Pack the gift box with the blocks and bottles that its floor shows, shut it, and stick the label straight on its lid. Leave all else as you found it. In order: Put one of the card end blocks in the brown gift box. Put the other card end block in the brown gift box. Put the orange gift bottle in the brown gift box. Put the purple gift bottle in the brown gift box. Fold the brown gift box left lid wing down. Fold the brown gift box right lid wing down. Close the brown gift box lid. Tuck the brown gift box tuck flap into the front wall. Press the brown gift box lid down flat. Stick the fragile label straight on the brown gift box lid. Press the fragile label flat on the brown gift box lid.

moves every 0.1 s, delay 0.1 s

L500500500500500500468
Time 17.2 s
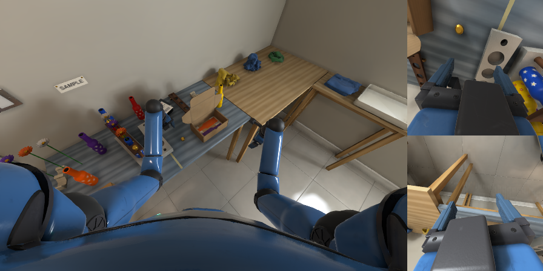C556 R577681363495596527441519422094e561647272 L444672372500599513429509431094e445642290

R502498500501498499500 L501495503501498498500
R505495500503495497500 L503488507503495496500
R509492499506490494500 L505476514506491493500
R513488499510484491500 L507463522510486489500
R516484499512480489500 L509454528512483485500
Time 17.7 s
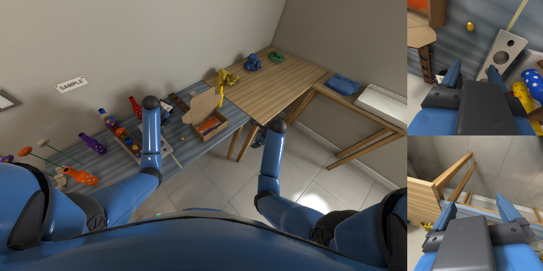C556 R581678363499594535455531416094e561648269 L446662379508597523441523423062e444640294

R518482499513478488500 L510449531512481483500
R518482499513478487500 L509446533512479483500
R517483499513479487500 L509444533512479483500
R514485499511483489500 L509444532510480483500
R510489499508487492500 L509443531509479484500
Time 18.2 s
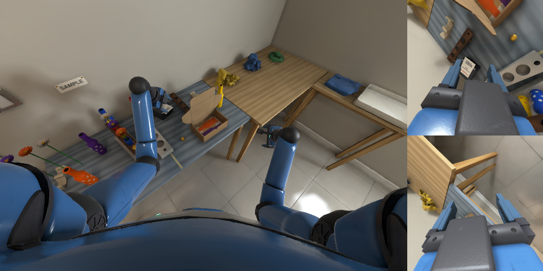C556 R590669362501582557499557418094e561650260 L451632397524584549485553417062e442633305

R506493500505492495500 L507446529508480485500
R503497500502497498500 L506452527508483486500
L505463520506487489500
R499500500500500500500 L503477512503492493500
L501489506502496496500
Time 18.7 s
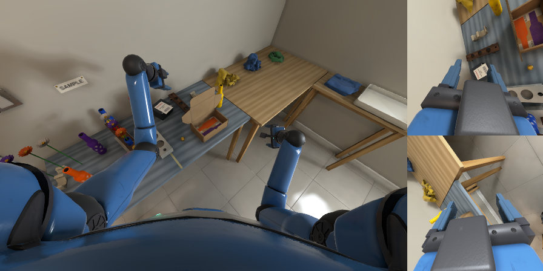C556 R591667362501580561508560421094e561650259 L454609409525572565521562424062e442624315

hold
L499499500
hold
hold
hold
L500500499 B499502503
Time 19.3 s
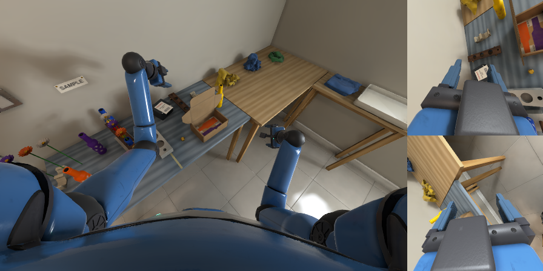C556 R591667362501580560508560421094e561650259 L454608410525571566523562425062e442624315

B498506512
B495511523
B492516535
B490521545
B488526554
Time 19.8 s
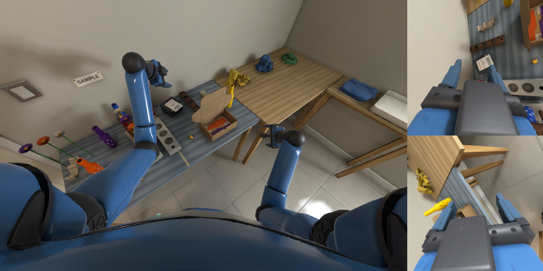C556 R591667362500580560508560421094e560650259 L454608409525571566523562425062e442624314

B486529562
B484531568
B483533572
B482535575
B482535577
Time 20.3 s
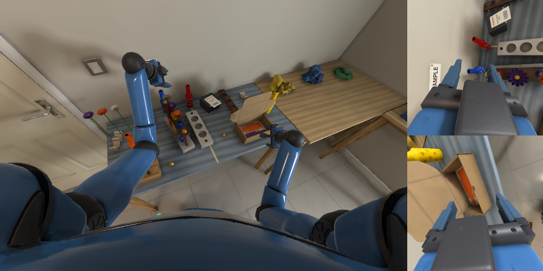C556 R591667362501580560508560420094e561650259 L454609409525571566523562425062e442624314

B482534576
B483533573
B484532568
B486529562
B487525554
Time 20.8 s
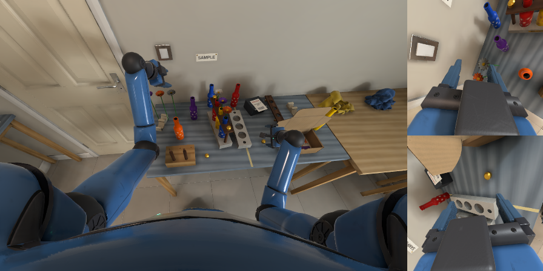C556 R592667362501580560508560420094e562650259 L454609409526571566523562425062e443624315

B490520546
B492516536
B495511524
B498506512
hold
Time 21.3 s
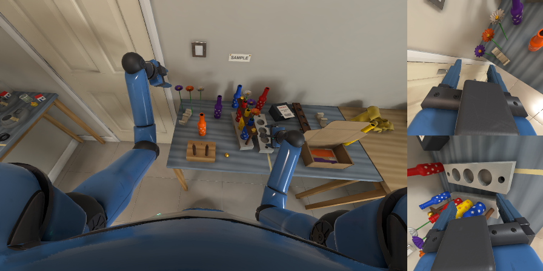C556 R592667363501580560508560421094e562650259 L454608409526570566523562425062e443624315

hold
hold
hold
hold
hold
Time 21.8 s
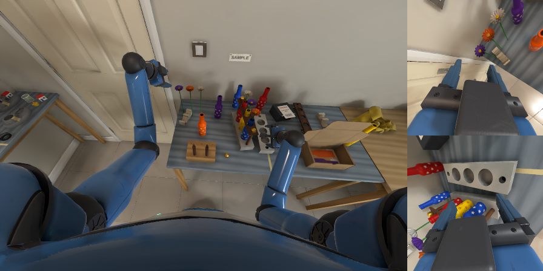C556 R591667362501580560508560421094e561650259 L454608409525571566523562425062e442624315

hold
hold
hold
L501508499499498498500
L501520499498495495500
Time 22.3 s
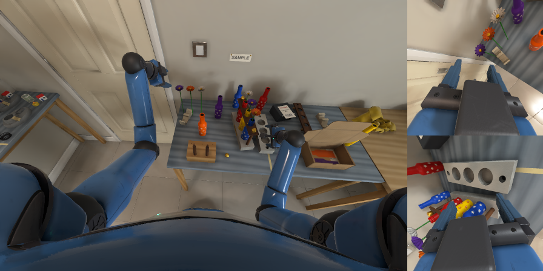C556 R591667362501580560508560421094e561650259 L454610409525571566525561425062e442625314

L502535498497491491500
L503547497495487488500
L504556496494485486500
L504559496494484484500
L504561496494484484500
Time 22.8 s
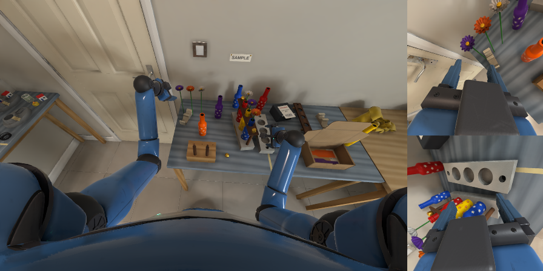C556 R591667362501580560508560421094e561650259 L456636408526571565555545430062e444636301

L504561495494484485500
L504561494494483485500
L504560494494483484500
L505560494494483484500
L504558493494484486500
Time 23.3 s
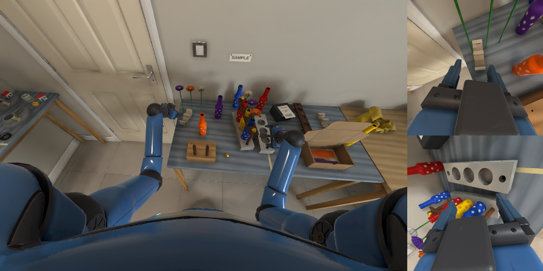C556 R591667362501580560508560421094e561650259 L458670405526571565585516449062e445643288

L503548494495487488500
L502535495497490491500
L501520497498494495500
L501509499499497498500
hold
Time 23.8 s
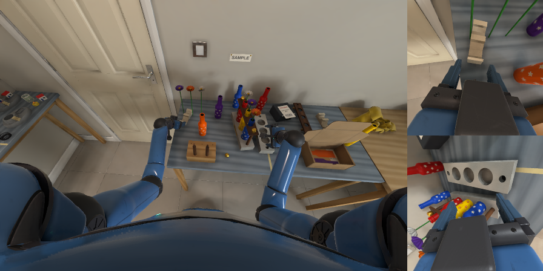C556 R591667362501580560508560421094e561650259 L459688403526571566593500464062e446645285

L500500499500500500500
hold
hold
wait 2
L501504504
L503509508
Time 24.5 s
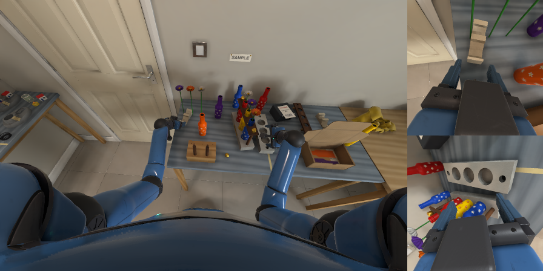C556 R591667362501580560508560421094e561650259 L460688404526571566593500463062e446645285

L505513512
L506516515
L506516515
L505514513
L503510509
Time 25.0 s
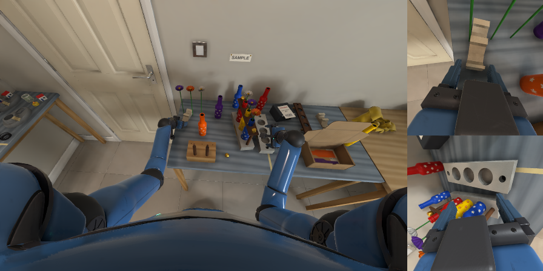C556 R591667362501580560508560421094e561650259 L462696410526571566593500463062e447640294

L502506506
hold
hold
hold
L500500500500500500476
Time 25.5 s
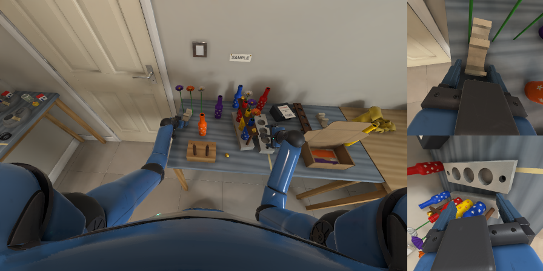C556 R591667362501580560508560421094e561650259 L463698413526571566593500463062e447639296

hold
hold
hold
hold
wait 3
L502500499
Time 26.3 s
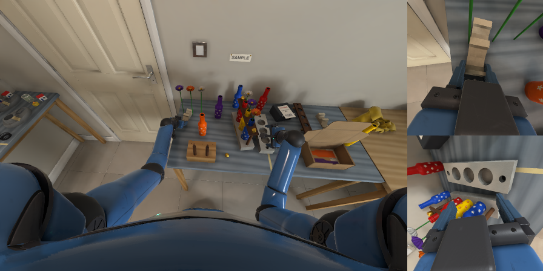C556 R591667362501580560508560421094e561650259 L463698413526571566593500463044e447639296

L503499498
L502499494
L500499490
L495499483
L491499476
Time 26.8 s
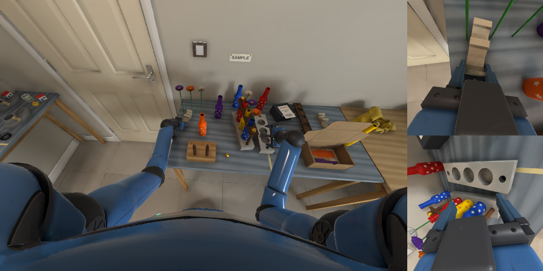C556 R591667362501580560508560421094e561650259 L463698408526571566593500463044e447642291

L489498472
L489497470
L493497464
L497497457
L501496451
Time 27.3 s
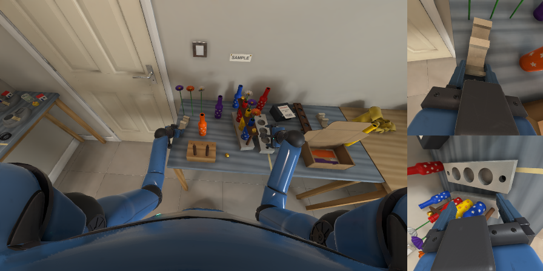C556 R591667362501580560508560421094e561650259 L459697389526571566593500463044e446649271

L504496449
L504500458
L503504472
L502505487
L501506497500500500516
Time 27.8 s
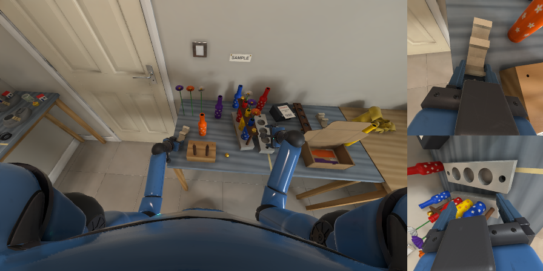C556 R591667363501580561508560421094e561650259 L460697370526571566593500463044e446652252

L500504500
hold
hold
hold
hold
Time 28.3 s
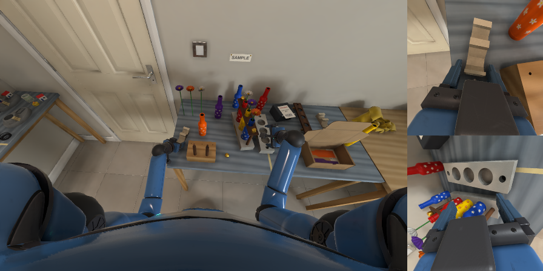C556 R591667362501580560508560421094e561650259 L460698370526571566593500463060e446652251

hold
L498496497
L497490492500500499474
L495483486499499499500
L494478483499497499500
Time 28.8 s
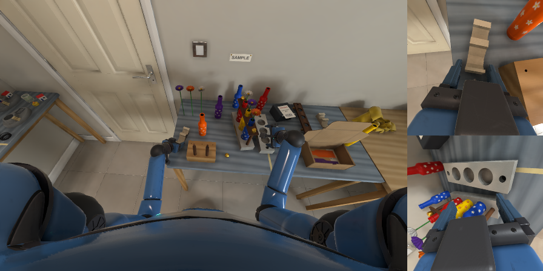C556 R591667362501580560508560421094e561650259 L459694366526571566593499464052e446652248

L496475489497493498500
L500474498494489496500
L505474508493484494500
L507476513492481493500
L507480513493483494500
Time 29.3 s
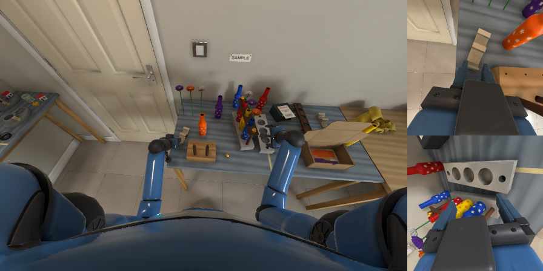C556 R591667362501580560508560421094e561650259 L459680367517576563599488488034e446652251

L506485510494487495500
L503491506496492497500
L501496502498496499500
hold
L500499500
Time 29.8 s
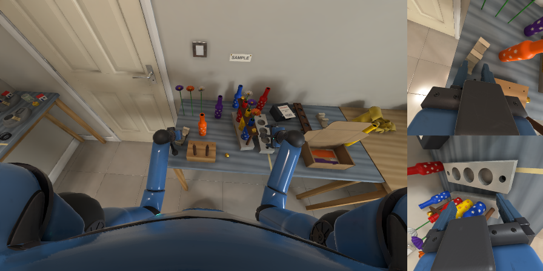C556 R591667362501580560508560421094e561650259 L461676370511579560599483503034e447652258

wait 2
R500499500 L500499500
R500494500e500495500 L500495500e500495499
R500487500e500487500 L500487500e500487499
R500481500e500481500 L500481500e500481499
R500481499e500480499 L500481500e500480499
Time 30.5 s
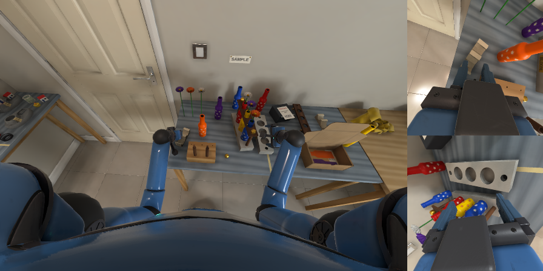C556 R591667362501580560508560421094e561650259 L461675370512579560599483503034e447652258

R500486499e500485499 L500486500e500485499
hold
hold
L500500500
hold
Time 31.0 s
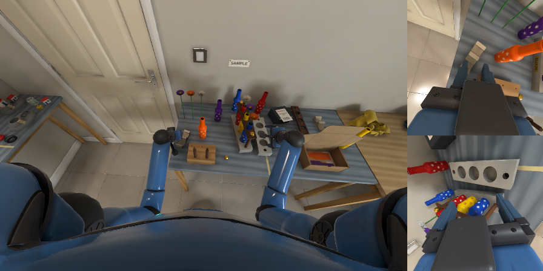C556 R591667362501580560508560421094e561650259 L461676370512579560599483503034e447652258

hold
R500498502501496498500 L500501504499496500500
R501497505502492496500 L499504510498491500500
R502496508503486493500 L497507517495485500500
R502495511504480491500 L496509522493479501500
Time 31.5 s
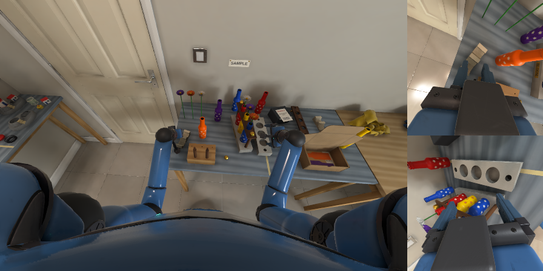C556 R592666365497578563526562425094e562650260 L460678375501582557596484521034e448651264

R503494513504476489500 L497511523493474501500
R504494513505474489500 L499512520493472502500
R504494512506474489500 L503511512495472503500
R504494511506474489500 L508510503497472504500
R503493510506474489500 L514510495498471505500
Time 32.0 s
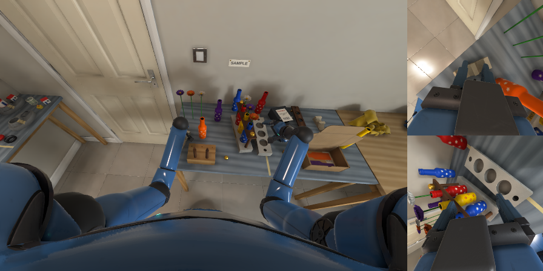C556 R594663371483574565565558452094e567648267 L461684382473586543576492564034e455646281

R503493509506474489500 L518509492499472505500
R502494508507474489500 L519508493499474504500
R501494507507475490500 L518508496498477504500
R500494505505479492500 L513505498498484503500
R500495503504484494500 L507502499499492502500
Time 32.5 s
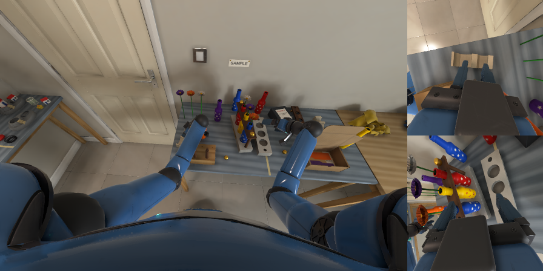C556 R594660375466571562588547495094e574644275 L470688379451584523541499591034e466638293

R499497501502491497500 L502500499500497501500
R499498500501496499500
L500500499
hold
hold
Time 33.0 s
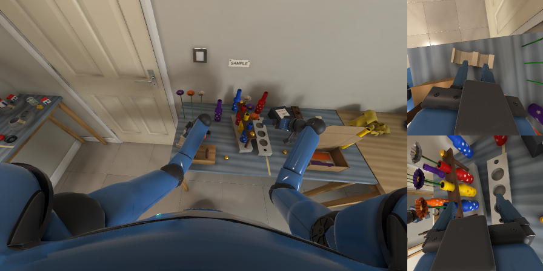C556 R594659376463570560590544504094e576643277 L471688379449583521539500592034e467637294

L497506501500500499500
L494512502500499499500
L490517503
L488520505
L488520505
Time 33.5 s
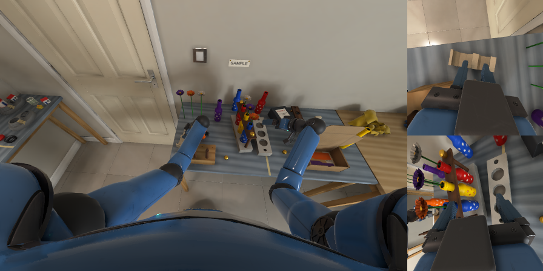C556 R594659376463570560590544504094e575643277 L466697381450584521538500593034e466637296

L490517504
L493512503
L495507502
L498503501
hold
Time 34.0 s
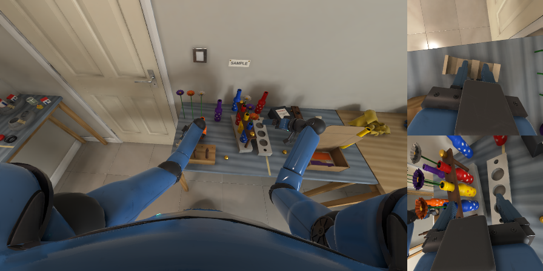C556 R594659376463571560590544504094e575643276 L464702382450584521538500593034e465636297

hold
L500500500499500499479
hold
L500499500500500500500
hold
hold
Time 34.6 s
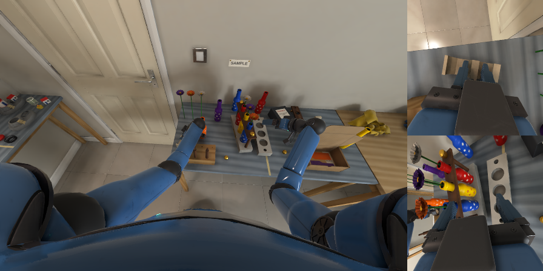C556 R594659376463571560590544504094e575643276 L464702382450584520538500593017e465636297

hold
hold
hold
R502494504501496498500 L500498500
R505487510503492496500 L500494500
R510477518505486493500 L500486499500501500500
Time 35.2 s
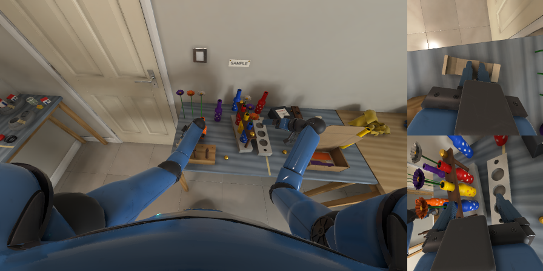C556 R595657377462571560590542508094e577641279 L464701383450584521538500593017e465636297

R514469524507480491500 L499479498499502500500
R516464527508477490500 L498474497498508498500
R516464526508478490500 L497473494497514497500
R512470521506482492500 L495473489495520496500
R508478514504487494500 L495475485494525495500
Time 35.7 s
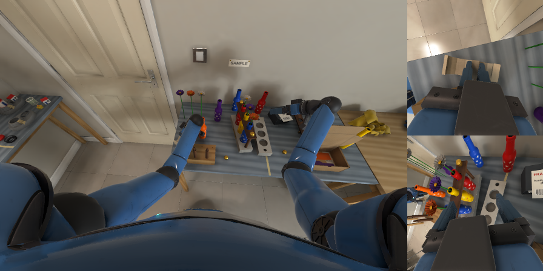C556 R602640390452570553585523547094e590624298 L463689380457587525552501585017e460642289

R504488507503494496500 L495478480493527495500
R502495502 L496481475493528496500
R501499500500500500500 L497486468494529498500
R500500500500500500500 L497491460497529499500
R500500499 L499495452499529500500
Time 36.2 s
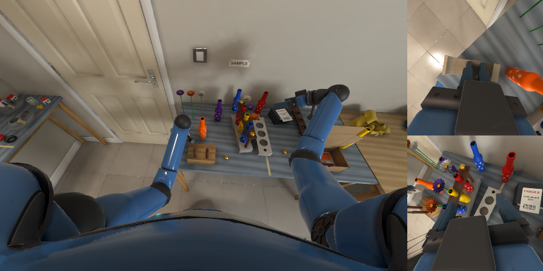C556 R604636394451571550582518555094e592620301 L461678364481593533591504541017e452649271

L500497448500529500500
R500499499 L505499446501529499500
L511501447502529498500
L522505452504529498500
L530508458506527497500
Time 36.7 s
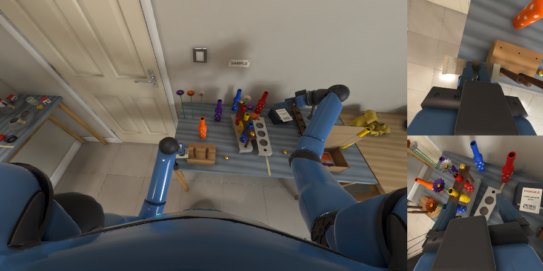C556 R604636394451571551582518555094e592620301 L464677338501592540600502492017e443651239

L531508467506522496500
L527507476506517497500
L517505486504510498500
L507502494
L502501499500501499500
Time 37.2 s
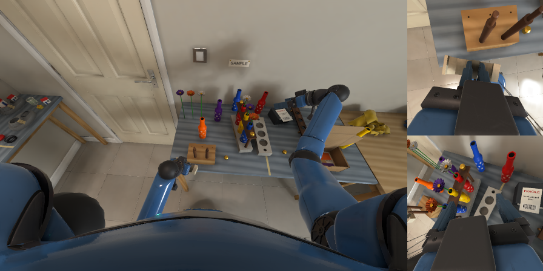C556 R604636394451571551582518555094e592620301 L477681324519587546592500461017e436648225

hold
hold
hold
B500499500
B500497501
B499493503
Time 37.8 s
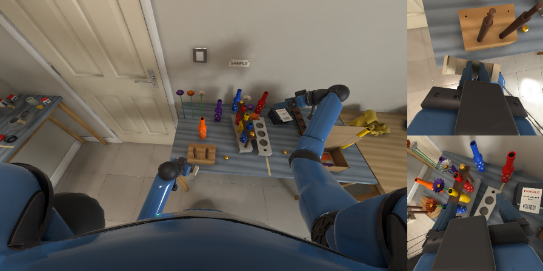C556 R604636393451571551582518555094e592620301 L478681324520587545592500460017e437648225

B499488504
B499484505
B498481507
B498478508
B498474509
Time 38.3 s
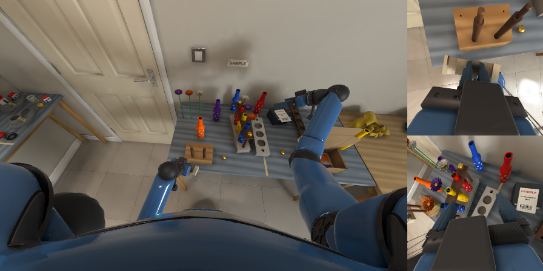C556 R604636393451571551582518555094e593620301 L477681324520587545592500460017e438648224

B498471510
B497468511
B497465512
B497461514
B497459515
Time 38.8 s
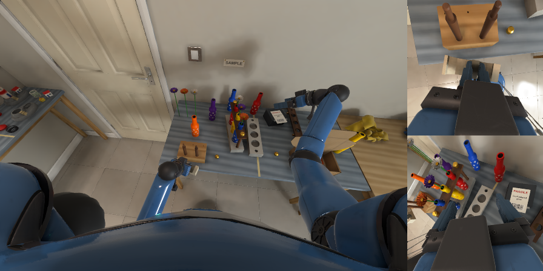C556 R605636393451571551582518555094e594620301 L478681324520587545592500460017e439648224

B497456515
B496454516
B496452517
B496450518
B497448518
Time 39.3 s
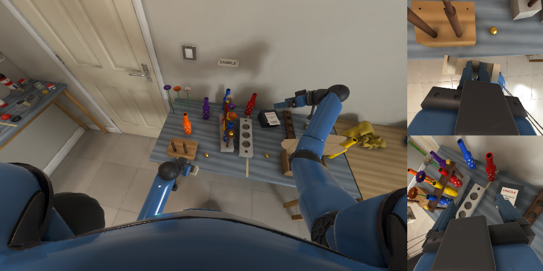C556 R604636393451571551582518555094e594620301 L478681324520587545592500460017e439648224

B496447519
B496446519
B496444519
B496443519
B496443520
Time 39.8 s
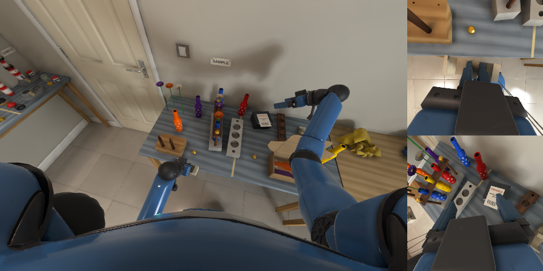C556 R604636393451571551582518555094e595620301 L478681324520587545592500460017e440648224

B496444520
B496444520
B496444520
B496444520
B496445519
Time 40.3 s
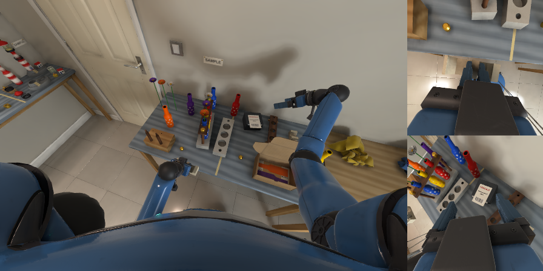C556 R604636393451571551582518555094e594620301 L477681324520587545592500460017e439648224

B496446519
B496447518
B496448518
B496451517
B496453517
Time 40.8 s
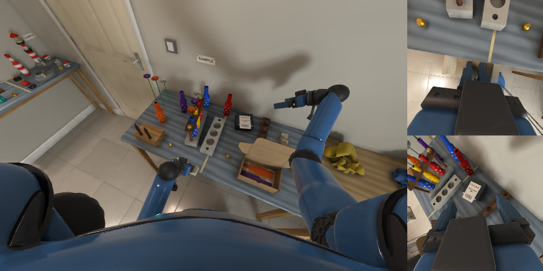C556 R604636394451571551582518555094e594620301 L477681324520587545592500460017e439648224

B497455516
B497458515
B497460514
B497463513
B497466512
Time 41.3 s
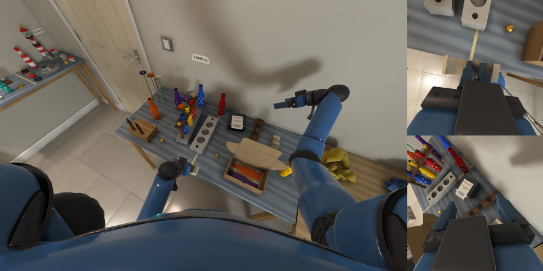C556 R604636393451571551582518555094e593620301 L477681324520587545592500460017e438648224

B497469511
B498472510
B498476508
B498480507
B498483506
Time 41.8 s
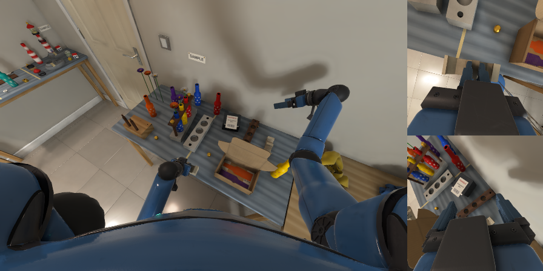C556 R604636393451571551582518555094e592620301 L477681324520587545592500460017e437648225

B499487505
B499491503
B500494502
hold
hold
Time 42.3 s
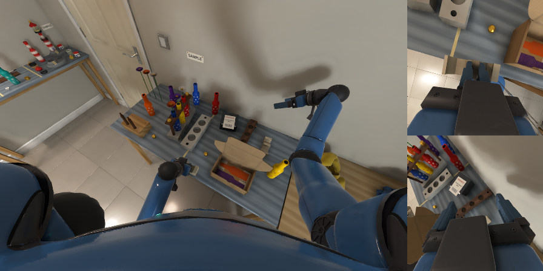C556 R604636394451571551582518555094e592620301 L477681324520587546592500460017e436648225

hold
hold
hold
hold
hold
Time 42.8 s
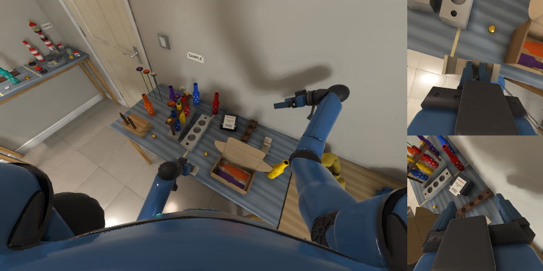C556 R604636394451571551582518555094e592620301 L477681324520587545592500460017e436648225

hold
hold
L506498499500504500500
L513497497500509500500
L524494496500516499500
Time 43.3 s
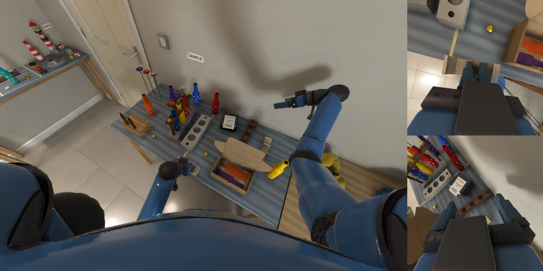C556 R604636393451571551582518555094e592620301 L480681323522587544589500455017e436648226

L533492494500523498500
L539491492499527499500
L543490492499529499500
L545491491500529499500
L546493490501529500500
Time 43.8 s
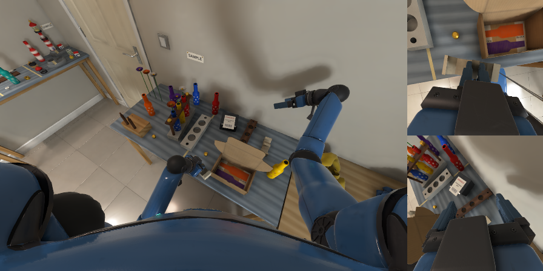C556 R604636393451571551582518555094e592620301 L502676319542587527556499417016e439651237

L547494489501529499500
L547496489501529499500
L547499488501529499500
L547500488501529498500
L547500488500529498500
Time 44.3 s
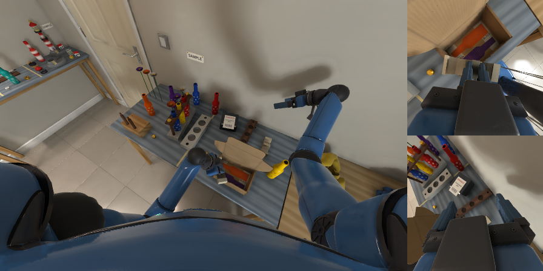C556 R604636393451571551582518555094e592620301 L528675313552586503504501400016e450652253

L548502488499529499500
L548504488499528499500
L547506489499527499500
L538507491499521498500
L527506494500514498500
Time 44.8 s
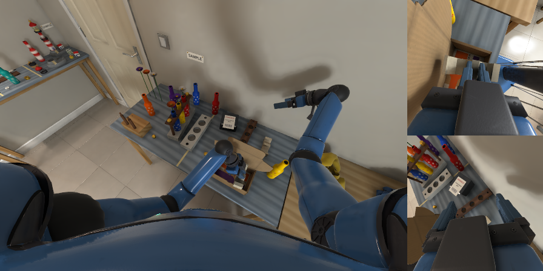C556 R604636393451571551582518555094e592620300 L553677306548584475455499411017e467647268

L514504497500507499500
L504501498500503500500
hold
hold
hold
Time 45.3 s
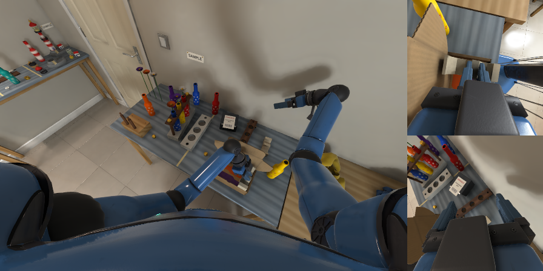C556 R604636393451571551582518555094e592620301 L557678306547584472449500414017e471646271

hold
L501501502
L503503503500499500500
L504506504
L504510505500499501500
L503513504
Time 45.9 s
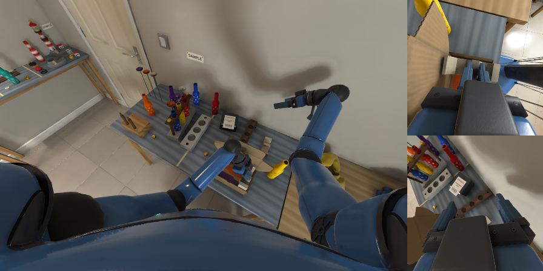C556 R604636393451571551582518555094e592620301 L558681307547584472449500414017e472645272

L501517501
L500523500
L500527500
L500528500
L500526500
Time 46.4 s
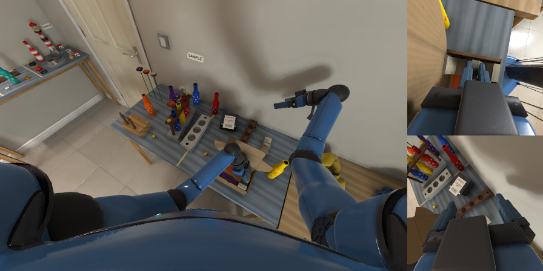C556 R604636393451571551582518555094e592620301 L559693308546584472450499414017e471646271

L500520500
L500514500
L500508500
L500504500500500500516
hold
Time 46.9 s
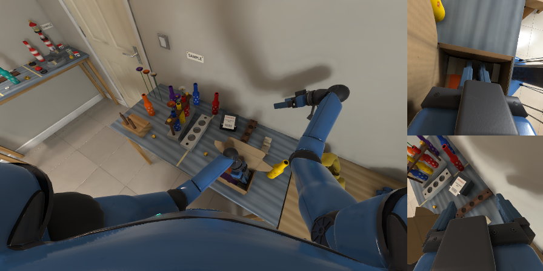C556 R604636393451571551582518555094e592620301 L559701308546584473450499413017e472645272

hold
hold
hold
hold
hold
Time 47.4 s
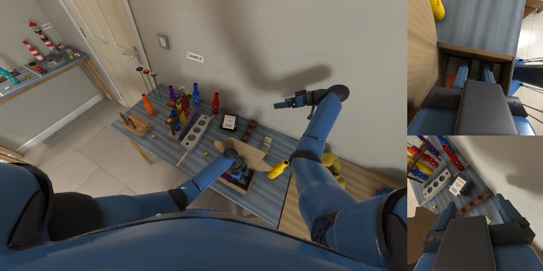C556 R604636393451571551582518555094e592620300 L559702308546584472450499413033e472645271

hold
hold
R501507496500498499460 L497494502
R502518491500495498460 L493488504
R504532483500491496460 L488480507500499500500
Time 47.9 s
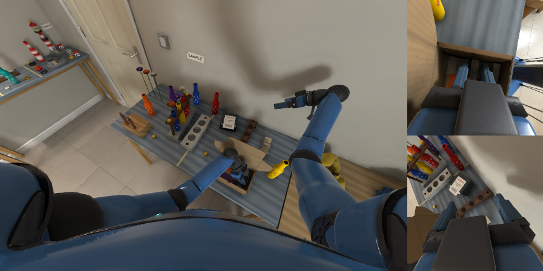C556 R605638392450571549581517557094e592621299 L558700309546584473450499413033e471646271

R505542477501487494460 L484474508500497499500
R505549473501484493460 L481473509500492498500
R506553470500484492471 L479477509501487497500
R506554469500484492500 L477482509502480495500
R506553470501484492500 L476486508503475493500
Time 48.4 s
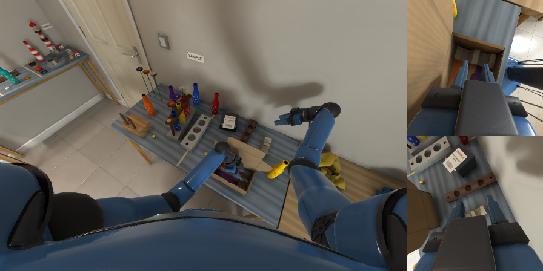C556 R608664378448577536564508576054e591628292 L548687314553583482464502407033e460649265

R506550471500484492500 L475487508503473493500
R506545473500486493500 L474487508503472493500
R504534480500490494500 L474487508503472493500
R503521487500493496500 L475488507503475493500
R502509494 L479490506502480494500
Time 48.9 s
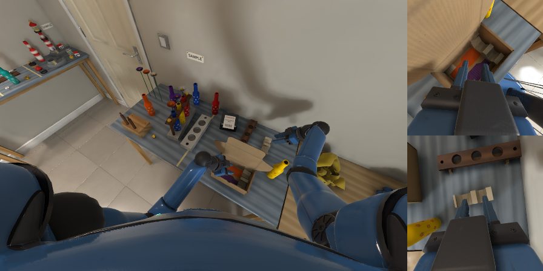C556 R610687365450583524544500590034e590631289 L534680318564575518516509402033e444652247

R501503499500499499500 L485493505502486496500
L492497503501492498500
hold
R500499500 L500500500
hold
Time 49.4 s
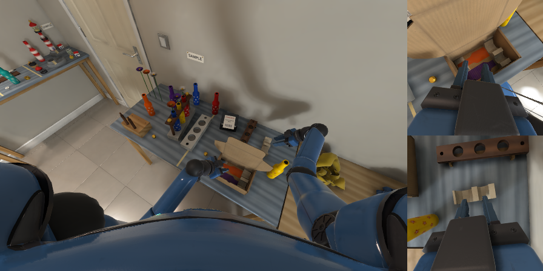C556 R611689364450584523542500591034e590631289 L528677320564571531534509407033e440651242

hold
hold
hold
R497505501
R494511502
R490517503500501500500
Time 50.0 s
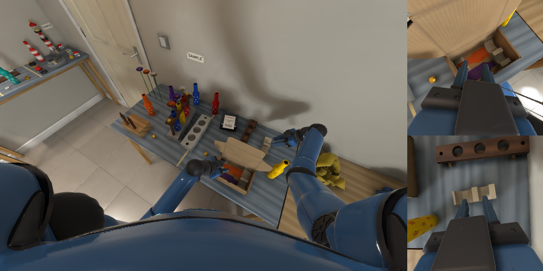C556 R610691365450584523542500591034e590631289 L528677320564571530534510406033e440651242

R488520504
R488519504
R490516504
R493512504
R495508503
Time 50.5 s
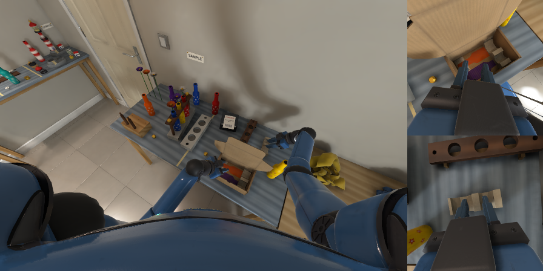C556 R604701367451584523543500590034e588631290 L528677320564571530534510406033e440651242

hold
hold
R500500499500500500478
hold
hold
hold
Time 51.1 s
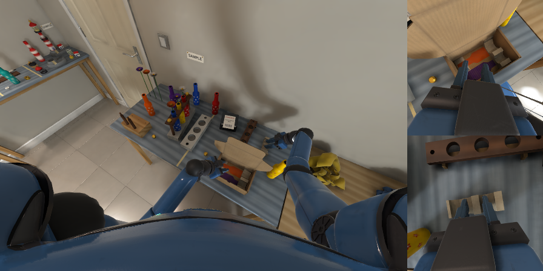C556 R603702367451584523543500590032e588630291 L528677320564571530534510406033e440651242

hold
hold
hold
hold
R500497500 L494499504500496500500
R500492500 L487498509500490500500
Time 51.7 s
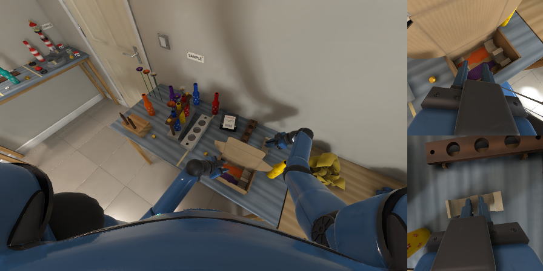C556 R603702367451584524543500590017e588631291 L528677320563571531535509407033e440651242

R498482501 L478496516499483499500
R494472502500500502500 L469494522499477499500
R485462505501499505500 L463493525499473499500
R476455507502499508500 L460493526499471499500
R467452507502498511500 L459494526499470499500
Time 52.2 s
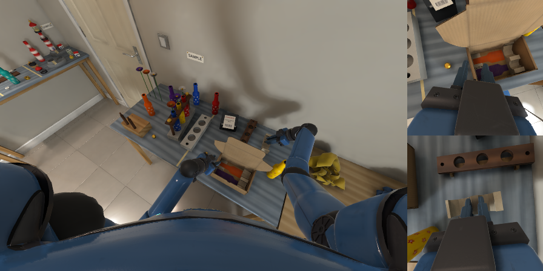C556 R599687369447581524542501591016e585633289 L512675331548571552568507427033e438651237

R461450507503497512500 L459494526500470499500
R458450504503498512500 L458494525500470499500
R457450500503498511500 L458493525500470499500
R458449496503498510500 L458493524500470499500
R459450493503499509500 L458494522500469499500
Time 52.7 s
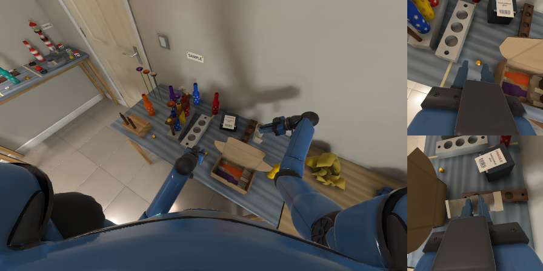C556 R575657370430567526538504592016e578637287 L487671346511571570598504481033e440651239

R461450490504501508500 L459495521501469499500
R462451487504501507500 L459495520501470499500
R461453482504501506500 L461494518501472499500
R460457478504501505500 L465495515501474499500
R459463472503501504500 L474496511501480500500
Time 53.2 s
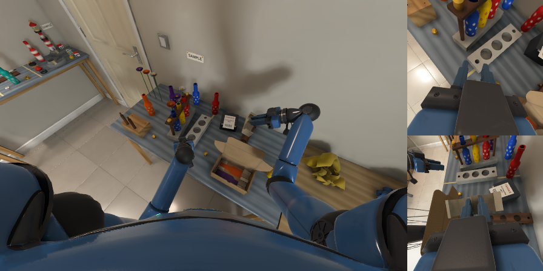C556 R556634363425558532540502592016e571642281 L467668355478570568595501530033e446652249

R459470466503501503500 L483497507501488500500
R458479461503500501500 L492499503500494500500
R458488457 L498499500500498500500
R460500455501499498500
R463511455500499496500
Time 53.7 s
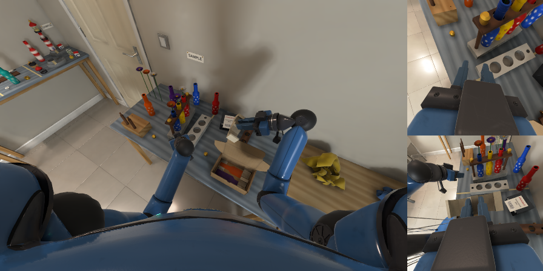C556 R533622342424555536541498591016e561649267 L461668358467569564589500545033e448652252

R468525460497501494500
R475537468495502493500
R485549480494503491500
R494558492493504490500
R501562501492504490500
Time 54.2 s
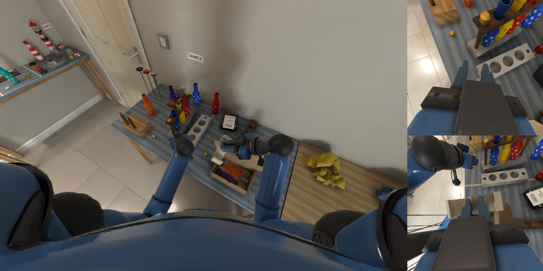C556 R520642326434568533544499590016e554652242 L461668358467569564589500545033e448652252

R506562506493504489500
R509559507494504489500
R509553506495503490500
R507540503496502492500
R505525501498501495500
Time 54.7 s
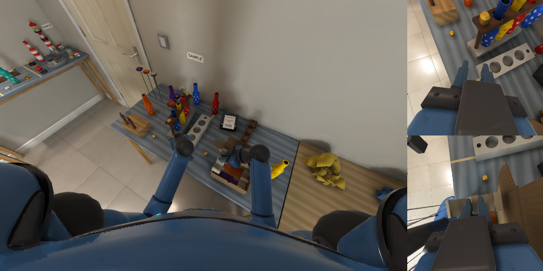C556 R523674328450582528550501587016e554652236 L461668358467569564589500545033e448652252

R503511500
hold
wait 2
R500500500
hold
R501501501500500499500
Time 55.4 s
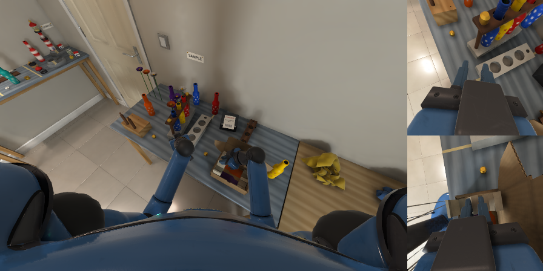C556 R524678328453584527550500586016e554652236 L461668358467569564589500545033e448652252

R502503503501500499500
R502507504
R502511504501501499500
R501516502501501499500
R500520500
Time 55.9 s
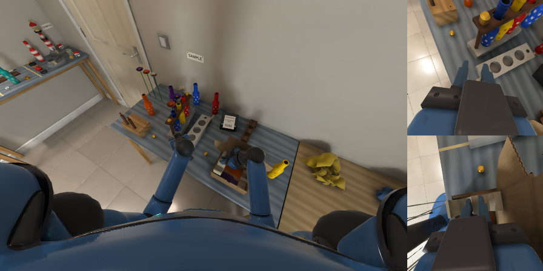C556 R525684330454584529551498586016e554652235 L461668358467569564589500545033e448652252

R500525500
R501528500
R501527500
R500523500
R500517500
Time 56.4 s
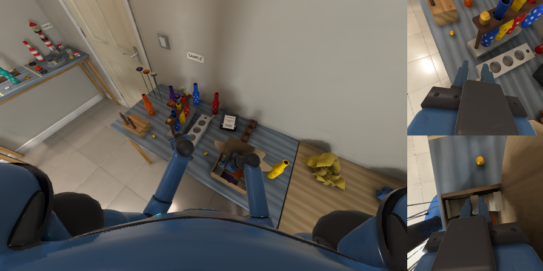C556 R525697330454584529551498586016e554651234 L461668358467569564589500545033e448652252

R500512500
R500507500
R500503500500500500516
hold
R500501500500500500500
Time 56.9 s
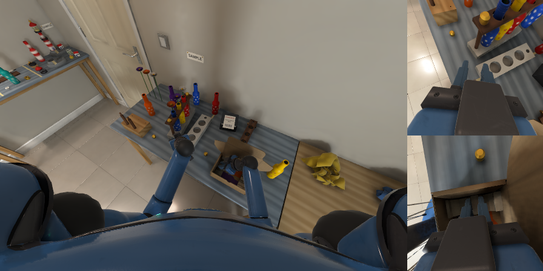C556 R525701331454584529551498586016e554651234 L461668358467569564589500545033e448652252

hold
hold
hold
hold
hold
R503494498 L494493501502499499525
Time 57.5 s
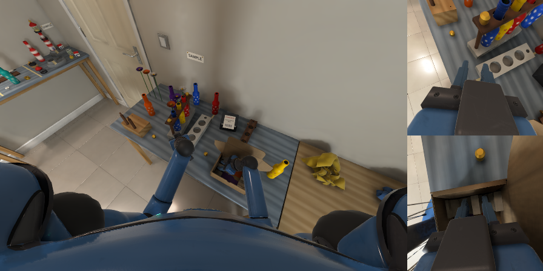C556 R526701330454584529551498586032e554651233 L461667358467569564589500545033e448652252

R507488496 L487485502504498499500
R510480493500501500500 L477474502507496498500
R512473490501502500500 L470464502509495497500
R508472487503507501500 L469463502510495497500
R502475486505513503500 L473469502509496498500
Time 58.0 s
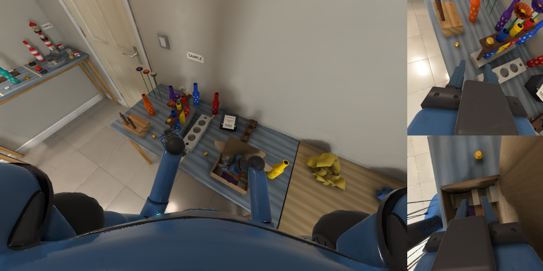C556 R530690326455583533555496583032e553651227 L448653359466562571585489551058e446652250

R494480484507518504500 L482479501506497499500
R490483484509522505500 L491489501
R491486486509520505500
R493489489508515505500 L500499500
R496493493505510504500
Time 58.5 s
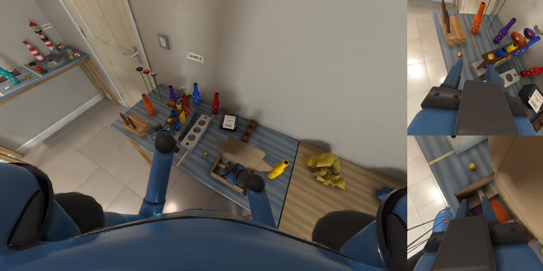C556 R526681318465573559581492558032e560644205 L443647360464558573584486552058e446652250

R498497497502505502500
R499498499
hold
R500500500
hold
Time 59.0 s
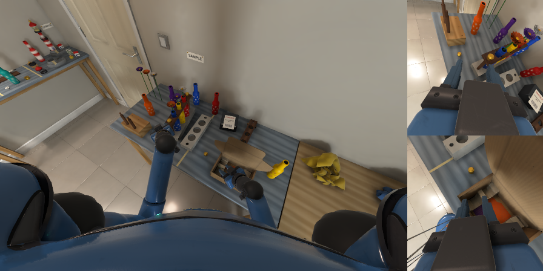C556 R526680317466571562583492555032e563642203 L443647360464558573584486552058e446652250

hold
B501504498
B502510496
B503517492
B505523489
B507529487
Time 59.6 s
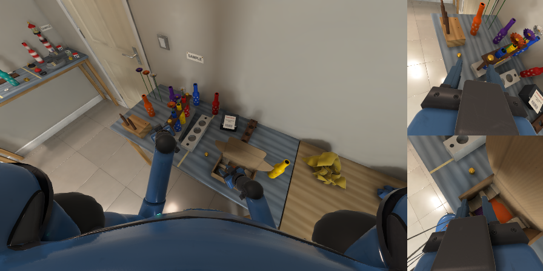C556 R526680317466571562583492555032e561642203 L443647360464558573584486552058e446652250

B508536484
B509541481
B511546479
B512550477
B513554474
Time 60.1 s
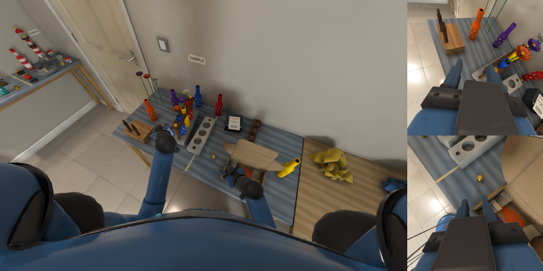C556 R526680318466571562583492555032e559642203 L443647360464558573584486552058e443652251

B514558473
B515561472
B515564470
B516565469
B516566469
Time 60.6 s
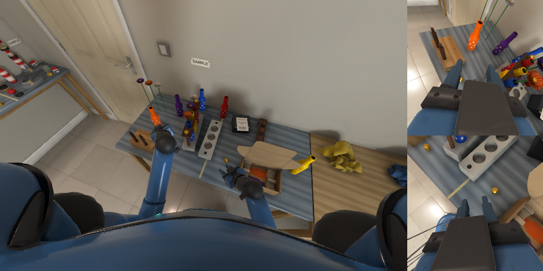C556 R526680317466571562583492555032e558642203 L443647360464558573584486552058e443652252

B516566469
B516567469
B516566470
B515564471
B514561471
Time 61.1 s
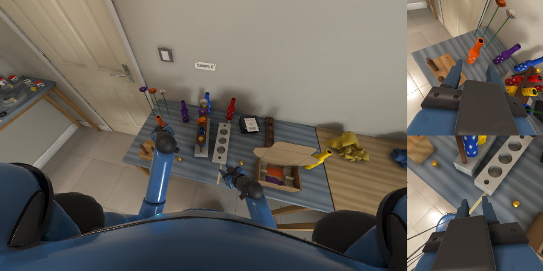C556 R526680317466571562583492555032e559642203 L443647360464558573584486552058e443652251

L501499500 B514558472
B513555475
B512550477
B511545479
B510541481
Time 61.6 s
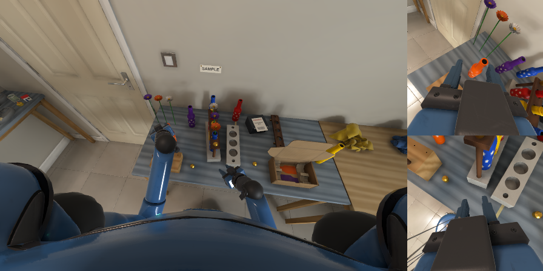C556 R526680317466571562583492555032e561642203 L444647360464558573584486552058e445652251

B508536483
B506529486
B505523489
R502500499 L502499499501500500500 B503517493
B502510495
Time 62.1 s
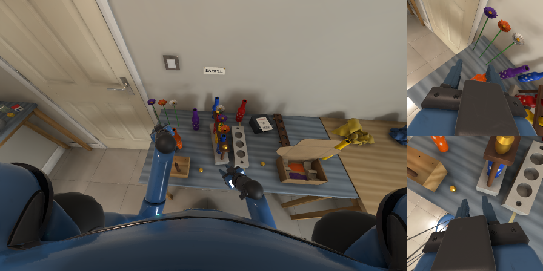C556 R526680317466571562583492555032e562642203 L444647360464558573584486552058e446652250

hold
hold
hold
hold
hold
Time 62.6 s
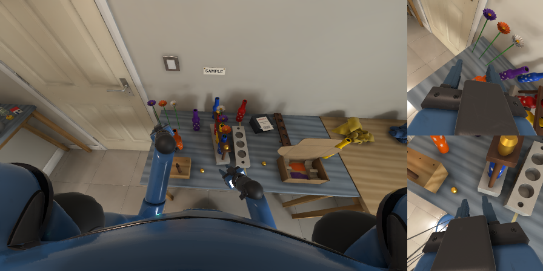C556 R526680317466571562583492555032e562642203 L443647360464558573584485552058e446652249

hold
hold
hold
hold
L508505498498501501500
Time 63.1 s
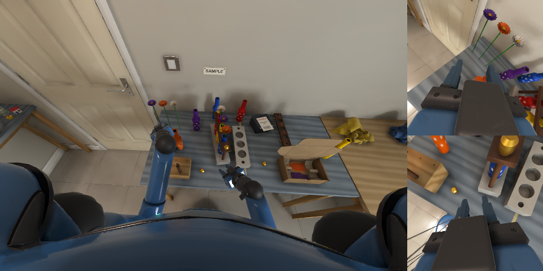C556 R526680317466571562583492555032e563642203 L443647360464558573584485552058e446652249

L515512496496503501500
L526521495494506501500
L534529494492508502500
L534533495491508503500
L528533497491506503500
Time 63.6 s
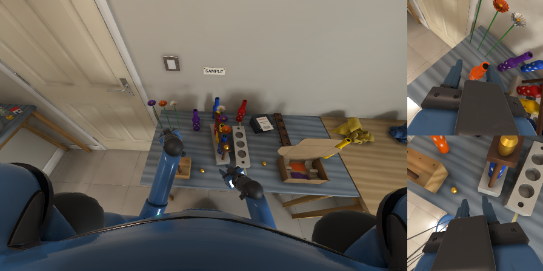C556 R526680317466571562583492555032e563642203 L456658358469564570589493545058e446652249

L518525499493504502500
L509515501496503501500
L503507501
hold
hold
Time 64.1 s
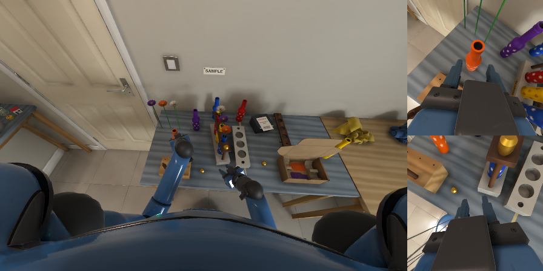C556 R526680317466571562583492555032e562642203 L463667357471569566592500540058e447652250

hold
L498504503
L496509508
L493512513499500501500
L492515515
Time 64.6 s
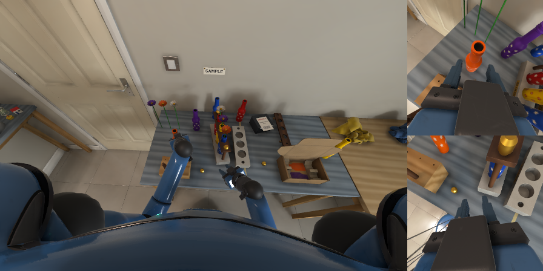C556 R526680317466571562583492555032e562642203 L461671361471570566592500540058e447652252

L493515515
L494513513
L496510509
L498506506
L498502503
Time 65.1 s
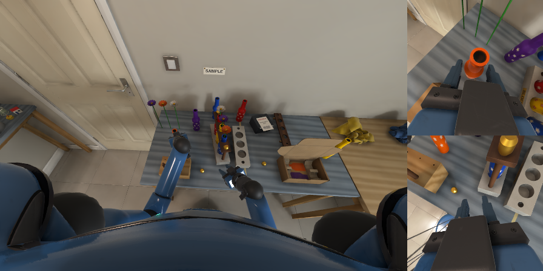C556 R526680317466571562583492555032e562642203 L458678367471570565592501540058e448652255

L499500501
hold
L500500500500500500460
L500500500500500500460
L500500500500500500460
L500500499500500500460
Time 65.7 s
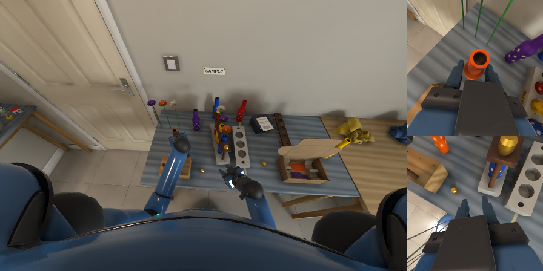C556 R526680317466571562583492555032e562642203 L458678367471570566592501540037e448652255

L500500499500500500463
hold
L500500500
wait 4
R492498503499500502525 L500497500
R481495507498501504500 L500492500
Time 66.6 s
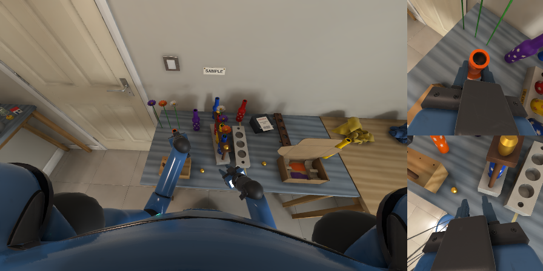C556 R523680318465571561584494554032e563643204 L458677367471570565592501540032e448652255

R469491514497502506500 L500482501
R460489522496503507500 L499475501500499498500
R458488533496506506500 L497475503500499494500
R461488542497509505500 L495480505499498489500
R468489549498511503500 L491491508497497482500
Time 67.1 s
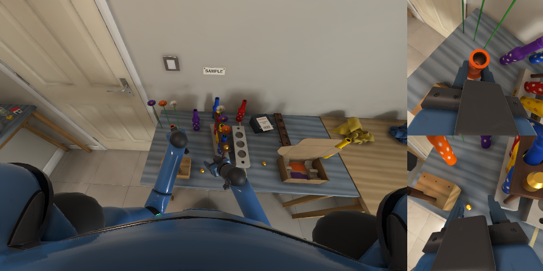C556 R504674333464571561589506546057e561650228 L457666368476573564591493542032e449651259

R474491553499512501500 L489501511496496476500
R480493556500514500500 L488505512496495473500
R484494558501515499500 L488506512496495473500
R485494559501515498500 L488506511496495473500
R486494559501516497500 L489505510497495474500
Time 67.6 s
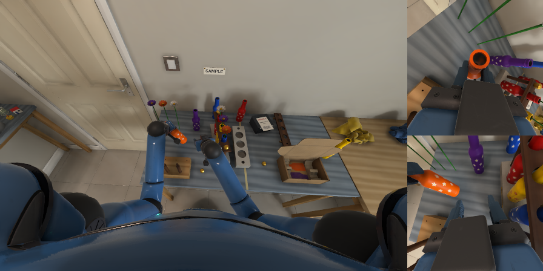C556 R493671364481571568598506521057e544650258 L451669374511582557573455551032e446650267

R486494559501517497500 L491503508498496479500
R486495556501516497500 L494501505498498486500
R488495548502514498500 L497500503499499493500
R491495539502512498500
R496497524501508498500
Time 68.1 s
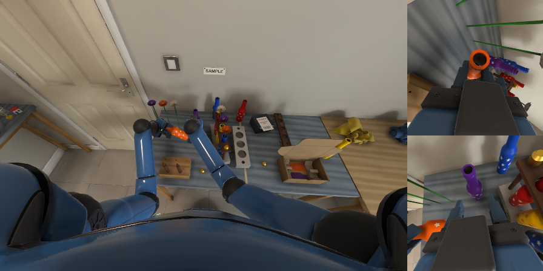C556 R486668393505570572600501493057e527637284 L448670377527579555558441556032e443649270

R499498511
R500500503500501500500 L501499498500500499500
hold
hold
L499499500
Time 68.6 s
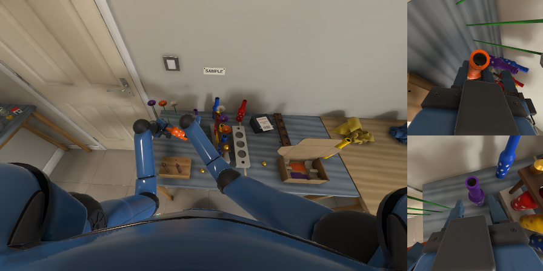C556 R485667396508570571599500489057e524635288 L448670377527579555558441556032e443650270

hold
hold
R502504504
R502509509
R503514514
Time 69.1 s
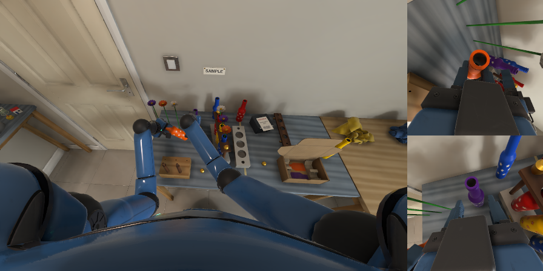C556 R486670398508569571599500489057e524634289 L447670377527579555558441556032e443650270

R503516516
R502515515
R501512513
R501508509
R501504504
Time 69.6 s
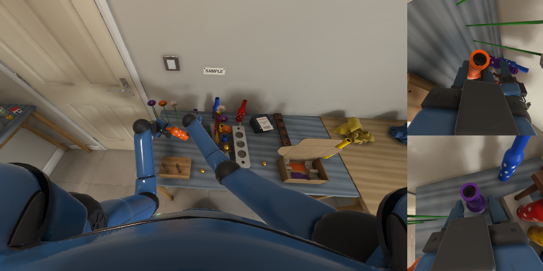C556 R487677406508570571599500489057e523628295 L447670377527579555558441556032e443650270

R500502501
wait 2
R500499499500500500460
R500499499500500500460
R500500500500500500460
hold
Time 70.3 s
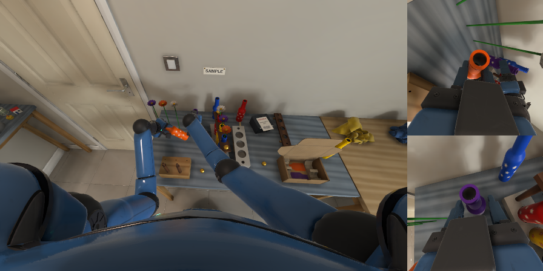C556 R487678406508570571599500489051e523628296 L447670377527579555558441556032e443650270

R500499500500500500460
R500499499500500500468
hold
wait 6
R500498499
hold
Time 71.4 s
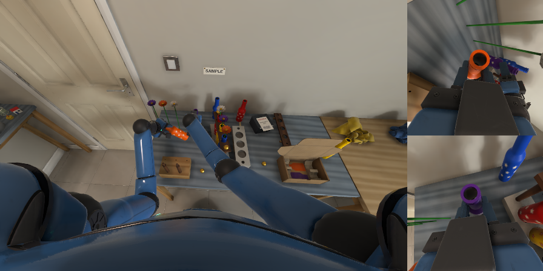C556 R487678406508570571599500489032e523628295 L447670377527579555558441556032e443650270

hold
hold
R500496500
R500491500
R501482500
R502473500 L501497500
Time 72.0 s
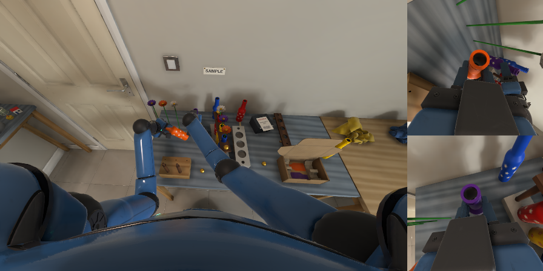C556 R487674406508570571599500489032e523628295 L447670377527579555558441556032e443650270

R508463502500501502500 L503490502500499497500
R516457506500502503500 L506481506500497492500
R526455510500503505500 L512466510500495487500
R533454513500505507500 L517453514500494483500
R537453514500505508500 L521445513499493480500
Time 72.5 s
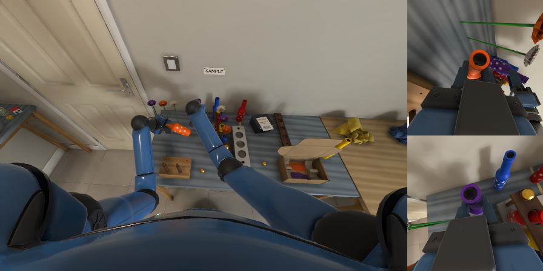C556 R496654409506571571599506486032e528628298 L451659381535574557546433559032e442648277

R539452514501504509500 L522441512498493478500
R540454513502504510500 L523439511497493478500
R542457511501505510500 L522441509497493478500
R547462508499505507500 L519451507498494482500
R551468505497505504500 L514463505499496486500
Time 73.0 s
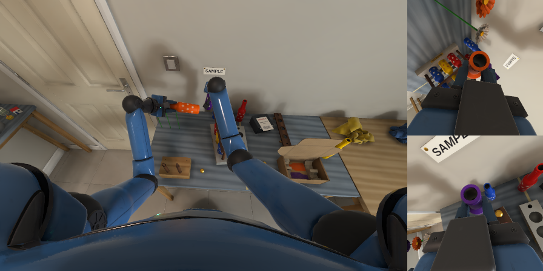C556 R518629416499571571594524477032e538623307 L463628387554559560508426566032e440642290

R547475502496505502500 L508478502499498491500
R539481499496504500500 L503490500500499496500
R525488498497503499500 L501496500
R512494498
R504497499
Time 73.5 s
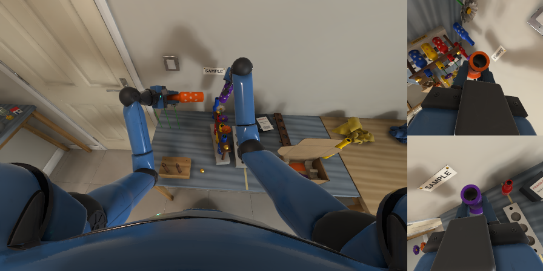C556 R538619417503575566592524469032e545619312 L466620388558554561498426567032e440641293

hold
hold
hold
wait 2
L500498498
hold
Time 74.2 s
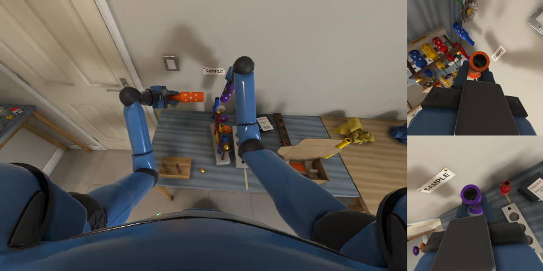C556 R539619417503575566592523469032e545619312 L466620388558554561498426567032e440641293

hold
hold
B500499500
B499495500
L500499499 B497490500
B495485500
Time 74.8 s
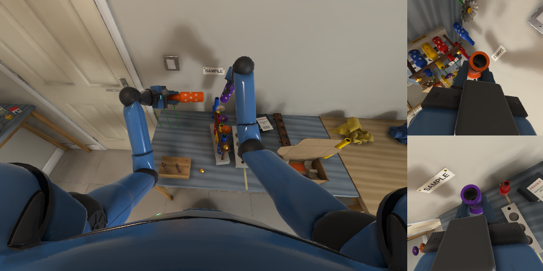C556 R539619417503575566592523469032e546619312 L467620388559554561498426567032e441641292

B493480500
B492475501
B491470501
B489466500
B488463500
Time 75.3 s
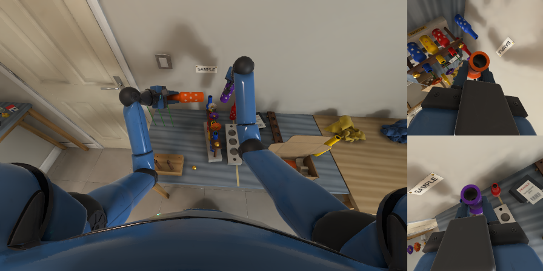C556 R539619417503575566592523469032e546619312 L467620388559554561498426567032e441641292

B487459501
B486456501
B485453501
B484450501
B483447501
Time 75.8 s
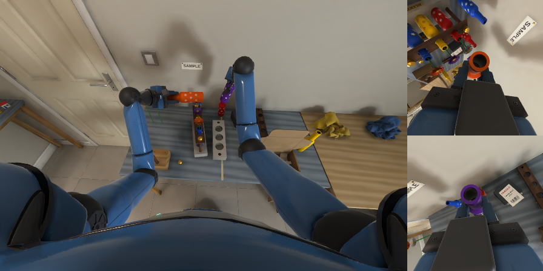C556 R539619417503575566592523469032e546619312 L466620388559554561498426567032e441641292

B483446500
B483445500
B483444501
B482444501
B482444501
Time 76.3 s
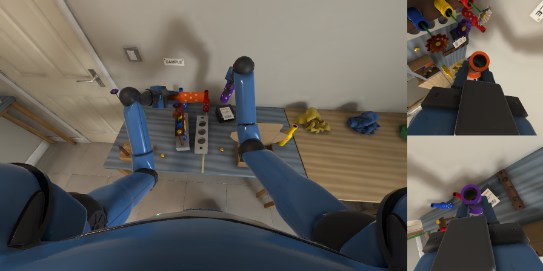C556 R539619417503575566592523469032e545619312 L466620388558554561498426567032e440641292

B482444501
B483445501
B483447501
B484449501
B485451501
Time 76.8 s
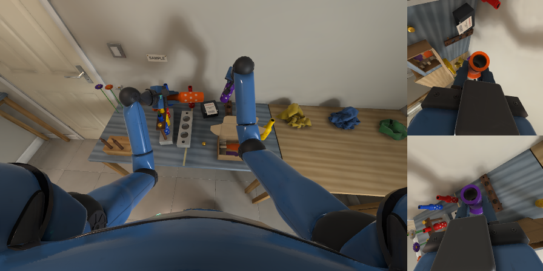C556 R539619417503575566592524469032e545619312 L466620388558554561498426567032e440641293

B485454500
B486458500
B487461500
L499499499500500499500 B489464501
B490468501
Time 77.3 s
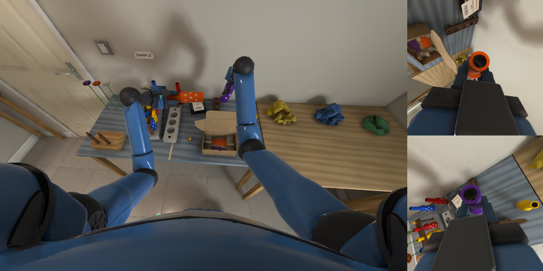C556 R539619417503575566592524469032e545619313 L466620388558554561498426567032e440641293

B492473501
B493478500
B495483500
B496488500
B497492500
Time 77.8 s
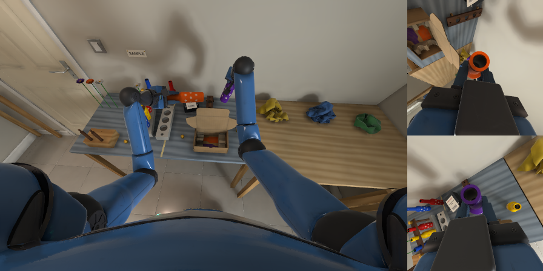C556 R539619417503575566592524469032e545619312 L466620388558554561498426567032e440641293

hold
hold
hold
hold
hold
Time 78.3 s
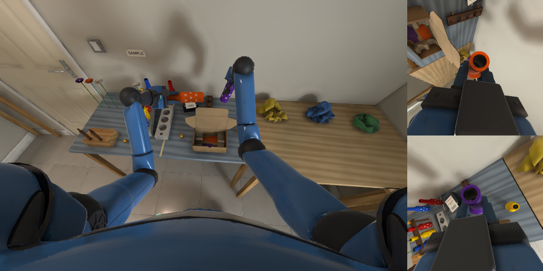C556 R539619417503575566592523469032e546619312 L467620388559554561498426567032e441641292

hold
L502499497
L505503492499500500500
L510508486497499500500
L518517477494498500500
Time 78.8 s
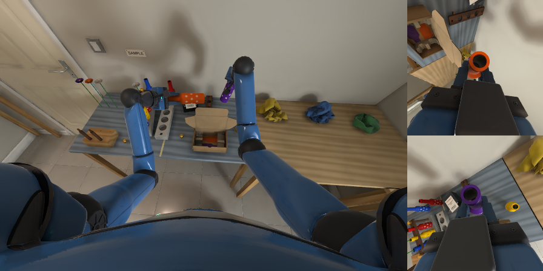C556 R539619417503575566592523469032e545619312 L469622385558555560498428569032e442642290

L525526469492498501500
L530534469490498501500
L532541475488499500500
L530548486487501499500
L528552496487503498500
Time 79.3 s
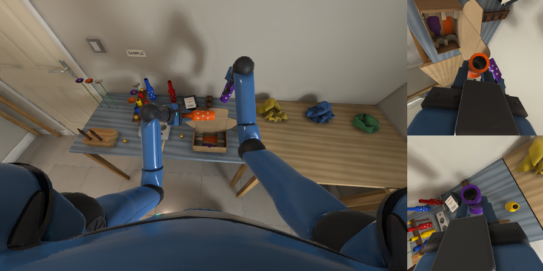C556 R539619417503575566592523469032e545619313 L484643372556567549497443582032e448648278

L526553504487505497500
L525552510487507496500
L523550515488508495500
L521545518489508495500
L517535516491507495500
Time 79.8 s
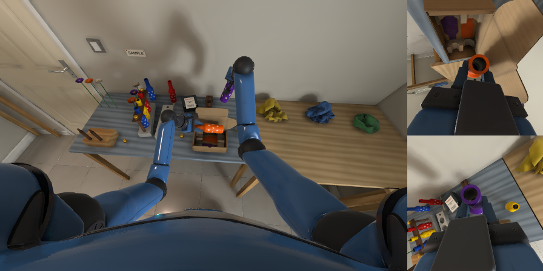C556 R539619417503575566592523469032e545619312 L498672378565572523506465593032e451644286

L512525512494505496500
L506513507497502498500
L502504503
L500499501500500499500
hold
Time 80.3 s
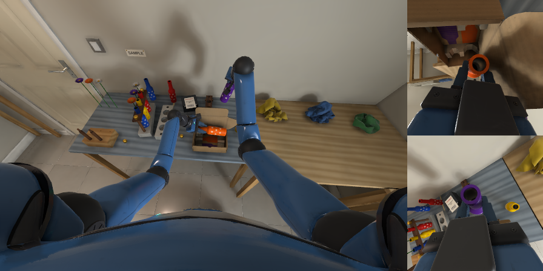C556 R539619417503575566592523469032e545619312 L502680382569571516509471595032e452641293

hold
hold
hold
hold
L500501500500500499500
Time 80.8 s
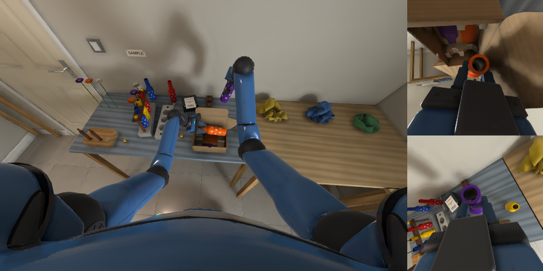C556 R539619417503575566592523469032e545619312 L502679382569571516509471595032e452640293

L500504501500501497500
L500508502500501495500
L500512502500501495500
L500518502500501497500
L500523501500501498500
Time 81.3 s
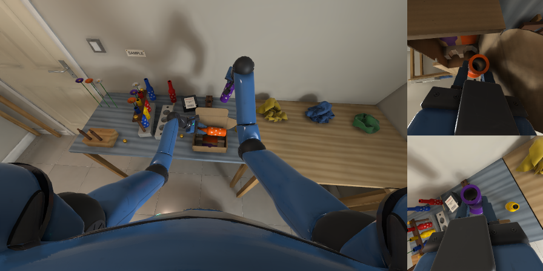C556 R539619417503575566592523469032e545619312 L502687383574566514509471595032e451639295

L500524500
L500522500
L500517500
L501511499
L500505499
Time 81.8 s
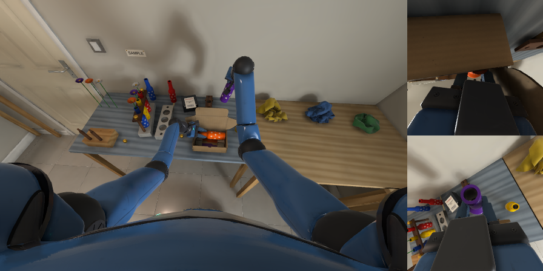C556 R539619417503575566592523469032e545619312 L502697383574566514509470595032e451637298

L500501499
L500499500
hold
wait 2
L500501499
L500503499499501500510
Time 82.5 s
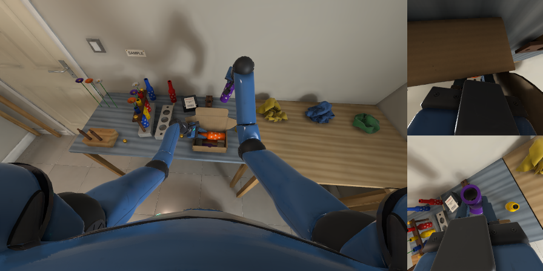C556 R539619417503575566592523469032e545619312 L503698383574566514509470595032e451637298

L500501500499501500506
L499499500
hold
hold
hold
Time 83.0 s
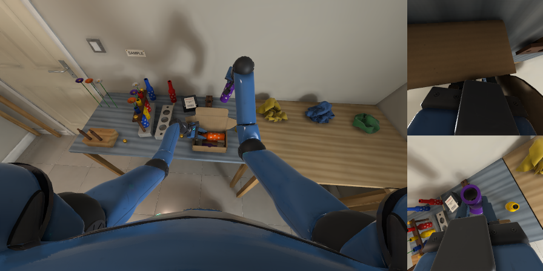C556 R539619417503575566592523469032e545619312 L502698383574566512510471595038e451637300

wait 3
R499497497499501504500 L500493498
R497494494496502508500 L499486495
R495490489493504515500 L497476491502502500500
R494488484491505520500 L492468487503506500500
R493486481489506524500 L483464485505512501500
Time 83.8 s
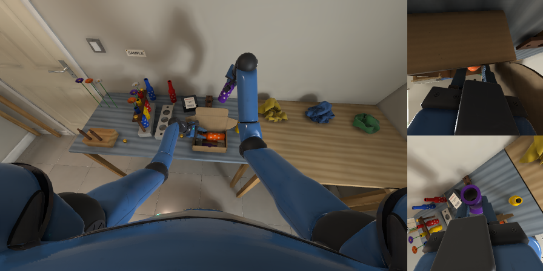C556 R537616414493580560585536462032e548616315 L501691381574566512512470595038e450640294

R492487478488506525500 L476464486508518502500
R492491475487506525500 L470466492510523503500
R491498472486506526500 L466468498512526503500
R491508468484506525500 L466469505514526502500
R491519464483506523500 L468470511515526501500
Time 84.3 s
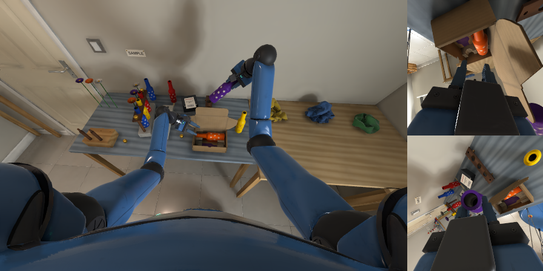C556 R533613400460581543557559442032e556618314 L486672376572569496547455576038e445636300

R491531462483506521500 L471472516517524501500
R491541462483506518500 L474474520520522500500
R491548464482507514500 L478478525521520500500
R491553468482508512500 L482482532523518500500
R491556474482509510500 L487487537524516499500
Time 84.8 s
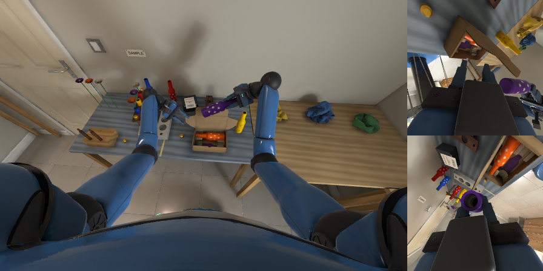C556 R527634381438575524529550418032e558634297 L472658388569572492571436530038e439624315

R490558478481510508500 L491490539524515498500
R490558481480511507500 L495492536521513498500
R490558483480512506500 L497494529518510498500
R490555484481512504500 L499496518512506499500
R490549485483511503500 L500497508506503500500
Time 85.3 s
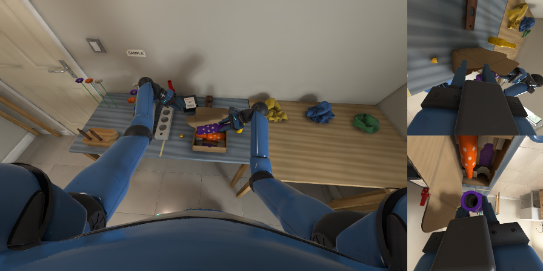C556 R522666370431572510504518402032e557641285 L468654406571570503570430486038e436610325

R493535488487508502500 L500498503
R496522491491505502500 L500500500501500500500
R498510496496503501500
hold
hold
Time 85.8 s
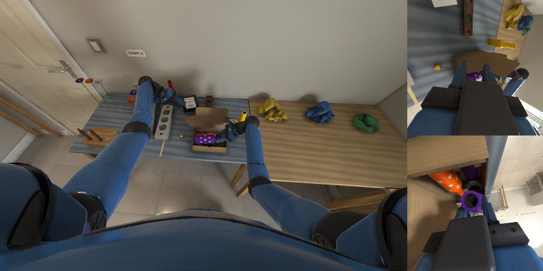C556 R519681365430571505492500400032e556643282 L468654408571570504570431482038e437609326

R500498499
hold
hold
R500500500500500502500
R500502501500500504500
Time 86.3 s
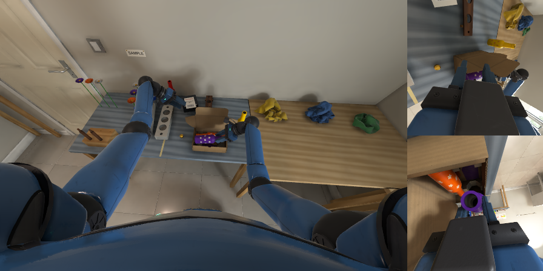C556 R519681365429571506492500400032e556643282 L468654408571570504570431482038e437609326

R500504502501500506500
R499506502501500507500 L500499500
R499509501500500507500
R499513501500500506500
R499519501
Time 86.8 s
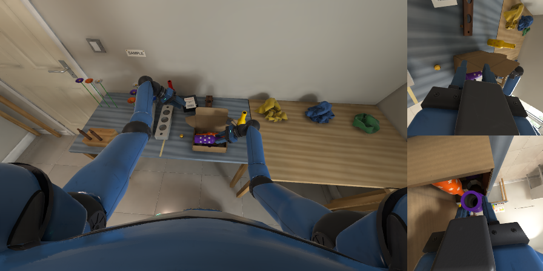C556 R518686366422562506492500400032e557642284 L468654408571570504570431482038e436609326

R500524501
R500524501
R499521500500500501500
R499514500
R500509500
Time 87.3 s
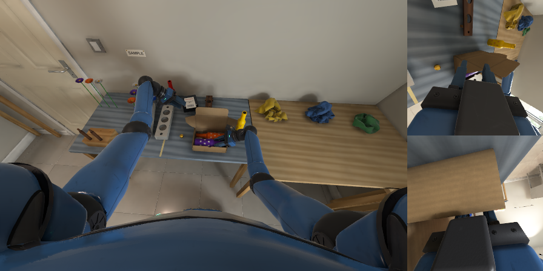C556 R518698367421561506492499400032e558640287 L468654408571570504570431482038e437609326

hold
hold
R500499499
hold
hold
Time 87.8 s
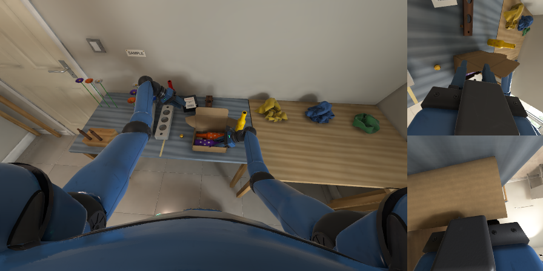C556 R518699367421561506492500400032e558640287 L468654408571570504570431482038e437609326

hold
R500501500501501500500
R500503500501501500510
R500502499500500500505
hold
hold
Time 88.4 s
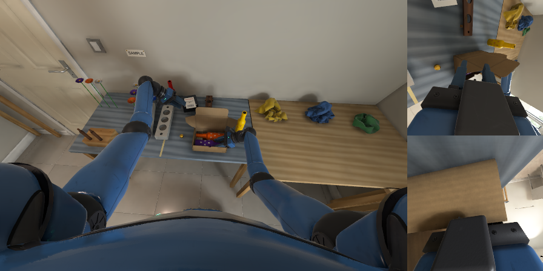C556 R518700367422562507492500400042e558640287 L468653408571570504570431482038e437609326

hold
R500500500
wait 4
R500501500
hold
hold
R500494500 L499501498503503500492
R500486500500500500493 L499502496506507500500
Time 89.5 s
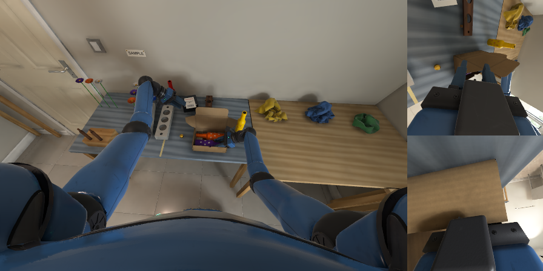C556 R518700367421561507492500400037e558641287 L468653408571570504570431481038e436609326

R501477501502498499500 L498504493510513501500
R503471501505496499500 L497505491514518501500
R507471503510491498500 L496506489517521501500
R511476504515486496500 L495507489519522501500
R513480506518483495500 L495508489519523501500
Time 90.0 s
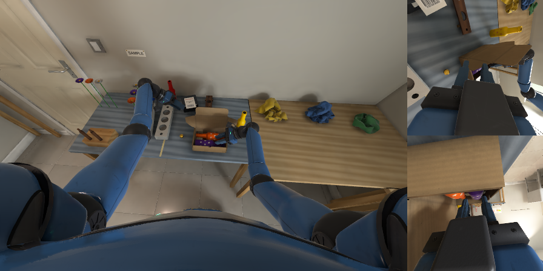C556 R521687368423563506502512401030e558641286 L466656403571571500559441445030e436612324

R515483506520481494500 L496508489518523501500
R516484506521480494500 L496508489518523501500
R516484505521480495500 L496509489518523501500
R517484505521480495500 L498509491519523502500
R517485504522480495500 L500509492519522502500
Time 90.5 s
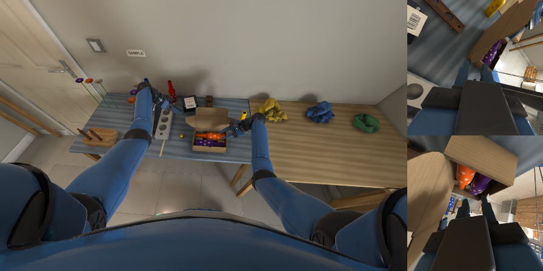C556 R529677371428569505539546420030e561639290 L464661397568573495527469409030e436616321

R517487504521480496500 L503511494518521501500
R518487504521480496500 L506511497516519501500
R519488504521479496500 L506508499513514501500
R520489503521479496500 L505506500508509501500
R519489503521479496500 L502503500504504500500
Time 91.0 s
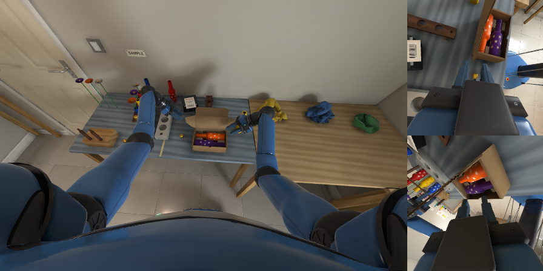C556 R539670374432573506567566465030e564637292 L466667395564576495494498400030e438618319

R519489504520479496500
R519490505520478496500
R518490505519478496500
R517489507519478496500
R515488508519477496500
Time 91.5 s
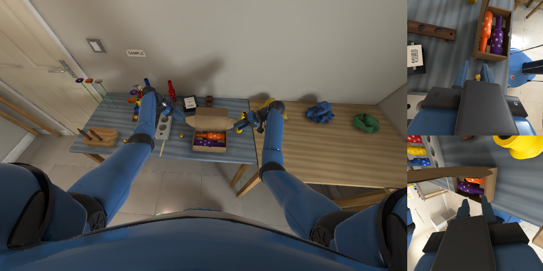C556 R550664376434575507575563520030e568633296 L466667396564576495492500400030e438619319

R512488509519477496500
R510489509518477495500
R507490510518477495500
R504491511518477495500
R502495511517476495500
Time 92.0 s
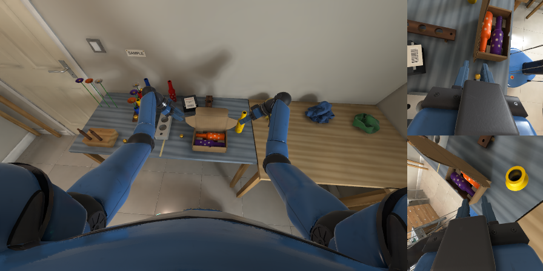C556 R555658382438579506556538574030e571627303 L466667396564576495492500400030e438619319

R500498511517476495500
R498502510517476495500
R497505509516477495500
R497505508514479495500
R497505506512483496500
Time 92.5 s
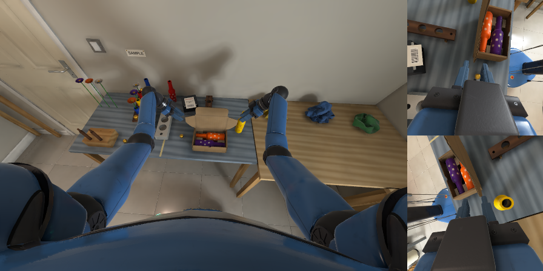C556 R555659387443582504522511597030e569622308 L466667396564576495492500400030e438619319

R498503504508489498500
R499502502504495499500
hold
hold
hold
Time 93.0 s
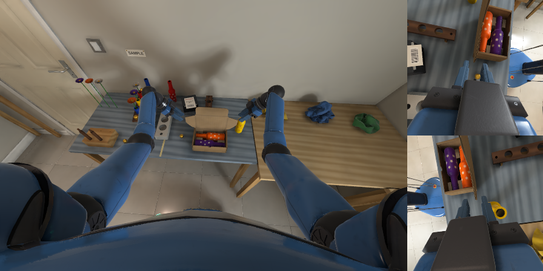C556 R554661389445584504508500600030e569622309 L466667396564576495492500400030e438619319

hold
L500500500
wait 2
R497504500 L503504500
R494509500500499499500 L507509500
R490515500 L512514499500500501500
R488518501 L515517499
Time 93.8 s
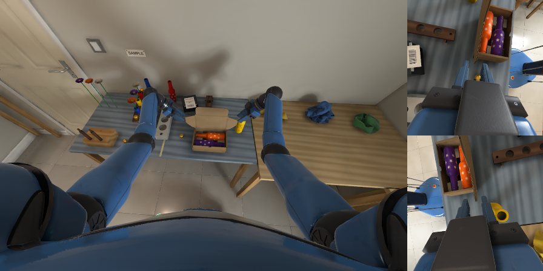C556 R551665389446584504507500600030e567622309 L469671396564577495492500400030e440619319

R488519501 L515518499
R489516500 L512515499
R493511500 L508509499
R497505500 L504504499
R499501500 L502501499
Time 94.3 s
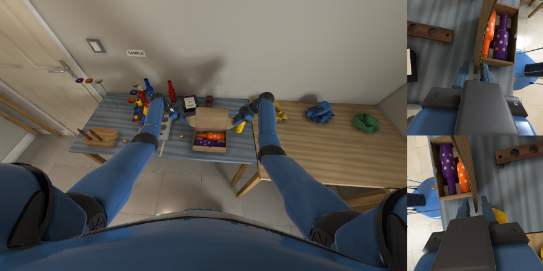C556 R547672389446584504507500600030e565623308 L475678395564577495492500400030e442619320

hold
hold
R500499500500500500470 L499500500501500500470
hold
L500499500
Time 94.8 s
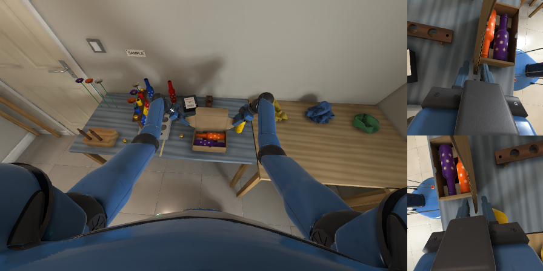C556 R547672389446584504507500600030e565623308 L475678395564577495492500400030e442619319

hold
hold
hold
hold
hold
R500500498500505500500 L500500498500496500500
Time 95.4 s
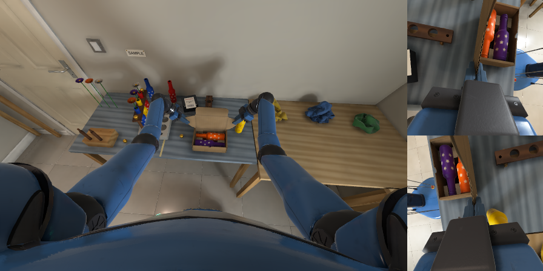C556 R547672389446584504507500600006e565623308 L475678395564577495492500400006e442619319

R499500496500511500500 L500500496500490500500
R498500493500517500500 L501500492500482500500
R497500491500522500500 L502500490500477500500
R496500490500525500500 L503500489500475500500
R495500490500526501500 L504500489500474500500
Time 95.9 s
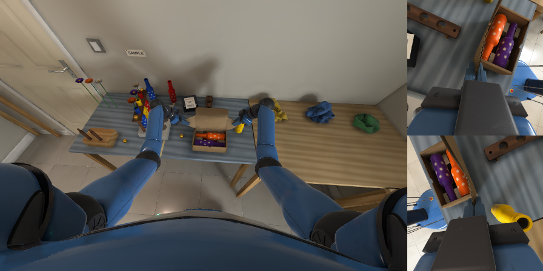C556 R546672386451584522541500591006e562635295 L475678391562577517526500404006e444635302

R493500491500526501500 L505500490500474500500
R492500492500526500500 L507500490500474500500
R492500493500526500500 L508500491500474500500
R491500494500526500500 L508500492500474500500
R490500495500526500500 L509500493500474500500
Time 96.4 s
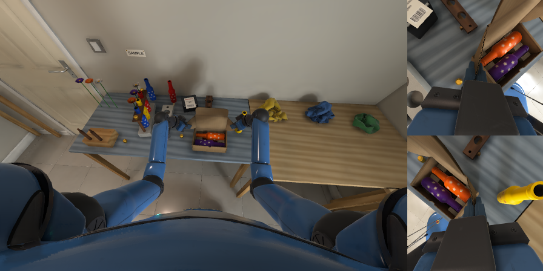C556 R543672382467584543580500560006e556644280 L478678387546577544569500428006e448646282

R490500495500526500500 L509500493501474500500
R490500496500526500500 L510500494501474500500
R489500498500526500500 L510500495500474499500
R489500499500526500500 L511500497500474499500
R490500499501525500500 L511500497500475500500
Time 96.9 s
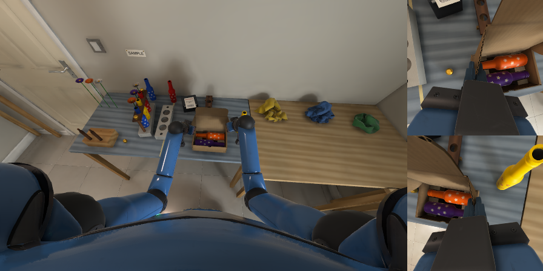C556 R538672380492584553599500514006e551647273 L483678384519577561596500471006e452649272

R491500499501521500500 L509500498501479500500
R493501499502516500500 L507501498502484500500
R496503496507508500500 L503503497507492499500
R498506492512501499500 L500506494512498499500
R499509489516499498500 L499509492516501499500
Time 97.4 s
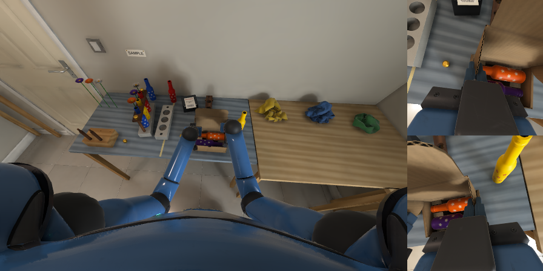C556 R535673378506578563600500490006e549649266 L486679381504569572600500495006e453650266

R499510488518498498500 L498510492518502499500
R500512489519497498500 L498511493519503500500
R500513490519497498500 L498512494519502500500
R500513491518498498500 L498512495517502500500
R500512493516498498500 L499511496515502500500
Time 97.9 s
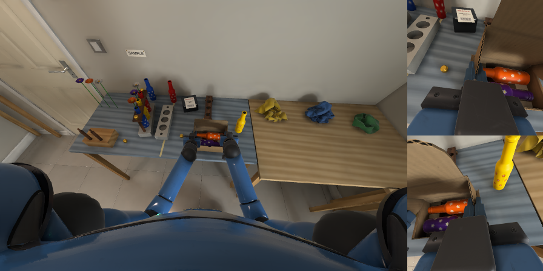C556 R535678372506550586600500494006e553652245 L485684378508539592600501491006e447652252

R499510495512498498500 L499509497512501500500
R499508496508499498518 L500507498508501500500
R500506498504499499500 L500505499504501500500
hold
hold
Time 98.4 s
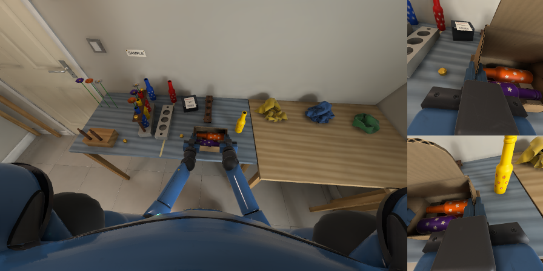C556 R535681370505537593600498496006e555652240 L485687377510526596599502489006e447652250

hold
hold
hold
hold
R499496492
R499492482500500500528
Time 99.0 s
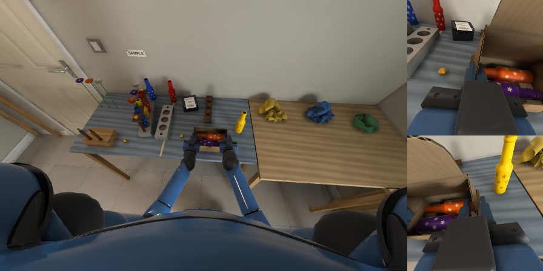C556 R535682370505538592600498496024e555652238 L485687377510526596599502489006e447652250

R498488472500500499500
R498483469499499498500
R496480477496496495500
R494479487494493492500
R493477494492490491500
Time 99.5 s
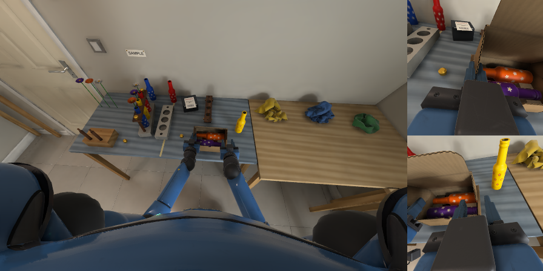C556 R533672356502542591600491502052e559651228 L485687377510526596599502489006e447652250

R493474497490488490500
R493470497488486490500
R493468496487483489500
R490468497487480489500
R487469502487478490500
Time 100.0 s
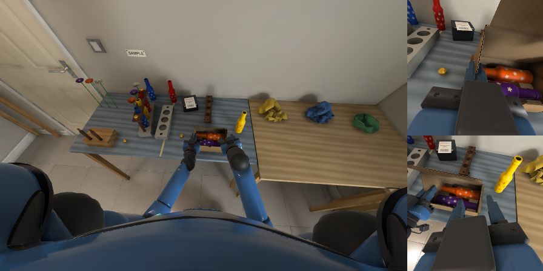C556 R529657354490560579592477530052e555652238 L485687377510526596599502489006e447652250

R484473511487476492500
R482477519488474494500
R480481527490473496500
R479484532491472499500
R479491533492472501500
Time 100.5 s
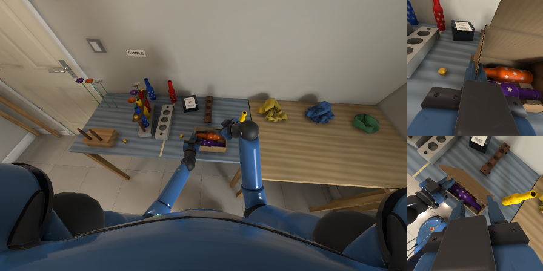C556 R518643365462578550559479578052e550647273 L485687377510526596599502489006e447652250

R479499531493472502500
R478509526494472503500
R479518520495474503500
R482521510497480503500
R487520500499486503500
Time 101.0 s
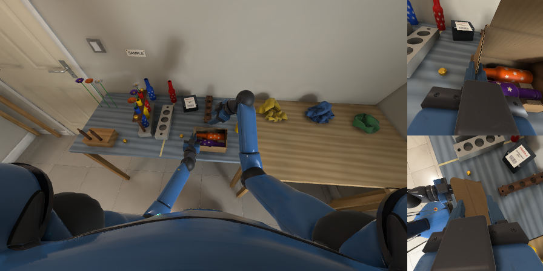C556 R508648377442579519518490598052e549635295 L485687377510526596599502489006e447652250

R492518492499493501500
R497515488
R499516488
R499518490
R500520494 L501499501
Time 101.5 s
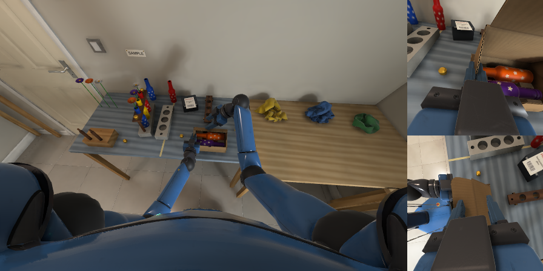C556 R504656373439578512509491599052e549638291 L485687377510526596599502489006e447652250

R500522498
R500524502
R501523506501501500491
R501521509
R502518511501501499483
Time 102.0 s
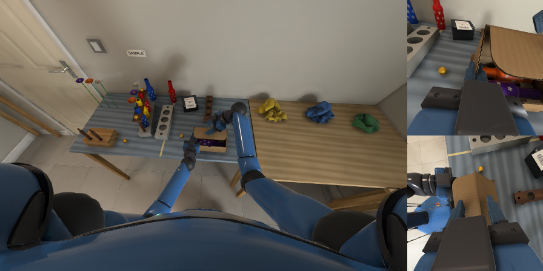C556 R504667373439578511509492599047e549639289 L485687377510526596599502489006e447652251

R502512509502501499500
R501511505503501499500
R501509503505501499500
R501506501506501499500
R501505501505501499500
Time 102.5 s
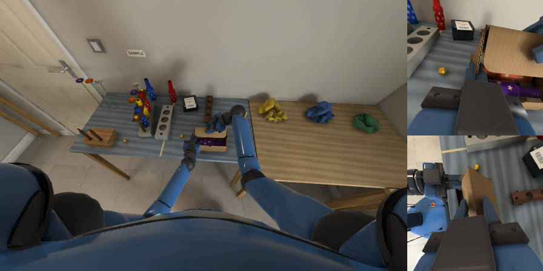C556 R505670375439577516509486599037e549640287 L485687377510526596599502489006e447652250

R500505501503500499500
hold
hold
R500503500500501499500
hold
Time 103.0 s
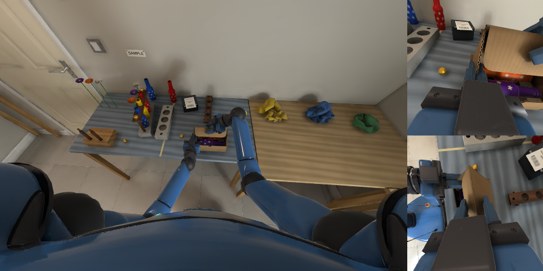C556 R505671375439577519508482598037e549641286 L485687377510526596599502489006e447652250

hold
L500500500500500500516
hold
hold
hold
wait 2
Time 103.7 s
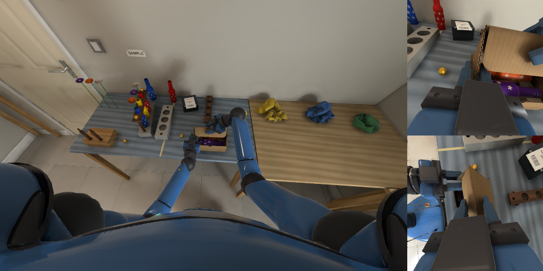C556 R505671375440577519509482598037e549641286 L485687377510526596599502489022e447652250

L500500498
L499498491
L498495482
L496491470
R500503500501500500500 L496490463500501501500
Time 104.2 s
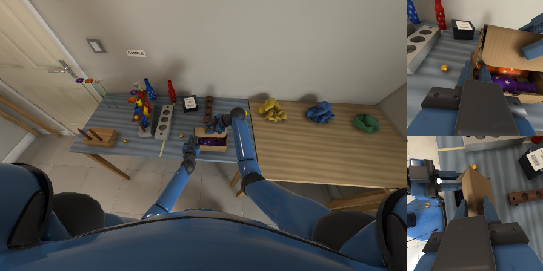C556 R505671375439577519508482598037e549641286 L484684366510527596599502489022e443652243

R500505497505500499500 L496493468498503503500
R500508494510499499500 L497497478496505504500
R500512491514499499500 L498500487495506505500
R499514490517499498500 L499501493495507506500
R499516489518499498500 L500501497496507506500
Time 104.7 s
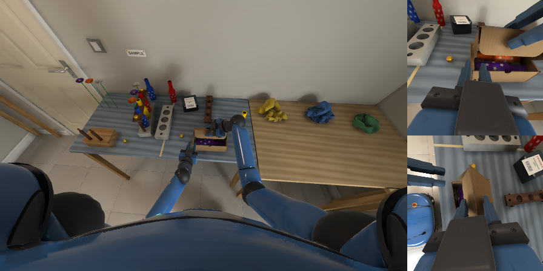C556 R504675372440573533506463593037e550646274 L483683357516534593597509480022e438650233

R499516490516499499506 L500502498496507506500
R500515492513500499500 L500503498494508506500
R500512494509501499500 L500504499493508506500
R500510495505501499500 L501505500493509506500
R500508495502500500509 L502506500493511506500
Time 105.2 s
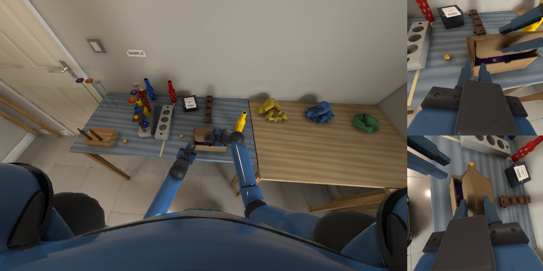C556 R504681368441565548505444582044e551650261 L483685356525546585592517464022e440650232

R500506496499500500500 L502505499492513506500
R500506497498500500506 L502504498492515505500
R500505497497500500500 L502503498492518504500
R500504497496500500500 L501502496492521503500
R500504497496500500500 L501500495493525502500
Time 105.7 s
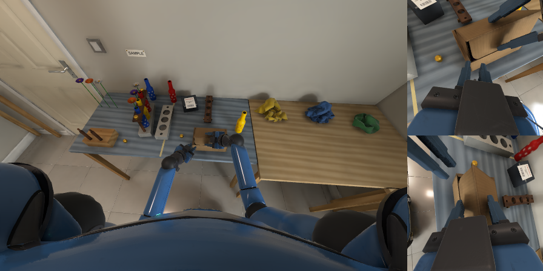C556 R504683366441567545505447584055e551650260 L483687354547562563571516431022e444651237

R500504496495500500508 L502499494493527500500
R500503495494501500500 L503498494492528499500
R500502496494501500506 L503499495492529498500
R500503495492500500500 L503500498493529497500
R500502496491500501500 L504500500493528498500
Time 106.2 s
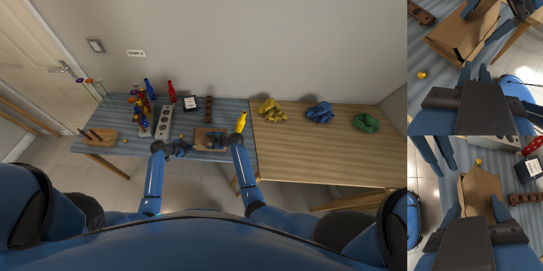C556 R504684364441571539506455589071e551650262 L485687352571565526531504405022e446652257

R500503496492500501500 L505499503493527498500
R500503495493500500500 L505498505494524498500
R500502496495500500500 L503498504496516499500
R500502496497499500500 L501498502498508500500
R500501497498499500500 L501498500
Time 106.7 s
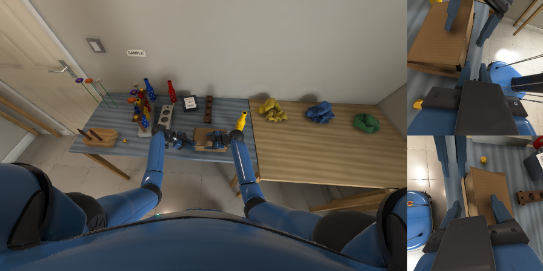C556 R504685362440574532506464593071e551649264 L487686354577564493495495400022e445647278

hold
L500500499
hold
L500500500499500500500
hold
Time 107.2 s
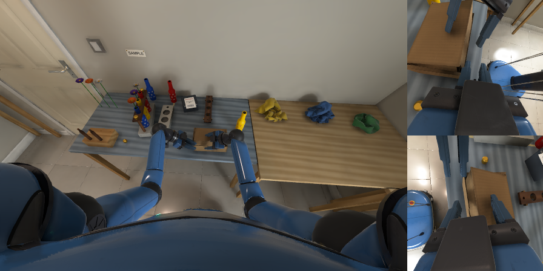C556 R504685362440574531505465594070e551649265 L487686354577564492494495400022e445647279

hold
L500503503
L501507505
L501510505
L500511503501499501500
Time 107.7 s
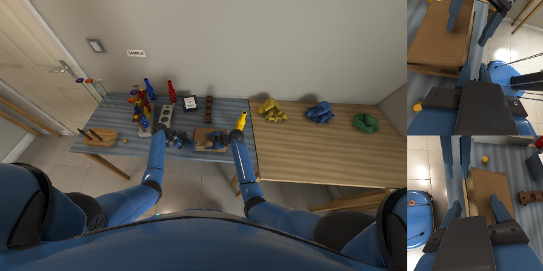C556 R504685362440574531505465594070e551649265 L487688356577564492494494400022e445646281

L500509499
L500507496500500500500
L499506494
L499506492
R500501501 L500506493
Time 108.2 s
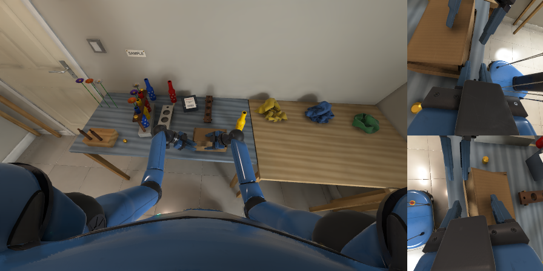C556 R504685362440574531505465594070e551649265 L487690355577564494495496400023e445647279

R499502500 L500505495
R499505498
R500509497
R500512498
R500511498
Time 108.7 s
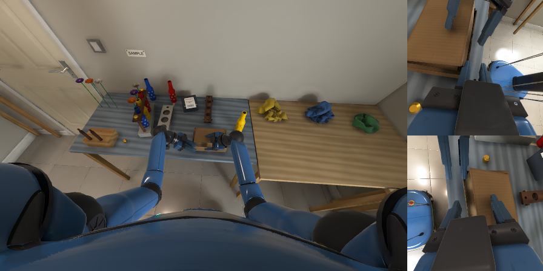C556 R504689362440574531505465593070e551649265 L487690354577564494495497400023e445647278

R500508498
R500506499
hold
hold
hold
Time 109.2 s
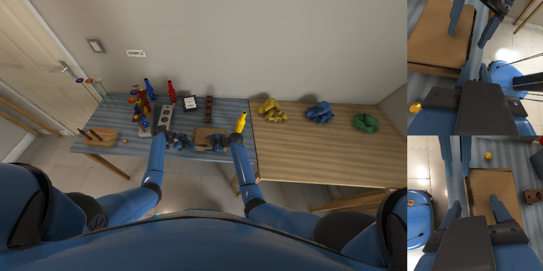C556 R504690361440574531505465593070e551650264 L487690354577564494495497400023e445647278

R500505500
R500508499
R500510499 L500505500
R500510500 L500504503
R500508500 L500504505
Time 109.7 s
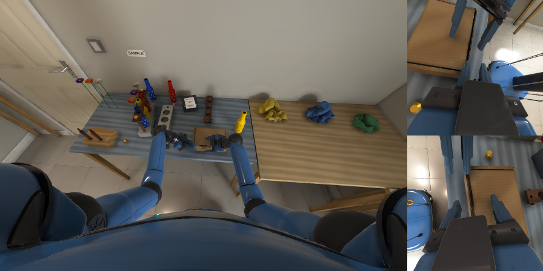C556 R504693362440573532505464593070e551650264 L487690355577564494495496400022e445647280

R500509499 L500502505
L500495502
L500488500
L500487499
L500492499
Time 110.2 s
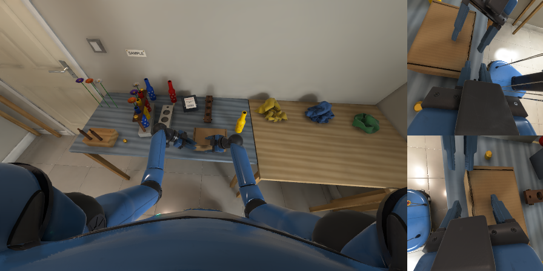C556 R504693362440573533505463593071e551650263 L487686356576564493495495400022e445647280

hold
hold
hold
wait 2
L500501503
hold
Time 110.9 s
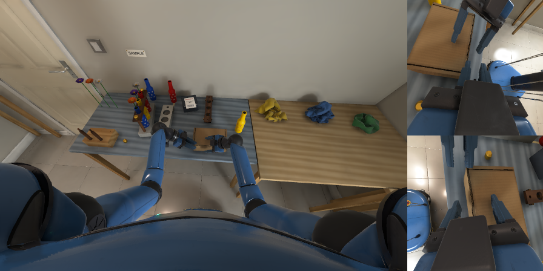C556 R504693362440573533505463593071e551650264 L487685356576564493495495400022e445647281

hold
hold
R500501499 L500496498
R500494499 L500491495500500501533
R503482500497502500500 L498487495501498502500
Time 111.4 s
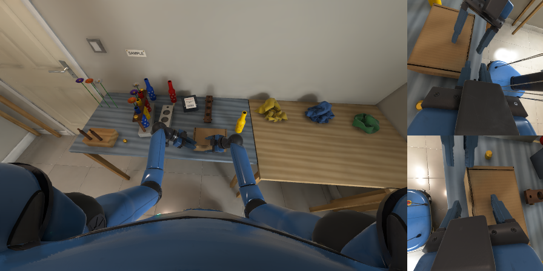C556 R504692361440574531505465593070e551650263 L487683354576565493495495400022e445647278

R507473500498506501500 L496486499503496504500
R515476500498513502500 L491491511507492508500
R523482500497520504500 L486498525510488512500
R530488502497524505500 L483503536512486515500
R534493502497527505500 L481505543514484518500
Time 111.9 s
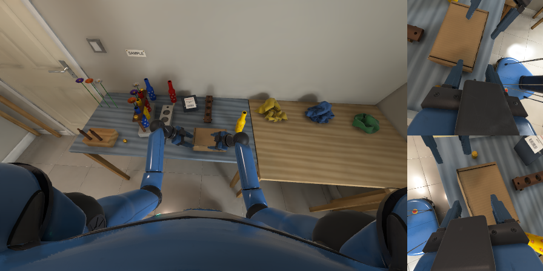C556 R514681361447572544534470589070e553651257 L481680364563577515512510401055e446648276

R535495502497528505500 L479504545515483519500
R535494501497528505500 L477503544515483519500
R536493500498528506500 L476502543515483519500
R536494499498527506500 L477501542515483518500
R531496499498524505500 L480501536514485516500
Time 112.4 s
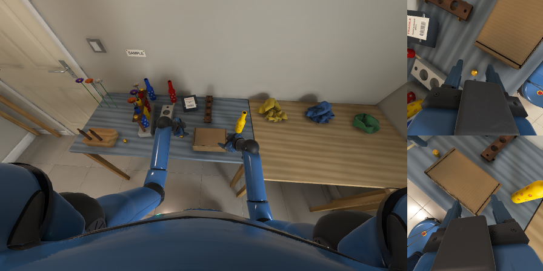C556 R534677362468570563577481560070e554652246 L469682388523582552532544416055e449647279

R525496500498520504500 L483501529511488514500
R516497500499513502500 L488500519507492509500
R508499500499506501500 L494500509504496504500
L497500503
L499500500
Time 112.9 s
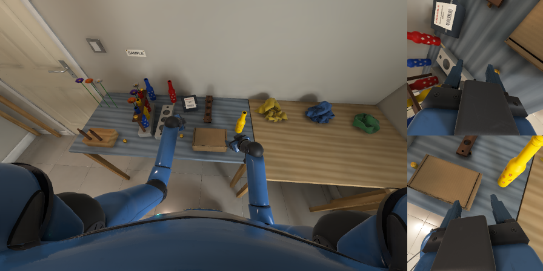C556 R542676361479571567589486543070e554652244 L463682397504577563535558426055e450646281

R500500499
L500500500500500501500
hold
hold
hold
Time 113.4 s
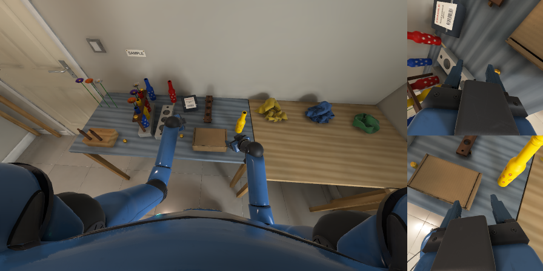C556 R542676361479571567589485543070e554652244 L463682397504577563534558427055e451646281

hold
L500500498
hold
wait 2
B502499500
B508494500
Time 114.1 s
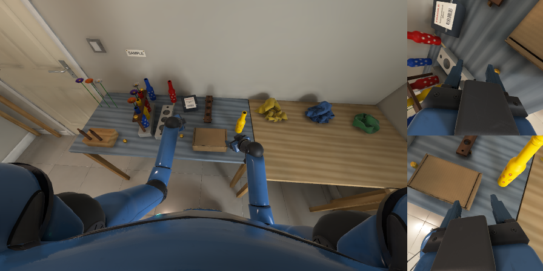C556 R542676361479571567589485543070e554652244 L463682397504577563534558427055e451646281

L500500500 B516488499
R502502502500501500500 L502501502500500500500 B524482499
B528479499
B529478499
B527480499
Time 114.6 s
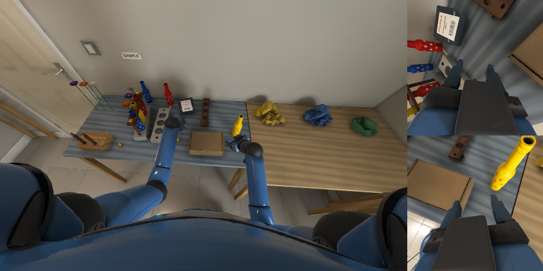C556 R542677361480571568589485542070e555652245 L463682397504577563535559427055e452646282

B522484499
B514489500
hold
hold
hold
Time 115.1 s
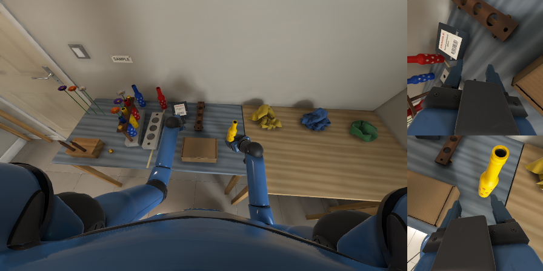C556 R542677361480571568589485542070e553652242 L463682396504577563534558427055e450646280

hold
L500500500
hold
hold
R500499500
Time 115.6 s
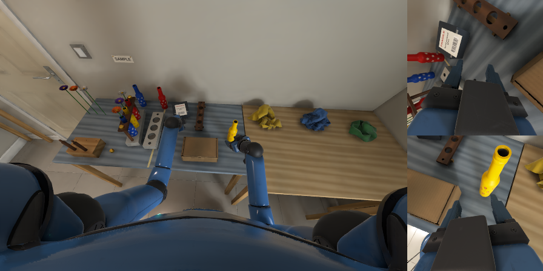C556 R542677361480571568589485542070e554652243 L463682396504577563535559427055e450646280

hold
hold
L499499507502500503500
L499499516505499507500
L498499528509499513500
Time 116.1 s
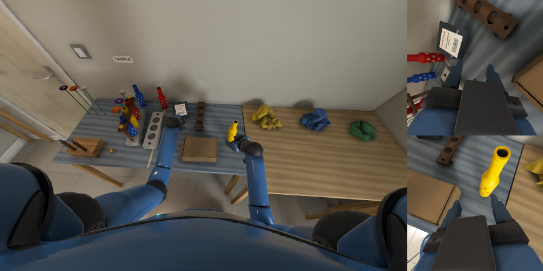C556 R542676362480571568589485542070e554652244 L463682399501576565533561428055e451646282

L497498536512499517500
L497497534512499516500
L498496527510500513500
L498497516506500508500
L499498507
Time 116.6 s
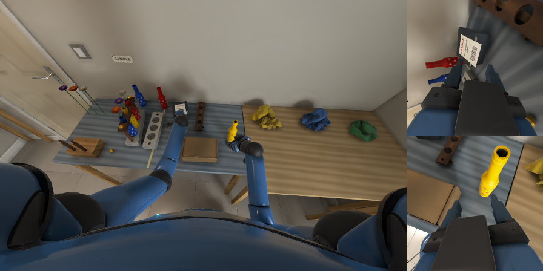C556 R542676361480571568589485542070e554652243 L461681415482560578514580442055e455641291

L500499502501500501500
hold
hold
hold
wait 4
L499503505
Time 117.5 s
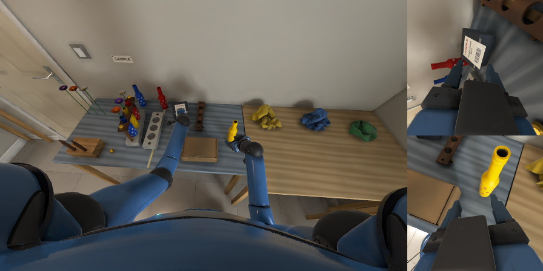C556 R542676361480571568589485542070e554652243 L461680416481559579514581443055e455641292

L498506510
L497510515500501500500
L496513517
L496512517
L497510514
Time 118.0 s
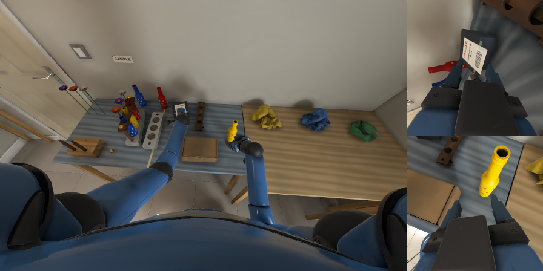C556 R542676361480571568589485542070e554652243 L460685423482559579513581443055e456636300

L498507509
L499504505
L499502502
hold
hold
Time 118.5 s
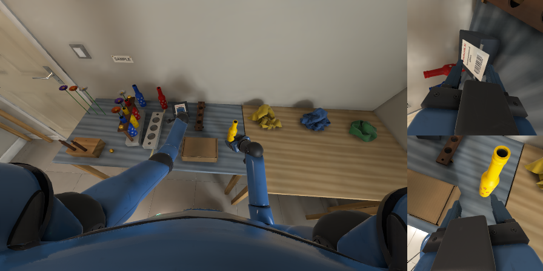C556 R542676361480571568589485542070e554652243 L459688427482559579513581443055e456633305

L500499500500500500460
L500499500500500500460
L500500500500500500460
hold
L500499500500500500460
L500499500500500500468
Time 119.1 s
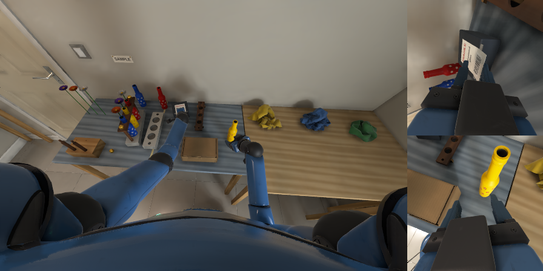C556 R542676361480571568589485542070e554652243 L459688427482559579513581443017e456632305

hold
hold
hold
hold
hold
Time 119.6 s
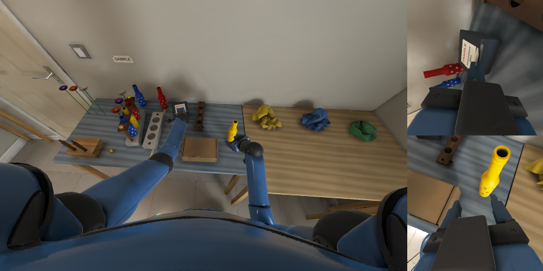C556 R542676361480571568589485542070e554652243 L459688427482559579513581443000e456632305

hold
L500497499
L501493498
L501486495
L503477490
L507472484501501500500
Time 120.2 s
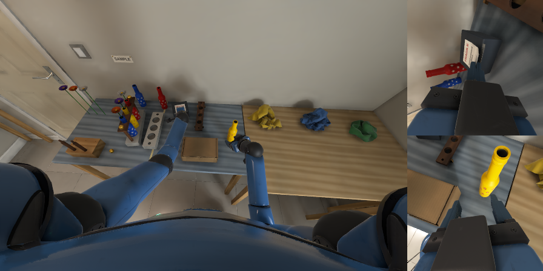C556 R542676361480571568589485542070e554652243 L459684425482559579513581443000e456636300

L511471477503502500500
L518477468506503500500
L526485461508505500500
L531494455510506501500
L533501452512506501500
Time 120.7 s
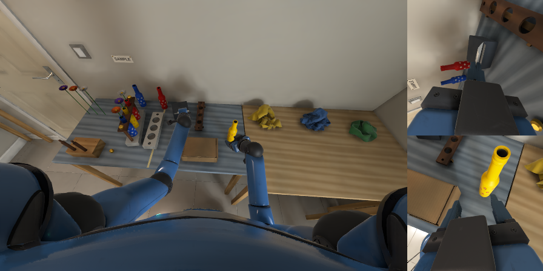C556 R542676361480571568589485542070e554652243 L471672406488549586509587452000e455647279

L533506449512506501500
L531507447511506501500
L526505445511505501500
L522502444511505501500
L520500442511505501500
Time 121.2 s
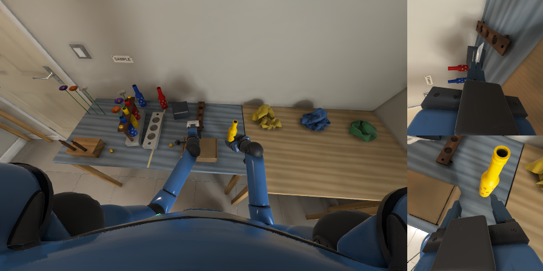C556 R542676361480571568589485542070e554652243 L485674379495532595504595468000e448652252

L518499442509505501500
L514501449506505501500
L510503459503505501500
L506503474
L503503487500502501500
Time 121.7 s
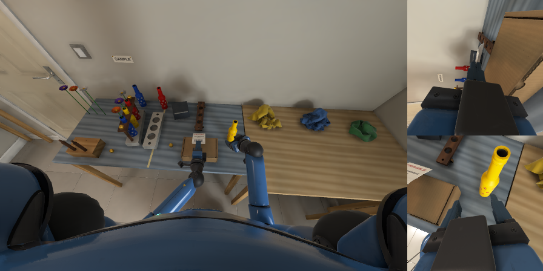C556 R542676361480571568589485542070e554652244 L493674352503521598500598479000e435651238

L502502495
L501501499
hold
hold
hold
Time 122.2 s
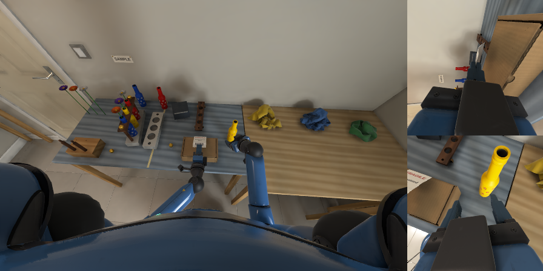C556 R542676361480571568589485542070e554652243 L493675350504521598499598479000e434650238

L500504500500500499500
L500508499500501499500
L499510499
L499511499
L500512498497500500500
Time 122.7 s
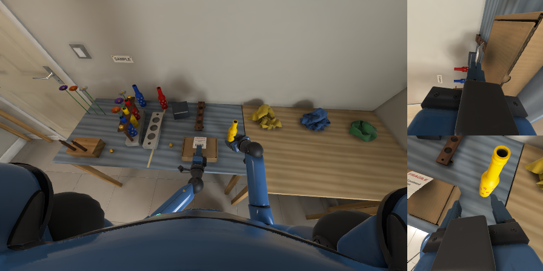C556 R542676361480571568589485542070e554652243 L493679350506521598499598479000e434650238

L500512497495500500500
L500512496493500500500
L500513495491500500500
L500512496490500500500
L500511498491500500514
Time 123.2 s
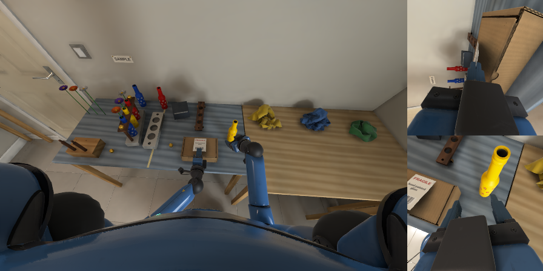C556 R542676361480571568589485542070e554652243 L493686348505533594499595467000e434650238

L500507500494500500500
L500503500497500500500
L500499501
L500497502
L500498501
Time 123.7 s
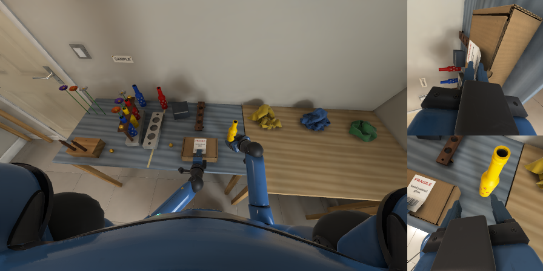C556 R542676361480571568589485542070e554652243 L493688348506540592499592460014e435651238

L500498501
L500498501
L500498499
L499497495
L499496490
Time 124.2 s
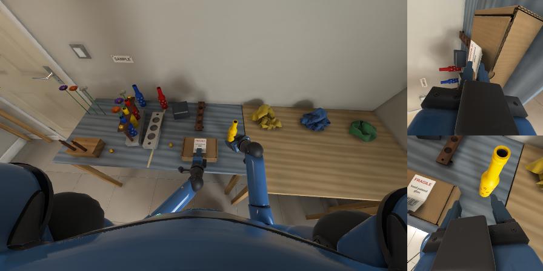C556 R542676361480571568589485542070e554652243 L493686348505540592499592460014e435650237

L499493484
L499490481498500501500
L499492486491500501500
L500494495486500501500
L501495500483500501500
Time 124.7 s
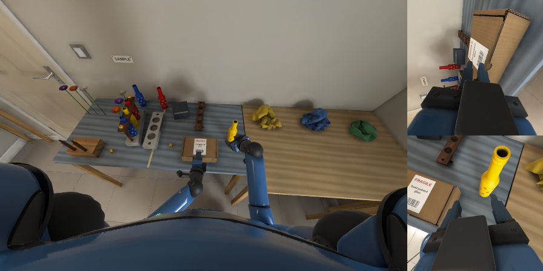C556 R542676361480571568589485542070e554652244 L493683341505548588498588452014e432650236

L501496502482500501500
L501496501484500501500
L501497500487500501500
L500498500493500501500
hold
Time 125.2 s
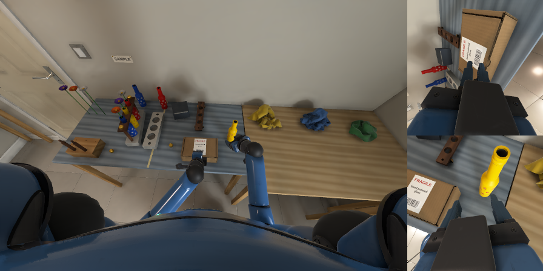C556 R542676361480571568589485542070e554652243 L493681341504570571497571430014e438651240

hold
hold
L501501521
L502502541
L502504550
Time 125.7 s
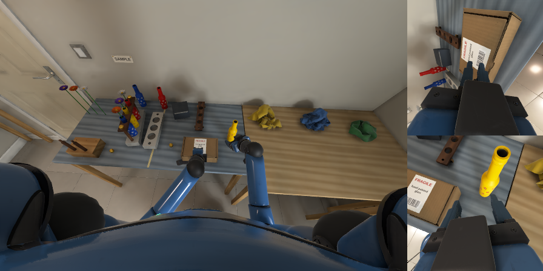C556 R542676362480571568589485542070e554652244 L493681350504571571497571429014e444652246

L502508551
L502511544
L502513533
L501514517
L500513505
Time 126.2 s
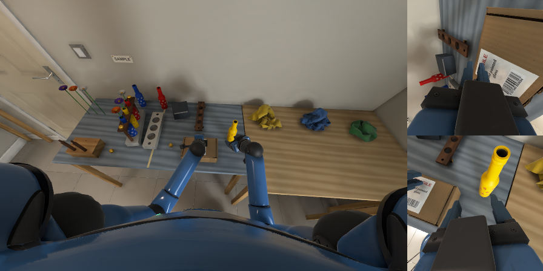C556 R542676361480571568589485542070e554652243 L494688370504571570497571429014e452651260

L500507500
hold
L500498500
L500493497
L499493481
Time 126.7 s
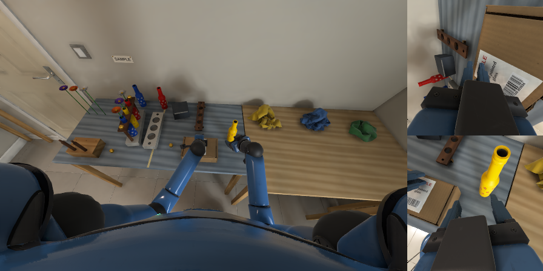C556 R542676361480571568589485542070e554652243 L494687370504571571497571429014e452651259

L498498466
L498504475
L500509491
hold
hold
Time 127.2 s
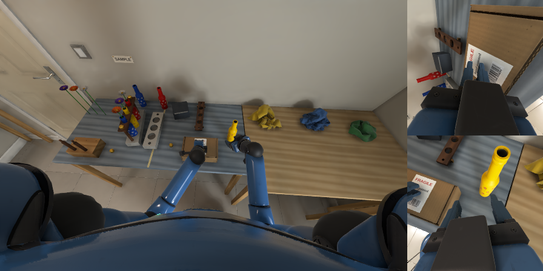C556 R542676362480571568589485542070e554652244 L494689361504570571497571430014e448652253

L500498502
L500493499
L499492483
L498497468
L499504475
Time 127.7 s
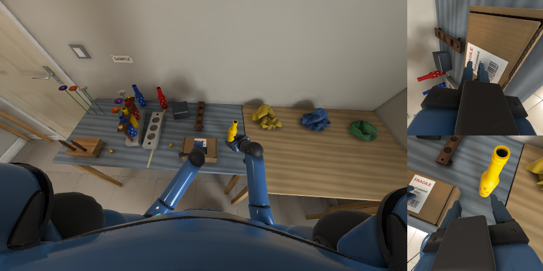C556 R542676361480571568589485542070e554652243 L493686353504571571496571429014e445652247

L500509491
L500508500
L500503502
L500497502
L500492502
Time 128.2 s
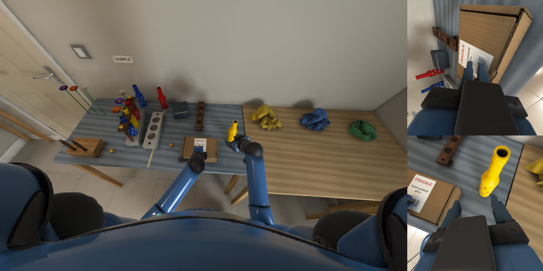C556 R542676361480571568589485542070e554652244 L493688351504571571496571429014e444652246

L500492502
L500497500
hold
hold
L500495496
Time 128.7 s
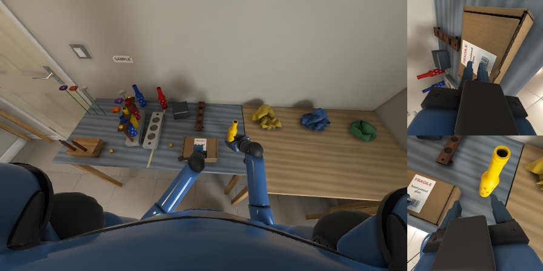C556 R542676361480571568589485542070e554652244 L493686352504571571496571429014e444652246

L498489492500499500540
L493482488500498498540
L486477485500496496540
L472477487500492491540
L459480492499489487536
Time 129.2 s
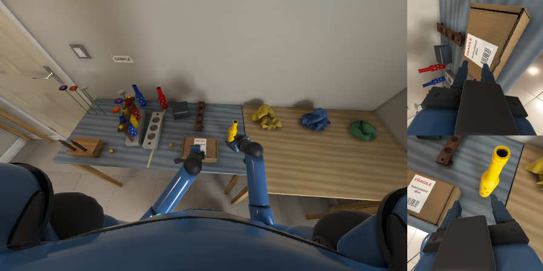C556 R542676361480571568589485542070e554652243 L486676345504571571507570429048e439651240

L451483496499486485500
L451486499500485485500
L462490500500489488500
L476494499500493492500
L489497500500496496500
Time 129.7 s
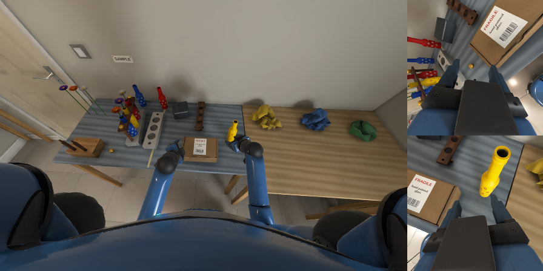C556 R542676361480571568589485542070e554652243 L465670344506570571538564433070e441649228

L497499500
hold
hold
hold
hold
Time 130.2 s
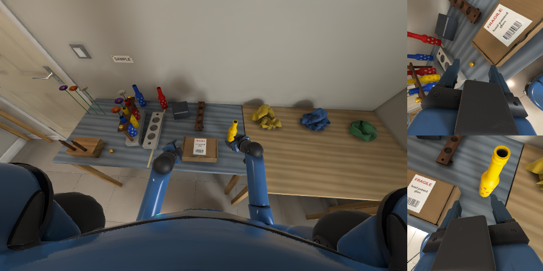C556 R542676361480571568589485542070e554652243 L464669344506570571540564434070e441649228

hold
hold
hold
hold
hold
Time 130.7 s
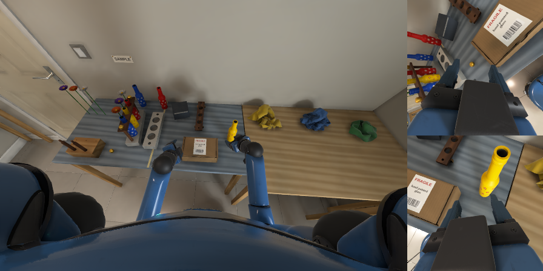C556 R542676361480571568589485542070e554652243 L464669344506570571540564434070e441649228

done
